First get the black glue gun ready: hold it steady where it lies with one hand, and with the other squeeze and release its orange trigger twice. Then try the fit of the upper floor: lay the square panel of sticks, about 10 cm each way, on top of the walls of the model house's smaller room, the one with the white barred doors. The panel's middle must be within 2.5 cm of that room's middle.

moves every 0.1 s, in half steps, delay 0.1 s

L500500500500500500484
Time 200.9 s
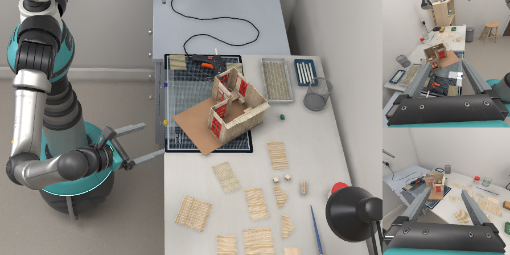C554 R488767438576535556556510418080e402795430 L504781587528539412404508473080e430794644

R505506512500502500500 L508512495502500500500
R514516531498504502500 L521530490508500499500
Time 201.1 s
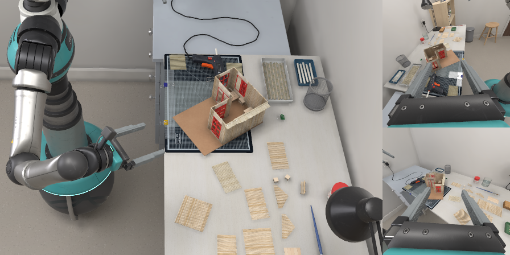C554 R488768439576535555555510417080e402795430 L505783587528540413404509473064e430794644

R528530556498506506500 L541556485514500501500
R540542575499510508500 L557578478518500501500
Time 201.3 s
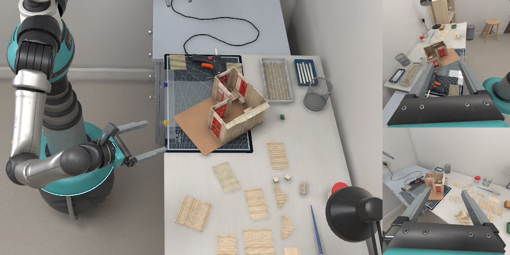C554 R491771444576537553554510416080e401797431 L508788585528544414404510474064e433794642

R544548587499512508500 L564590473522500500500
R543548593496512506500 L566592473524500500500
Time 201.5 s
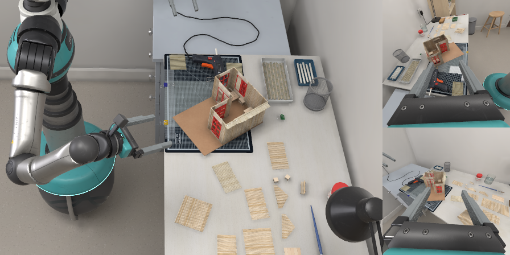C554 R496776453577539549549511414080e400798432 L515797583527550418404511475064e438796638

R543548593496512506500 L568592475524500500500
R543550591497512508500 L568594475522500500500
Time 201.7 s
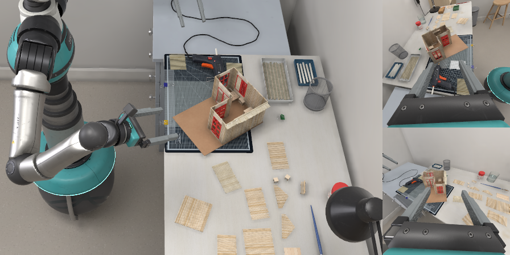C554 R501782466579543544544511411080e401798432 L524809579527559424404514477064e443796634

R541550591497512508500 L566592475522500498500
R539550593497512508500 L566592473524500498500
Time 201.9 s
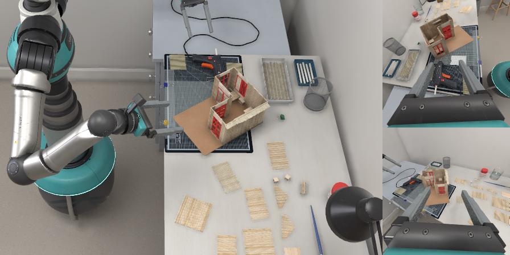C554 R505786473579545541541511409080e403795430 L530817577527563427404515478064e449797629

R534544586498510506500e550444476 L560584476522500500500
R529538570498510506500 L551572480518500501500
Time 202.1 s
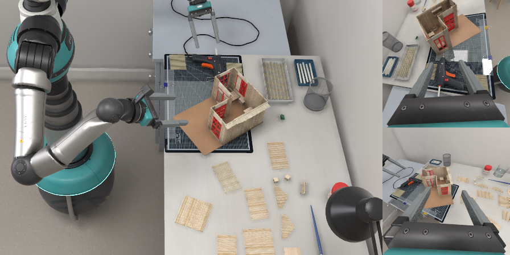C554 R509791483579548538537512408080e408789427 L536826574526569432403517480064e454796622

R522534561498508506500e563498505 L543562485516500499500
R525534566498508504500e577552537 L535548487514498499500
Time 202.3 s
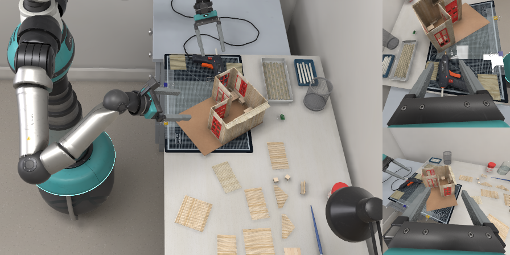C554 R511795489580549535534512407080e415788427 L541833572526573436403518481064e458795617

R528542584496510506500e597584567 L523530492
R529544598494512506500 L512514497504500500500
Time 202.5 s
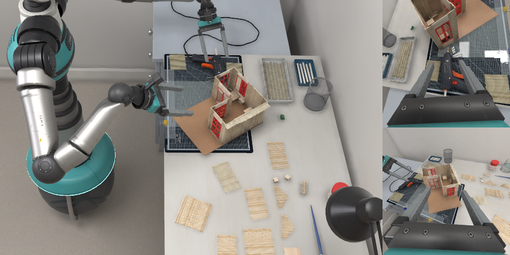C554 R514799498580551532530512405080e425797434 L544836571526575439404519481064e460795614

R526544602497512508500 L504506500502500500500
R521546601497512508500
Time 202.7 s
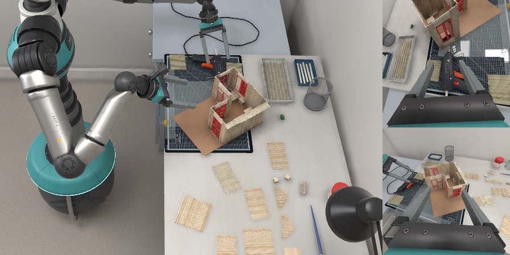C554 R517804509580554527525511404080e435806445 L544837571526575440403519482064e461794613

R519546601497510508500
R517540595496510506500e567504569
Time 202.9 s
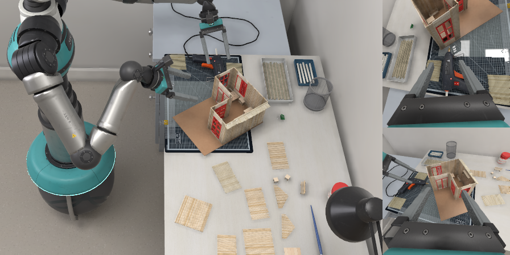C554 R519809520579557523521511403080e442811457 L544837571526575440404519482064e461794614

R512534577496508506500e576448521
R508532560498508504500e578422502
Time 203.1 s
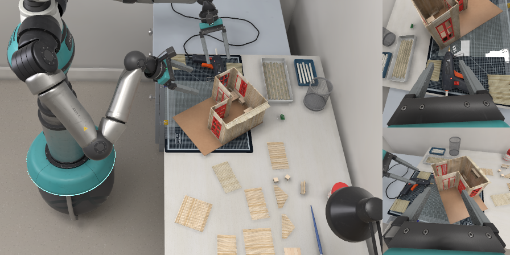C554 R520812529579559520517510402080e451806460 L544837571526575440404519481064e461794614

R510534559498508506500e574428521
R512540575497510508500e572442557
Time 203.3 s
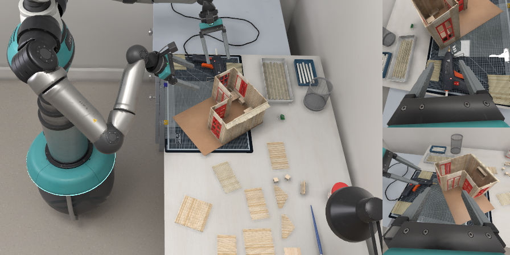C554 R522816535578560517514510401080e459799462 L544837571526575440404519481064e461795614

R513544591497510508500e567458587
R513548597497512508500e552478607
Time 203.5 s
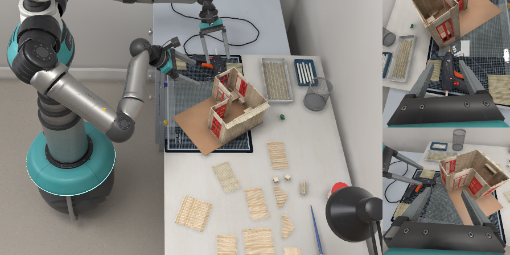C554 R523821545577562513510509401080e466794472 L544837571526575440404519481064e461794614

R513546599497512508500e537488616
R511544601497512508500e529478618
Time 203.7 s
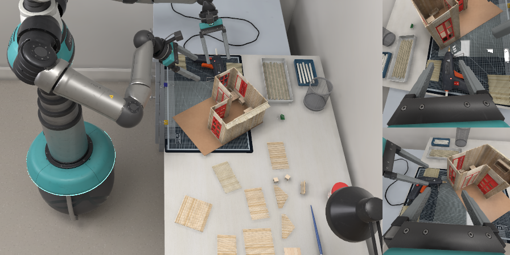C554 R525827559575565508503508400080e470793484 L544837571526575440404519481064e461794614

R511546601497512508500e521466621
R511546599499510508500e511460626
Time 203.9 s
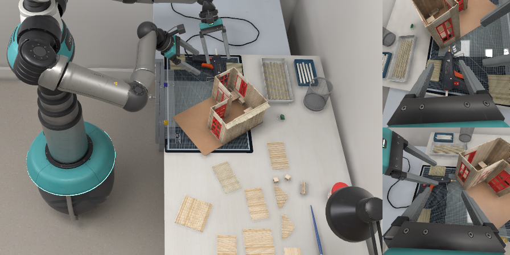C554 R526831567574567504500506400080e472789498 L544837571526575440404519481064e461794614

R511542593499510508500e497462621
R509530574498508506500e487470599
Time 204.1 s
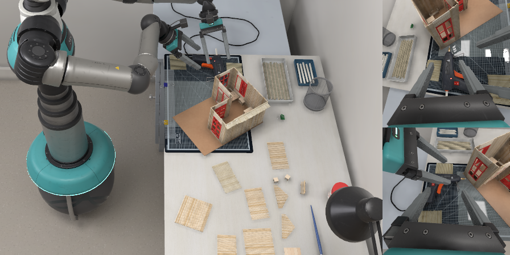C554 R527835577572569501496506400080e472785511 L544837571526575440404519481064e461794614

R506520550500506504500e485480571
R502512526e493484537
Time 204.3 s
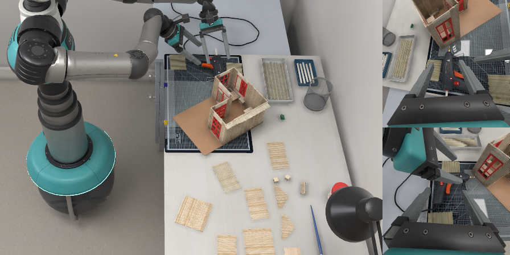C554 R528837583571570498493505400080e470782519 L544837571526575440404519481064e461794614

hold
R500502502
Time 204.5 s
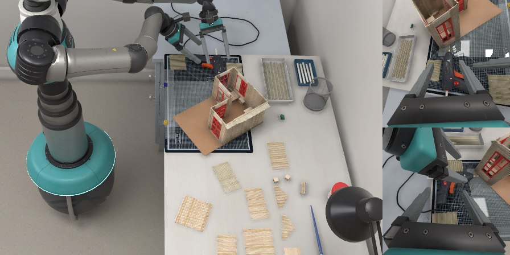C554 R528838584571570498493505400080e470781521 L544837571526575440404519481064e461794614

hold
hold
R504510502500500500496 L502510496
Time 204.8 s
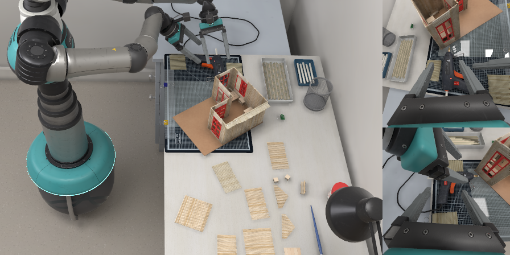C554 R528838584571570499493505400080e470781521 L544837571526575440404519481064e461794614

R510522505 L503524490
R517534507 L507538481500502500500
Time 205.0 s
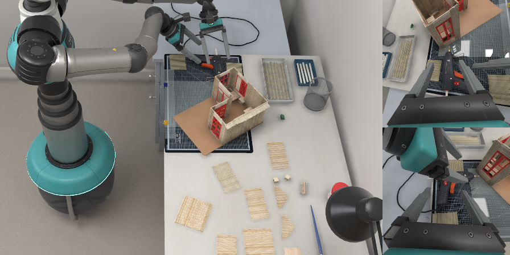C554 R528840584571570499493505400076e469783522 L544838571526575440404519481064e461795613

R520540505 L508546477
R516538503 L507542479
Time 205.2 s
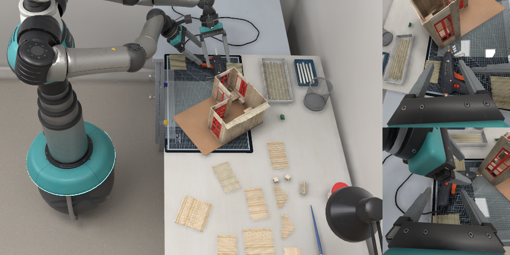C554 R530844585571570498493505400076e467785525 L545843569526575439403519482064e462795609

R512530501 L505534486
R508520501500500500500 L503524492
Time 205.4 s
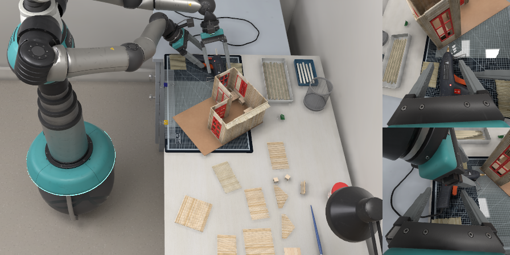C554 R532848585571570498493505400076e466786526 L546847567526575439403519482064e463796607

R506512500 L502514496
R502506502 L502506498
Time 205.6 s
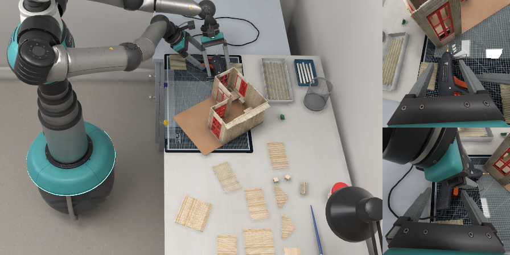C554 R533850585571570498492505400076e465787527 L546849566526575439403519482064e463796606

hold
hold
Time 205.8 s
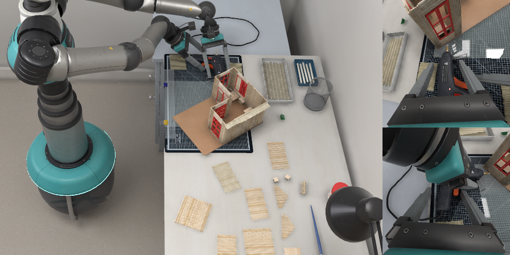C554 R533850586571570498492505400076e465787528 L546850566526575440403519482064e464796605

L500500500500500500460
L498500500500500500460
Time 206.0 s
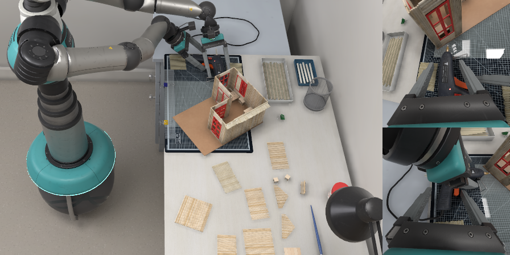C554 R533850586571570498493505400076e465787528 L546850566526575440403519482064e464796605

L500500500500500500460
L500500500500500500460
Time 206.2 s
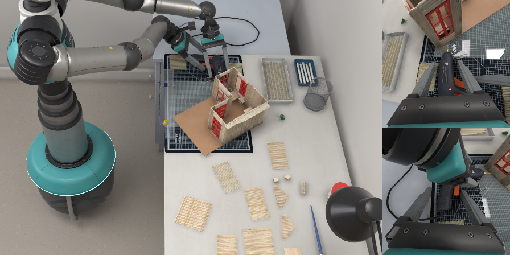C554 R533850586571570498493505400076e465787528 L546850566526575440403519482048e464796605

L500500500500500500460
L500500500500500500490
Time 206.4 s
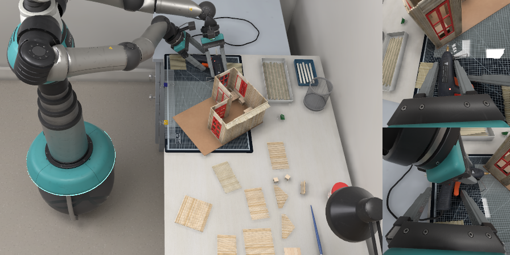C554 R533850586571570498493505400076e465787528 L546850566526575440403519482038e464796605

L500500500500500500490
L500500500500500500490
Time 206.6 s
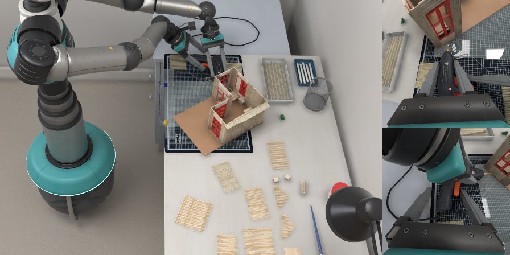C554 R533850586571570498492505400076e465787528 L546850566526575440403519482038e464796605

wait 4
R500500500500500500460
R500500500500500500460
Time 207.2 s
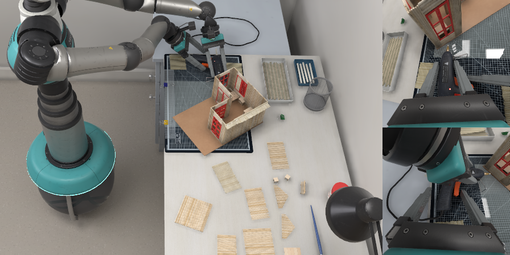C554 R533850586571570498492505400074e465787528 L546850566526575440403519482038e464796605

R500500500500500500460
hold
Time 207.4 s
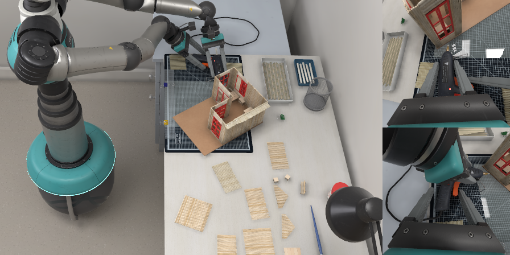C554 R533850585571571498492505400056e465787528 L546850566526576440403519483038e464796605

hold
hold
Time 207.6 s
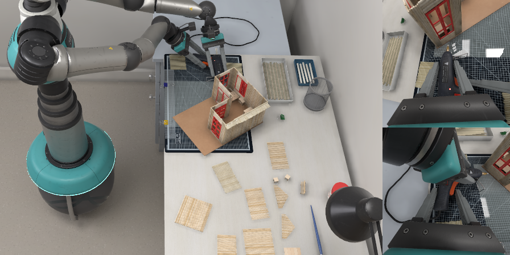C554 R533850585571571497491505400042e465787528 L547850566526576440404519482038e464796605

hold
hold
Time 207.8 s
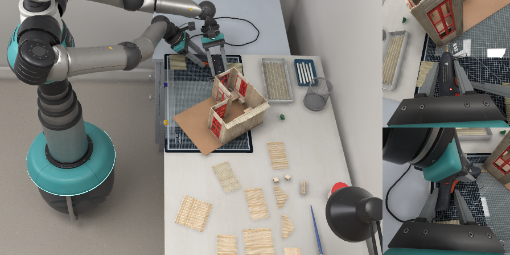C554 R533850585571571496490505401039e464787528 L547850566527576440404520481038e464796606

R502500504502496500529
hold
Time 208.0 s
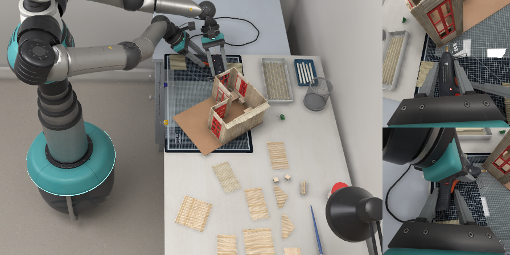C554 R532850585570571497490505401049e464787528 L547850566526576440404520482038e464796606

R504500504
hold
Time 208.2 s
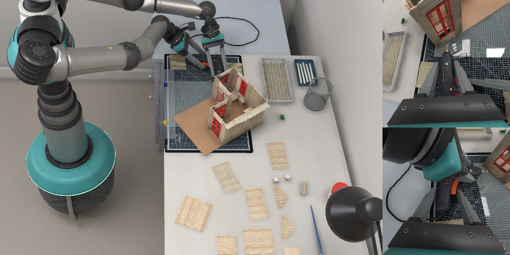C554 R533850585570571497491505401065e464787528 L546850566526576440403519483038e464795605

hold
hold
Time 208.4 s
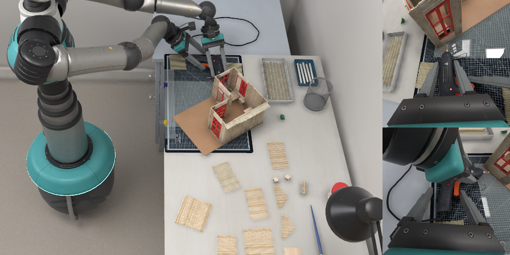C554 R533850585571571498491505401069e464787528 L546850566526576440403519483038e464796605

hold
hold
R500500502500498500465
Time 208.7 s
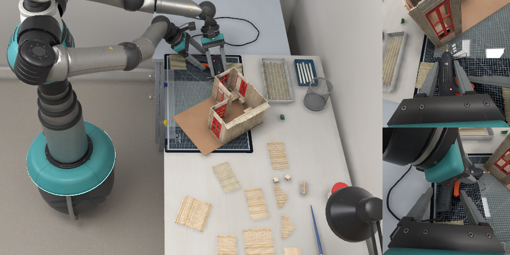C554 R533850585571571498492505400069e465787528 L546850566526576440403519483038e464796605

hold
hold
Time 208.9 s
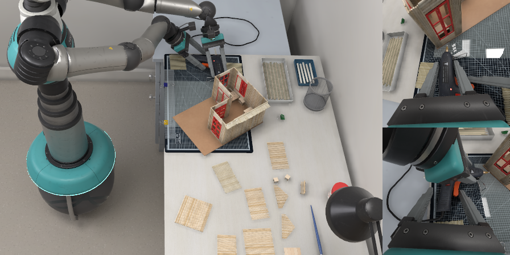C554 R533850585570571498492505400054e465787528 L546850566526576440403519483038e464795605

R500498504
hold
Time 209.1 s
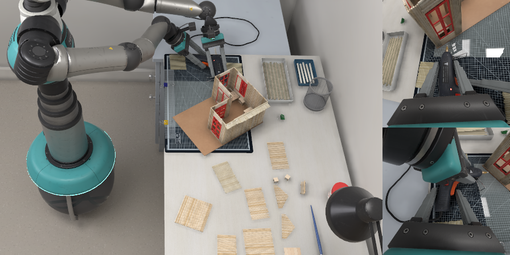C554 R533850585570571498492505400043e465787527 L546850566526576440403519483038e464795605

hold
hold
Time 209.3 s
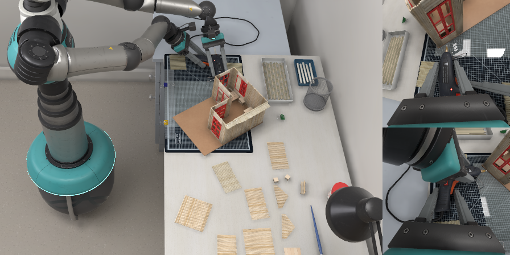C554 R533850585570571497490505401040e465787528 L547850567527576440404520482038e464796606

R502498506500496498500
R502498506500496498492
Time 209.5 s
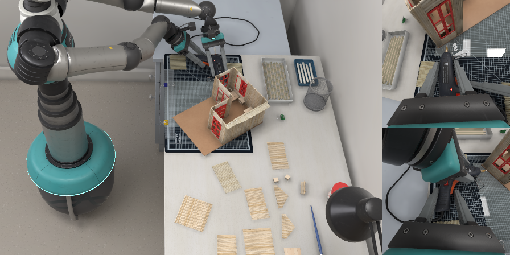C554 R533850585570571496490505401040e464787528 L547850567527576440404520482038e464796606

hold
hold
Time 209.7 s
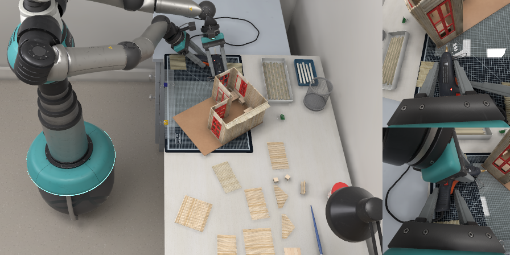C554 R533850585570571496490505401039e464787529 L547850567527576440404520482038e464796606

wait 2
R500498506502494498536
hold
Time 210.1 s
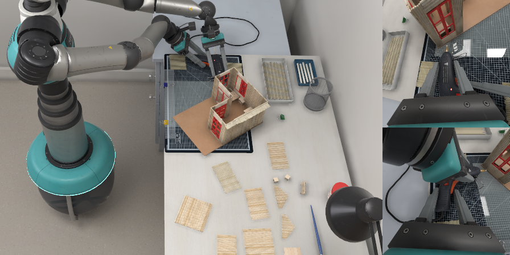C554 R533850585570571496490505401041e464787528 L547850566527576440404520482038e464796606

hold
R504500504
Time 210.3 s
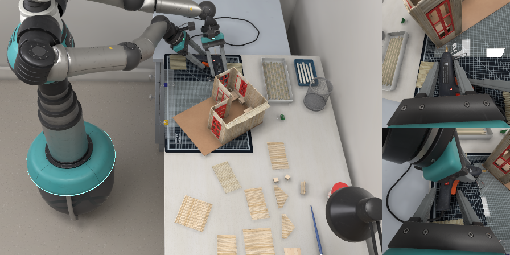C554 R533850585571571498491505401068e465787528 L546850566526576440403519483038e464795605

hold
hold
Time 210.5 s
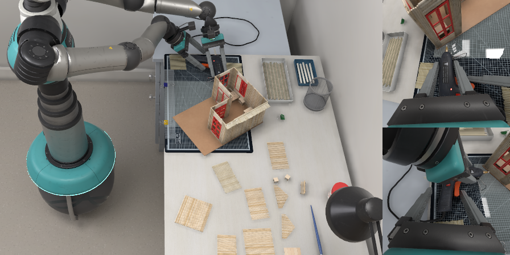C554 R533850585571570498492505400075e464787528 L546850566526575440403519482038e464796605

R496492500 L500500500500500500524
R492476501
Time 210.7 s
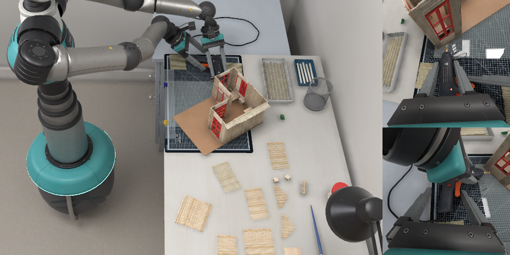C554 R533850585571570498492505400075e465787527 L546850566526575440403519482038e464796605

R486460495 L500496502
R479448484500496502500 L498488506
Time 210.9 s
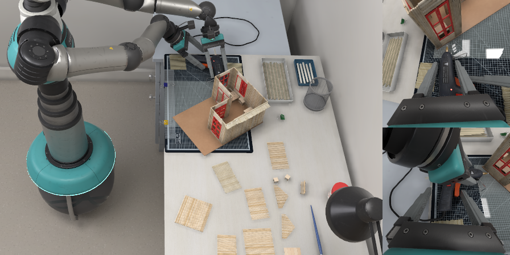C554 R531845585571570498492505400075e467785525 L546850566526576440403519483057e464796606

R479452457498492502500 L495472512
R483470425498486500500 L491454519
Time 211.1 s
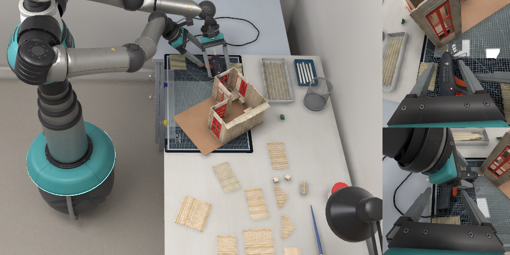C554 R529840582571571501496505400075e471782517 L546847567526575440403519482062e463796608

R483486403500480500500 L488440527
R484494391500478502500 L482434533e483496541
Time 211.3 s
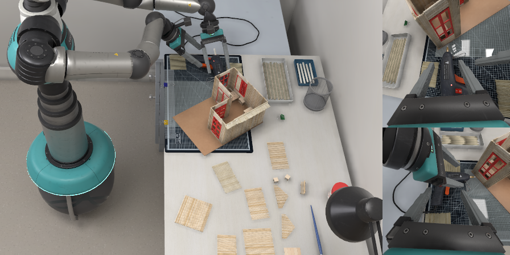C554 R528838574571570504501505400075e475781503 L545843569526576440403519482062e461795612

R484496389500478502500 L475432540
R484496389500480502500e490474364 L469432546
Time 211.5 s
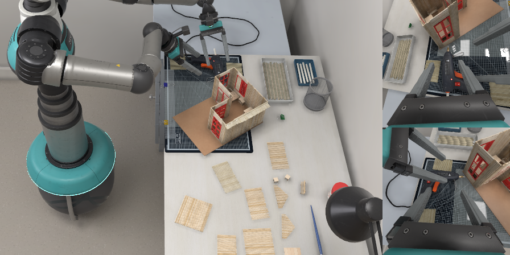C554 R526837563570570510509505401075e476779488 L543835573526575440403519482062e459795617

R484496389502484502460 L465434549
R484496389506488504460 L465438549
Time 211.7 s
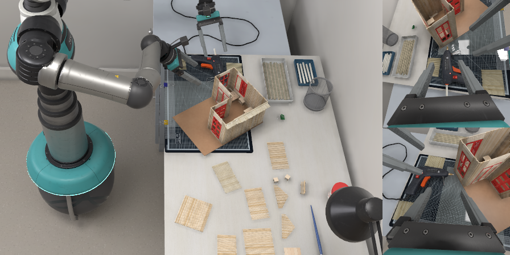C554 R525836551570570515516506401075e473776474 L539828578526576440403519482062e456793622

R486496389512496505460 L473450538
R488494389518504505460e435486382 L484470521
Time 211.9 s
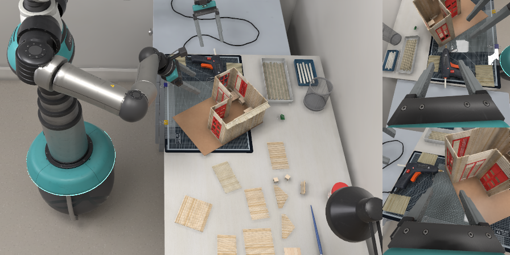C554 R523835539568570520520509402059e468775460 L536822583526576440403519482062e454792627

R488494391525510506460e424488391 L495488508
R490494390531516508460e414488400
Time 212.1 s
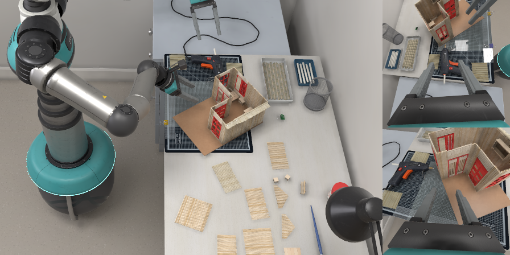C554 R522835527567570524517517403041e460773448 L534819585526575440403519482062e453791627

R492496390531520510463e414488416 L500500500
R494494392531524510500e415486430 L500500500
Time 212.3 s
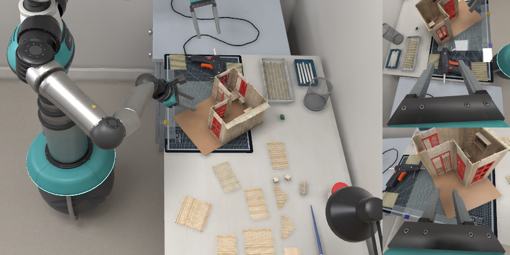C554 R521834515567569528510528405023e451772439 L534819585526575439403519482062e453791627

R496494394531526508500e418484442
R497496398529526508500
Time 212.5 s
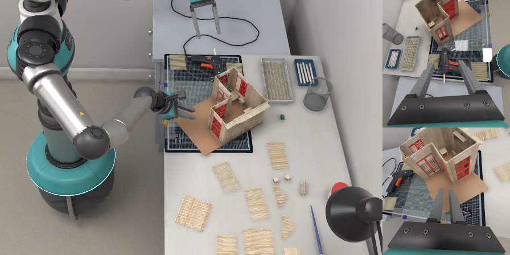C554 R520833504567568529501539408005e442770432 L534819585526575439403519482062e453791627

R497498400527528508500
R499498404527528506500
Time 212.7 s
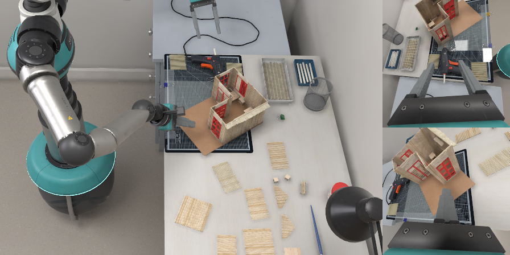C554 R520833493568567530491548413000e434769428 L534819585526575439403519483062e453791627

R499500408525530506500
R499500410525530506500
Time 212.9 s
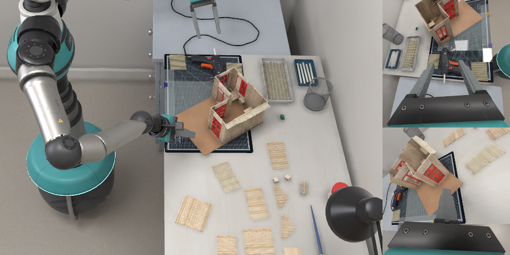C554 R520833482570566529481556420000e428768426 L534819585526575439403519483062e453791627

R500502412524530504500
R500504414524530504500
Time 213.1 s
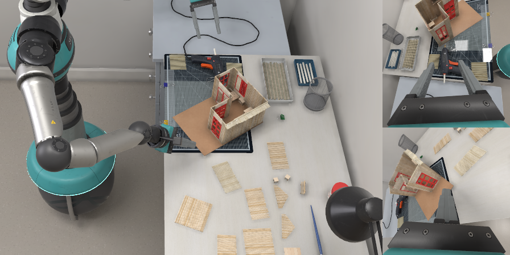C554 R520833473571565527471563428000e423767424 L534819585526575439403519482062e453791627

R502506418522532504500
R502506420522532502500
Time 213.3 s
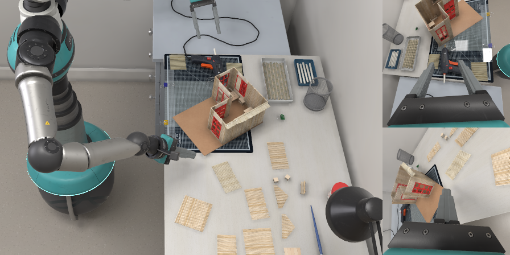C554 R520834462574563524460569440000e420767423 L534819585526575439403519482062e453791627

R500508420522532502500
R500510422522532502500
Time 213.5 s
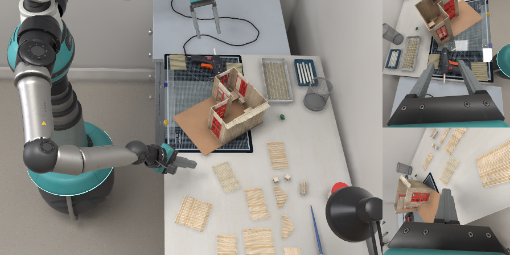C554 R520834455575562522455573449000e418766423 L534819585526575439403519482062e453791627

R500514424520534503500
R501518426520534501500
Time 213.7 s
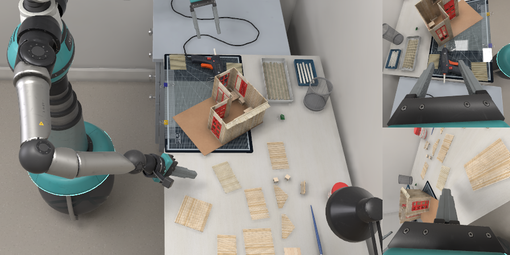C554 R520835447577561518448576461000e417766422 L534819585526575439403519482062e453791627

R501520428522532500500
R501522428522532500500
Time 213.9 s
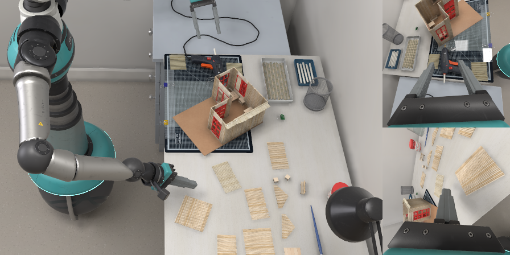C554 R521838439579560513444579473000e416767422 L534819585526575439403519482062e453791627

R503522438518530499500
R501518456514522499500
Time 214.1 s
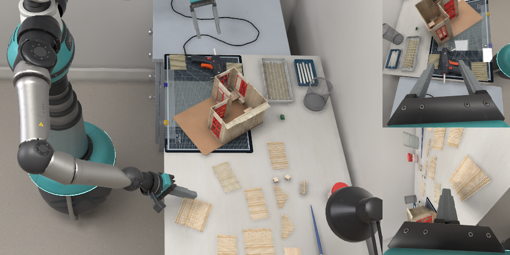C554 R521840431580560509442580487000e417768423 L534819585526575439403519482062e453791627

R500512472508514499500
R501504484504508500500
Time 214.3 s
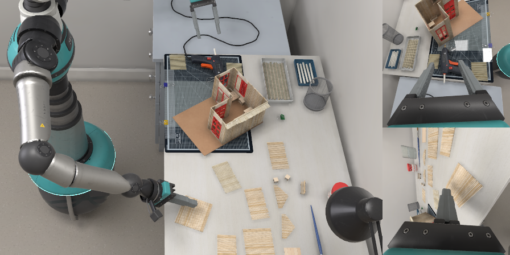C554 R521842427580559506441581494000e417769423 L534819585526575439403519482062e453791627

hold
hold
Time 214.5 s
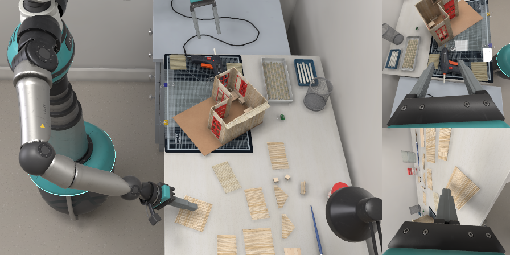C554 R521842426580559505441581497000e417769423 L534819585526575439403519482062e453791627

hold
R504514500
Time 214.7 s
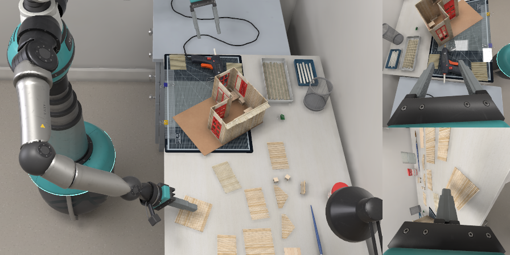C554 R521842426580559505441581497000e417769423 L534819585526575439403519482062e453791627

R510528501
R512540503
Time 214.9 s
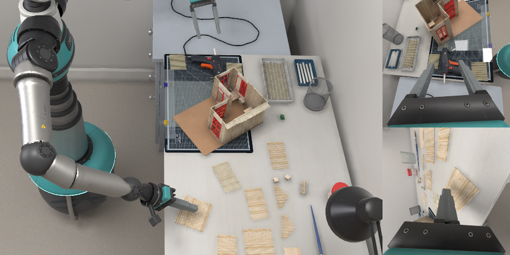C554 R522845426580559505441581497000e418771423 L534819585526575439403519482062e453791627

R510540501
R504534500
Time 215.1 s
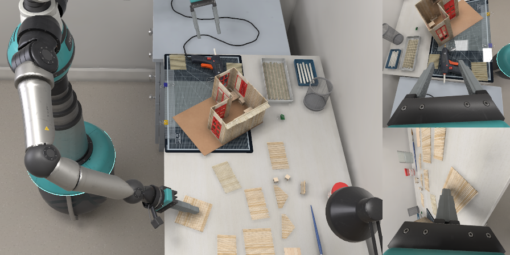C554 R523849426580559505441581497000e420775424 L534819585526575439403519482062e453791627

R500520500
R492518501
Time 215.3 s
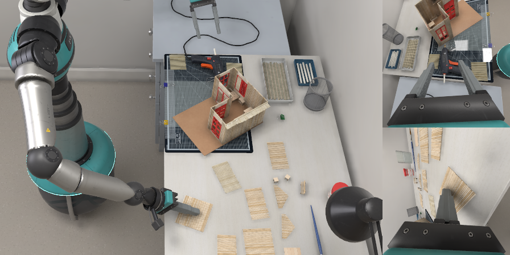C554 R523850426581558505442581497000e420777425 L534819585526575439403519482062e453791627

R484518499
R468518500
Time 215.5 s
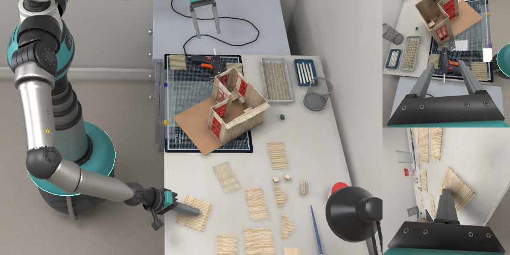C554 R523850426582557505443582497000e419778425 L534819585526575439403519482062e453791627

R454518499
R450518502
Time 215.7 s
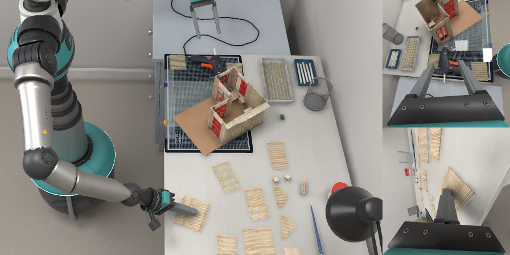C554 R520850426583556505444583497000e415778424 L534819585526575439403519482062e453791627

R448520504
R446520506
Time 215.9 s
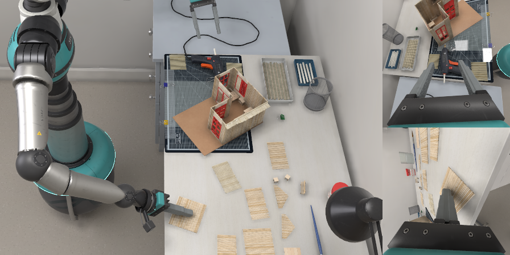C554 R516850425583556505444583497000e411779424 L534819585526575439403519482062e453791627

R446518506501500508500
R452520505
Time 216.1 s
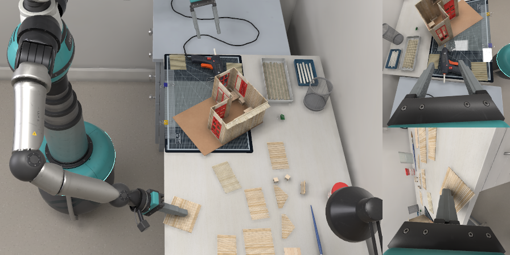C554 R512850426583556505444583497000e407779423 L534819585526575439403519482062e453791627

R464518503
R476518502
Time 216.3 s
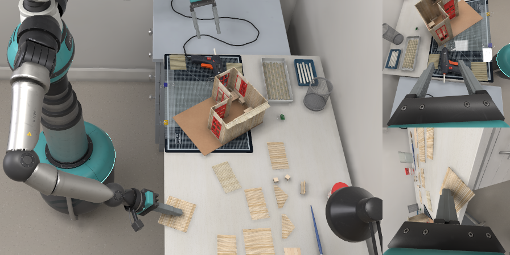C554 R509850426583556505444583496000e404779423 L534819585526575439403519482062e453791627

hold
hold
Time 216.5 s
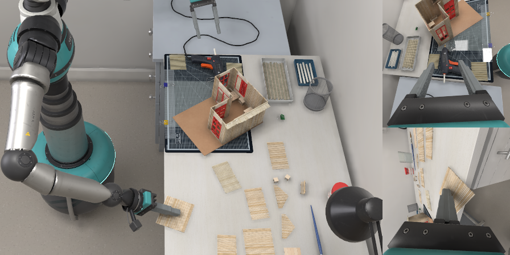C554 R509850426582556505444583496000e403778423 L534819585526575439403519482062e453791627

hold
R496494500
R500476498500500506530
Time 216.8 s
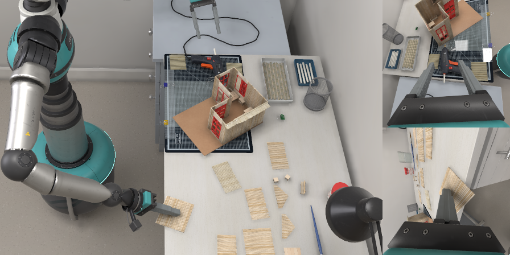C554 R509850426582557505443582497000e404777423 L534819585526575439403519482062e453791627

R500472498502498498500
R488482497503496488500
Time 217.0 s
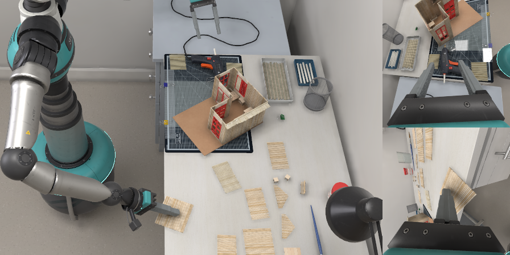C554 R509847425581558505442581497006e404774422 L534819585526575439403519483062e453791627

R467488488502494476500
R455486481504492470500e433538517
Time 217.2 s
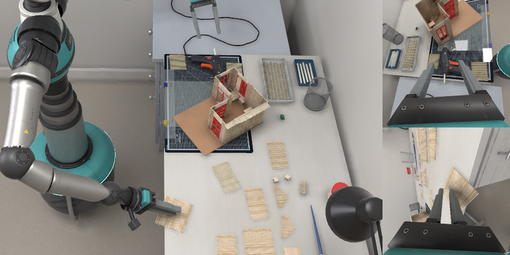C554 R507846425584553507447585497024e397778424 L534819585526575439403519482062e453791627

R448486480506490466500e443530518
R450490478503490464500e461528517
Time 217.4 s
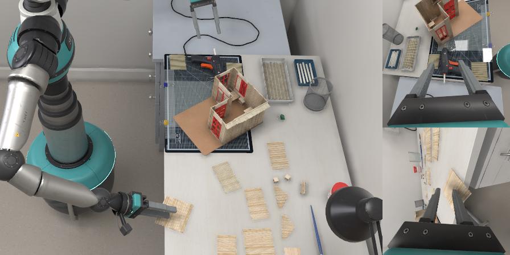C554 R501844422590543511457590497030e391781425 L534819585526575439403519482062e453791627

R450502480503490464500e479534516
R455510481506492466500e497540514
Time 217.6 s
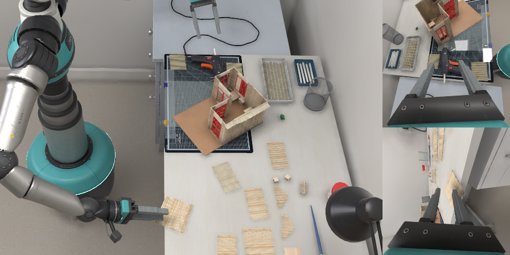C554 R496844420594531515469595496030e388784427 L534819585526575439403519482062e453791627

R465526487506492466500e519558519
R477538494504490468500e540576525
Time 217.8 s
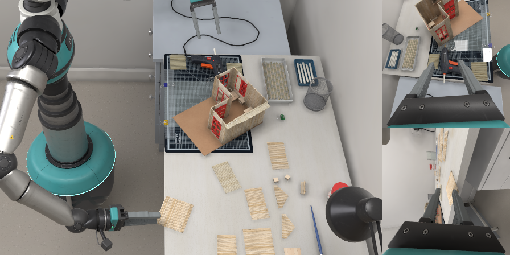C554 R491845418597519518482598498030e390790429 L534819585526575439403519482062e453791627

R490534499502492474500e544572527
R496526502503494482500e538554523
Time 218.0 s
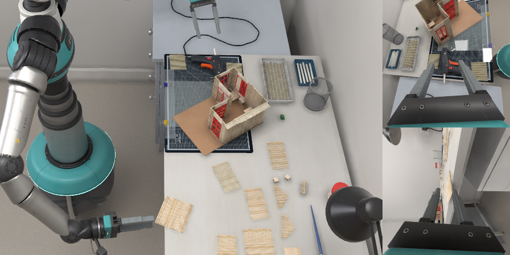C554 R489850417597507522493600499030e394798432 L534819585526575440403519482062e453791627

R498514502501496490500e525532514
R500508500502498496500e515512507
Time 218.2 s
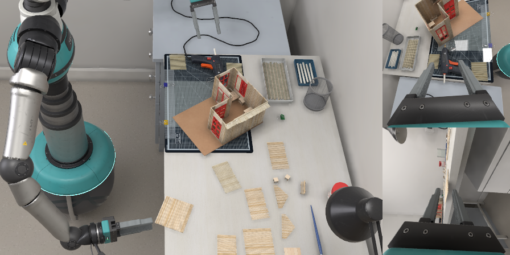C554 R488852417597501524499600500030e397802434 L534819585526575440403519482062e454791627

hold
hold
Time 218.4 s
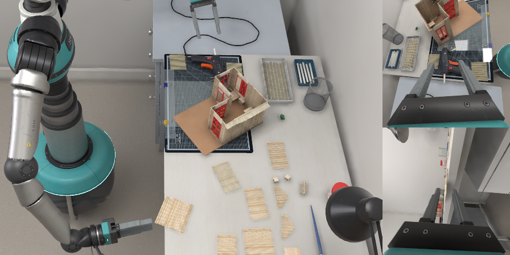C554 R488853417597500524500600500030e398802434 L534819585526575439403519482062e454791627

R500500500
hold
hold
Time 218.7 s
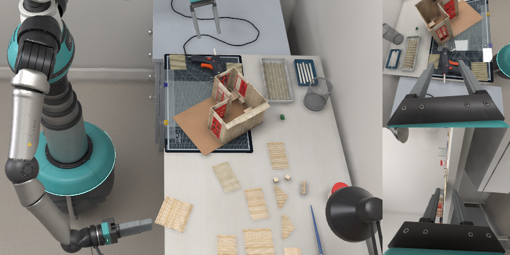C554 R488853417597500524500600500030e398802434 L534819585526575439403519482062e454791627

R506500502
R514500503
R523498506500502500500e514496497
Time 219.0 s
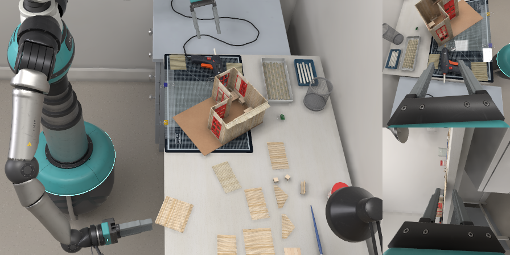C554 R489853417597500524500600500030e399802434 L534819585526575439403519482062e454791627

R525500508e518494495
R523500506e518496495
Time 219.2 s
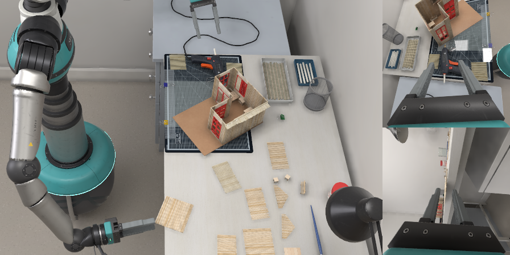C554 R492852418597500523500600500030e401801434 L534819585526575439403519482062e453791627

R514500501e512498497
R506500500
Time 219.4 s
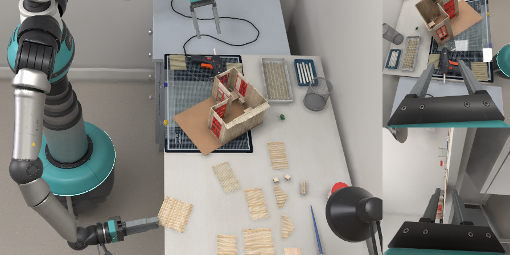C554 R494853419597500523500600500030e402801433 L534819585526575440403519482062e453791627

hold
hold
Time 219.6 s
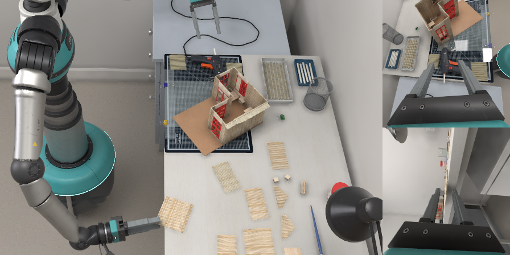C554 R494853419597500523500600500030e403801433 L534819585526575439403519482062e453791627

R500500500500500500470
hold
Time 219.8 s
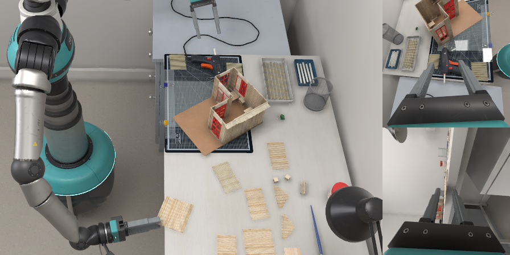C554 R494853419597500523500600500029e403801433 L534819585526575439403519482062e453791627

hold
hold
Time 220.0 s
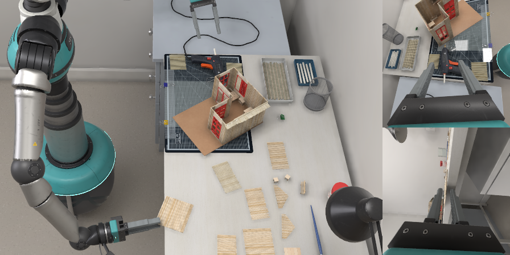C554 R494853419597500523500600500006e403801433 L534819585526575439403519482062e453791627

hold
hold
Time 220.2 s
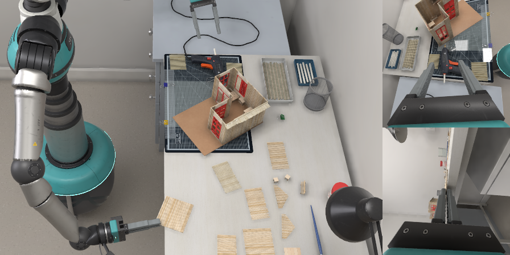C554 R494853419597500523500600500002e403801433 L534819585526575439403519482062e453791627

R500500500
R500494500
R500488500
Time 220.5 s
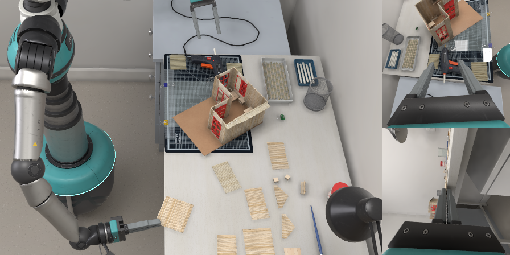C554 R494853419597500523500600500002e402801433 L534819585526575439403519482062e453791627

R502476500
R506468502
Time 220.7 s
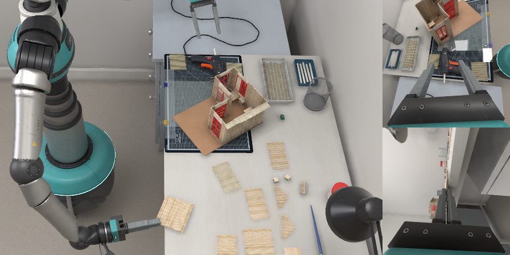C554 R494851419597500523500600500002e401799432 L534819585526575439403519482062e453791627

R508468501
R508474501
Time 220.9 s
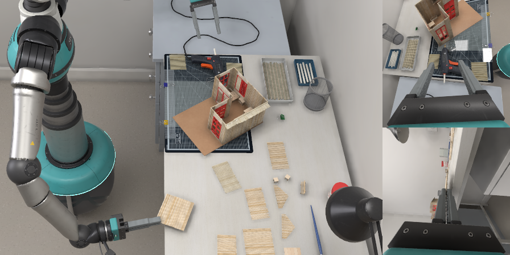C554 R495847419597500523500600500002e400795430 L534819585526575439403519482062e453791627

R506484502
hold
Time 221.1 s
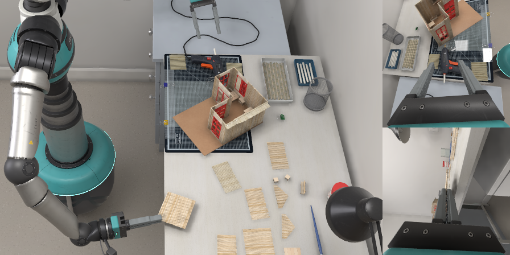C554 R496845419597500523500600500002e400794429 L534819585526575439403519482062e453791627

R502500500
hold
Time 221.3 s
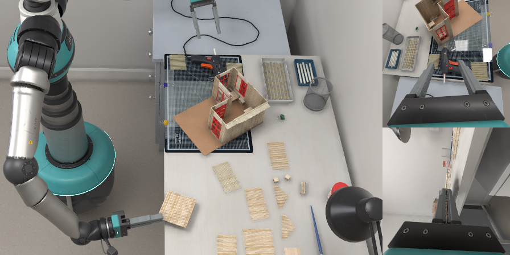C554 R496845420597500523500600500002e400794429 L534819585526575439403519482062e453791627

hold
R503486516500502500500
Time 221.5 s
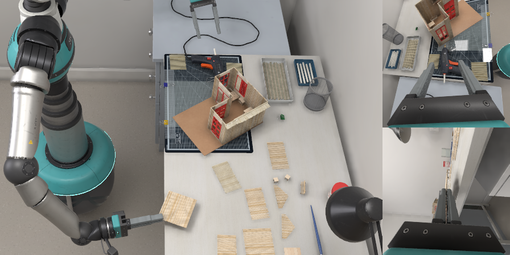C554 R496845419597500523500600500002e400794429 L534819585526575439403519482062e453791627

R511470535500504500500
R520452557500506500500
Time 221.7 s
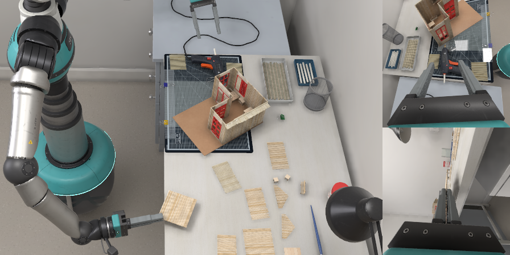C554 R497842423598500522500600500002e399790428 L534819585526575439403519482062e453791627

R525442574500508500500e473460488
R528442588500508500500e468482498
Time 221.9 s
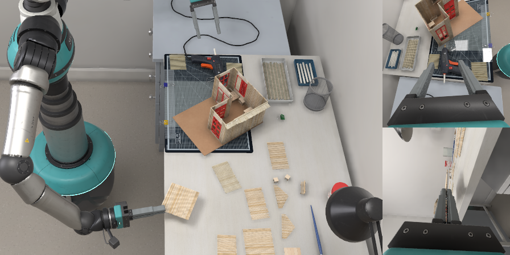C554 R500835431598500519500600500002e396786426 L534819585526575439403519483062e453791627

R529446594500508500500e463512511
R531452596500508500500e458546527
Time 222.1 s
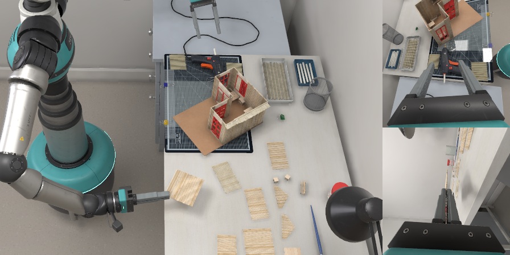C554 R502831438599500516500600500002e392787427 L534819585526575439403519482062e453791627

R531456592500508500500
R526466576500506498500
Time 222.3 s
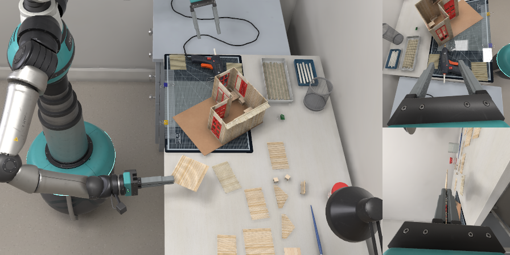C554 R506825450599501512499600500002e387795432 L534819585526575439403519482062e453791627

R520478559
R517484547500502500500e490568557
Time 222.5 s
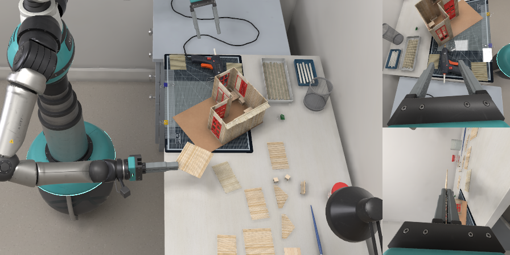C554 R508823457599500510500600500002e385804438 L534819585526575440403519482062e453791627

R515482545500502500500e504538530
R518478557498504498500e535500487
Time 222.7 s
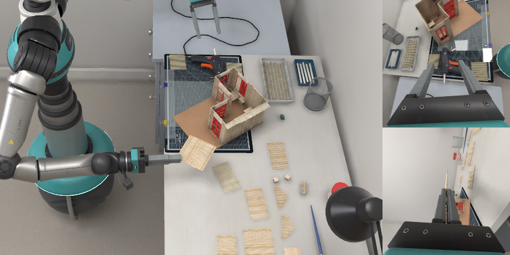C554 R509821460600500510500600501002e385809443 L534819585526575440403519482062e453791627

R528480576498508500500
R535484592498510502500 L500500500
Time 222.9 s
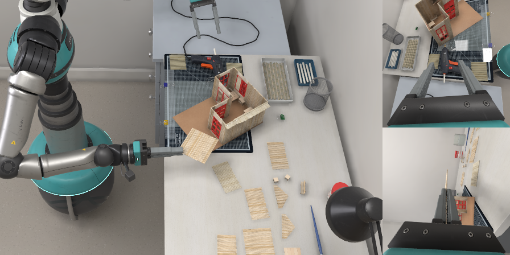C554 R512819467600499508501600500002e391807439 L534819585526575440403519482062e453791627

R537486600498510502500
R537488602500508502500
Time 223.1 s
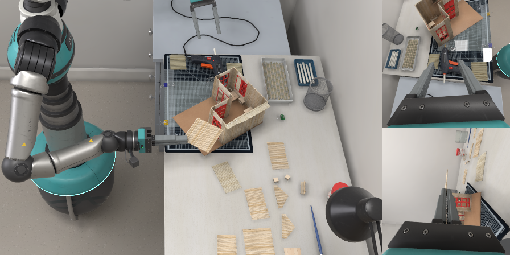C554 R516817477600499504501600500002e400812442 L534819585526575440403519482062e453791628

R540490603500506502500
R542494603498506500500
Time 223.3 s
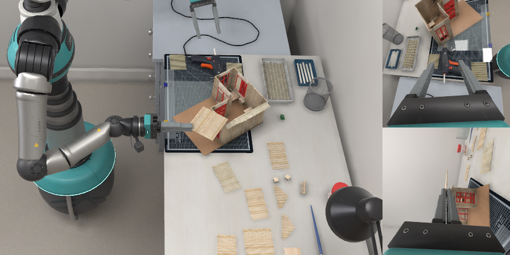C554 R519816488600500500500600501002e408819449 L534819585526575440403519482062e453791628

R542496603498508500500
R542498603500508500500
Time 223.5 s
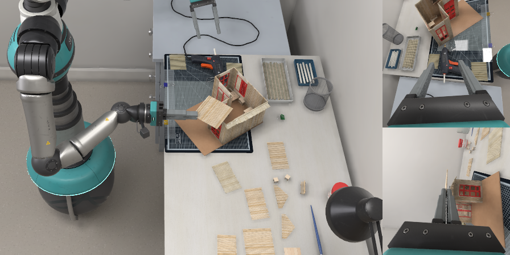C554 R524815499600500497500600500002e415825460 L534819585526575440403519482062e453791628

R542498603500508500500e564532606
R543500601500508500500e560520608
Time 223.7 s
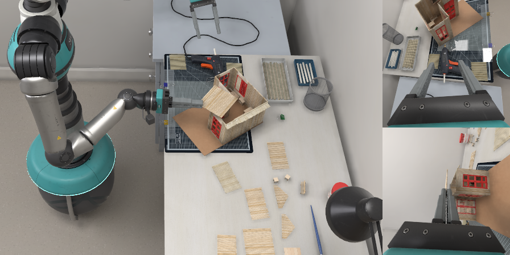C554 R528815510600500494500600500002e422829472 L534819585526575440403519482062e453791628

R543500601500508500500e556508610
R537500592500508500500e547500599
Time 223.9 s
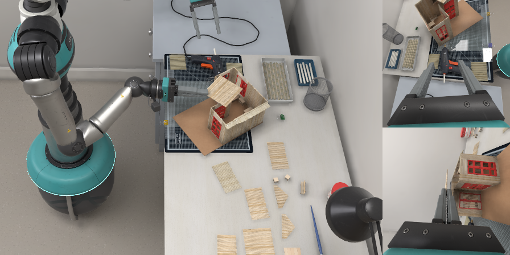C554 R533815521600500490500600500002e427830484 L534819585526575440403519482062e453791628

R527500572
R517502547500502500500
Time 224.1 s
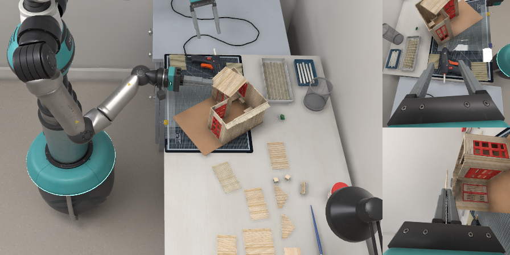C554 R537815530599500487500600500002e432829492 L534819585526575440403519482062e453791628

R510502521
R505500508
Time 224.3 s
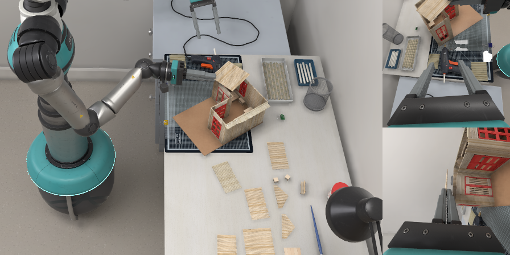C554 R538816535599500487500600500002e433829495 L534819585526575440403519482062e453791628

R500500502500500500500
hold
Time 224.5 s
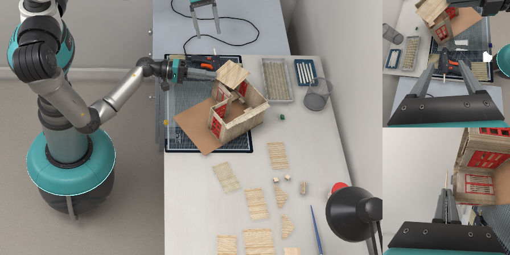C554 R539816535599500487500600500002e433829496 L534819585526575440403519482062e453791628

hold
hold
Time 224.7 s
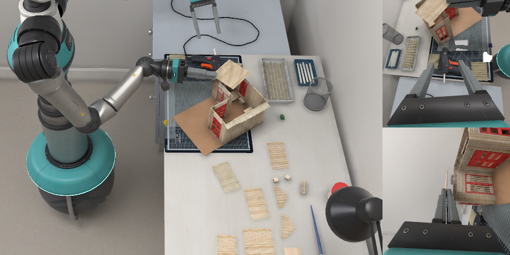C554 R539816535599500487500600500002e433829496 L534819585526575439403519482062e453791628

R502506498
R502512496
R502520494
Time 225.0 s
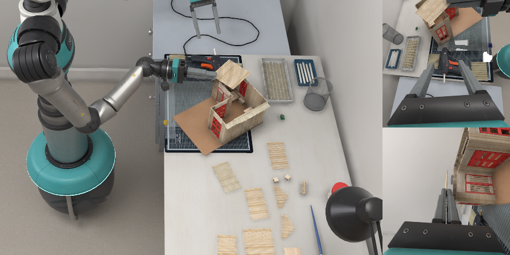C554 R539816535599500487500600500002e433829495 L534819585526575439403519482062e453791628

R504524494
R504524498
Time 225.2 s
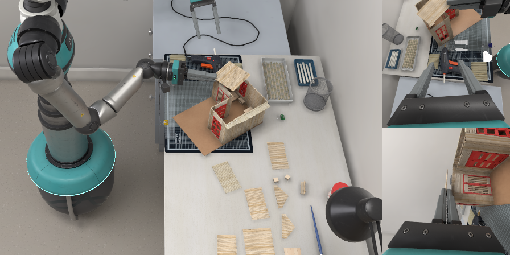C554 R539819534599500487500600500002e432829495 L534819585526575439403519482062e453791628

R504518500
R502514500
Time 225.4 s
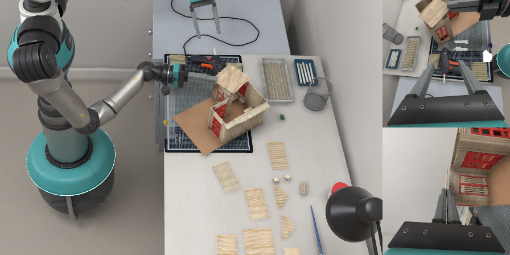C554 R540822534599500487500600500002e432829495 L534819585526575439403519482062e453791628

R502508498
R502504498
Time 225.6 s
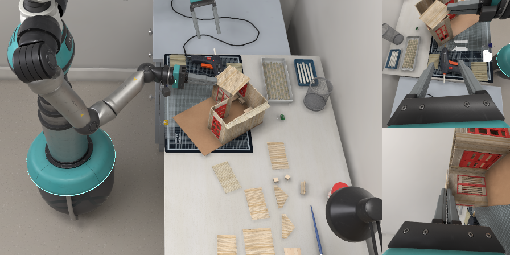C554 R540822534599500487500600500002e432829495 L534819585526575439403519482062e453791628

hold
hold
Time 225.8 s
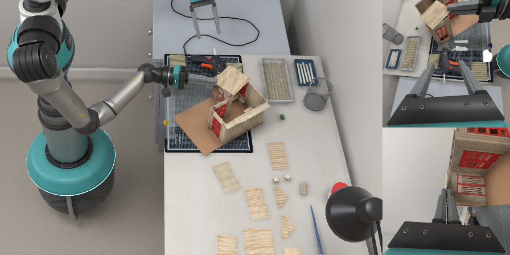C554 R540822534599500487500600500002e432829495 L534819585526575439403519482062e453791628

R502504500498500500522
hold
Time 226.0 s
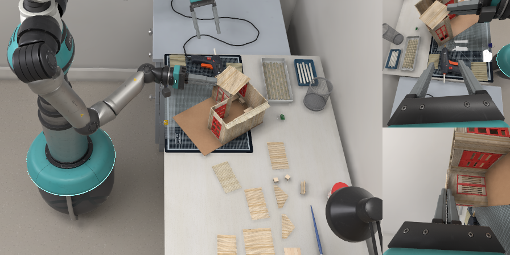C554 R540823534599500487500600500007e432829495 L534819585526575439403519482062e453791628

R500500500
hold
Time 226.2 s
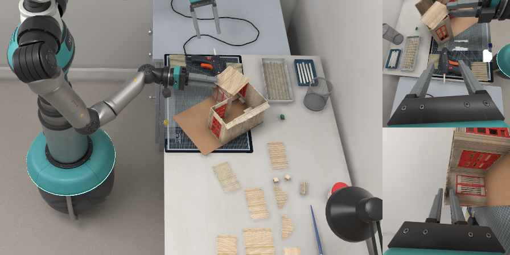C554 R540823534599500487500600500024e432829495 L534819585526575439403519482062e453791628

hold
hold
R494500500
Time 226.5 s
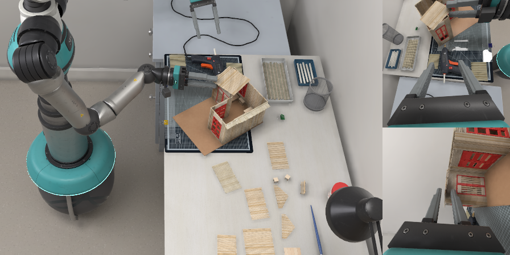C554 R540823534599500487500600500024e432829495 L534819585526575439403519482062e453791628

R484500501
R470500504500500502526
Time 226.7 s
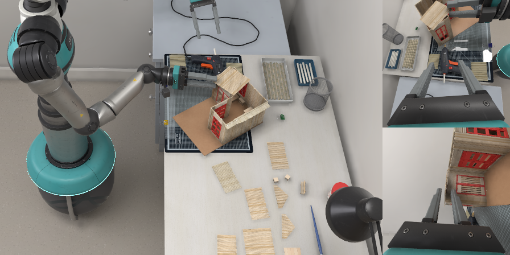C554 R538823534599500487500600500024e431830494 L534819585526575439403519482062e453791628

R456498507502500504500
R444494508503500510500
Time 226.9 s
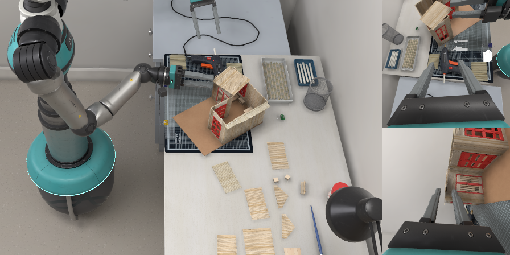C554 R532822535599502487498600500043e428831494 L534819585526575439403519482062e453791628

R440484508503500520500
R439478510504500528500
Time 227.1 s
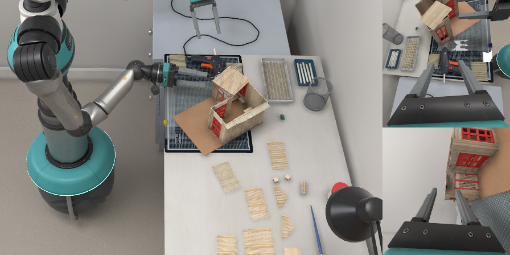C554 R527821535599508487492600501050e424832494 L534819585526575439403519482062e453791628

R439476510504500532500
R446478508502500530500e490500523
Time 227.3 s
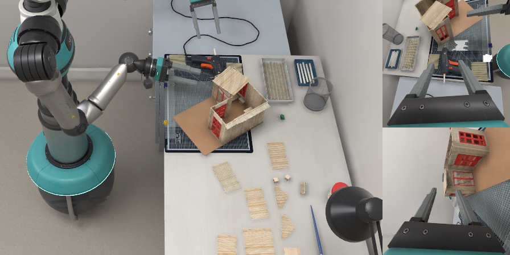C554 R521818536597520487480598503050e421833497 L534819585526575439403519483062e453791628

R460484505502500522500
R476490504501500514500
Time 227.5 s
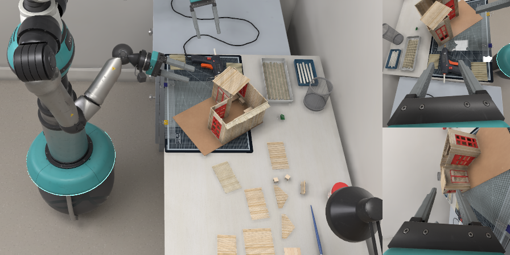C554 R516817537595528488472596503050e421832499 L534819585526575439403519482062e453791628

hold
hold
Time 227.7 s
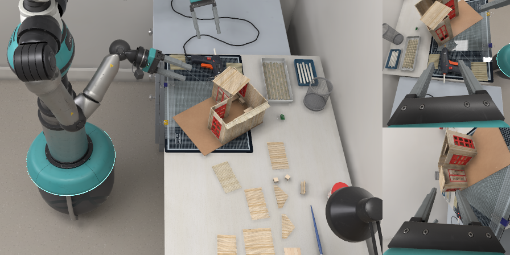C554 R515816537594531488469595504050e421832500 L534819585526575439403519482062e453791627

hold
R500498500
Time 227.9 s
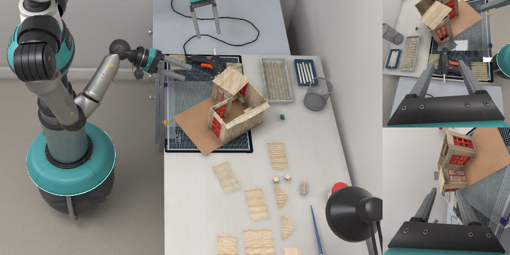C554 R515816537594531488469595504050e421832500 L534819585526575439403519482062e453791628

hold
hold
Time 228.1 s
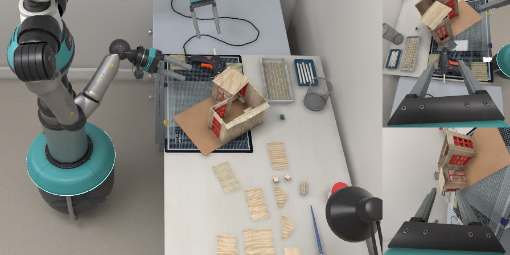C554 R515816537594531488469595504050e421832500 L534819585526575439403519482062e453791628

hold
hold
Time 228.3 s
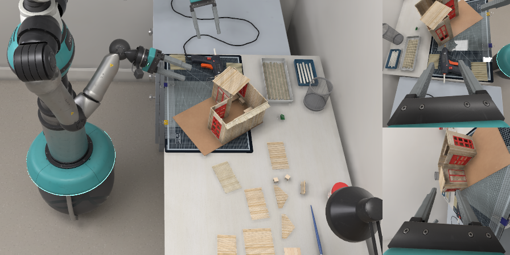C554 R515816537594531488469595504050e421832500 L534819585526575439403519482062e453791628

hold
hold
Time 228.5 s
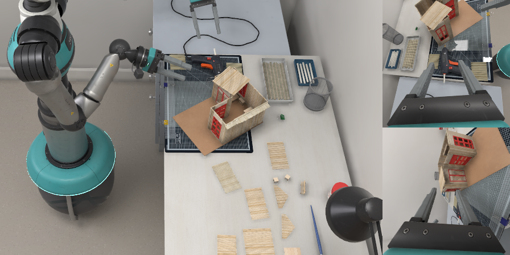C554 R515816537594531488469595504050e421832500 L534819585526575439403519482062e453791628

done
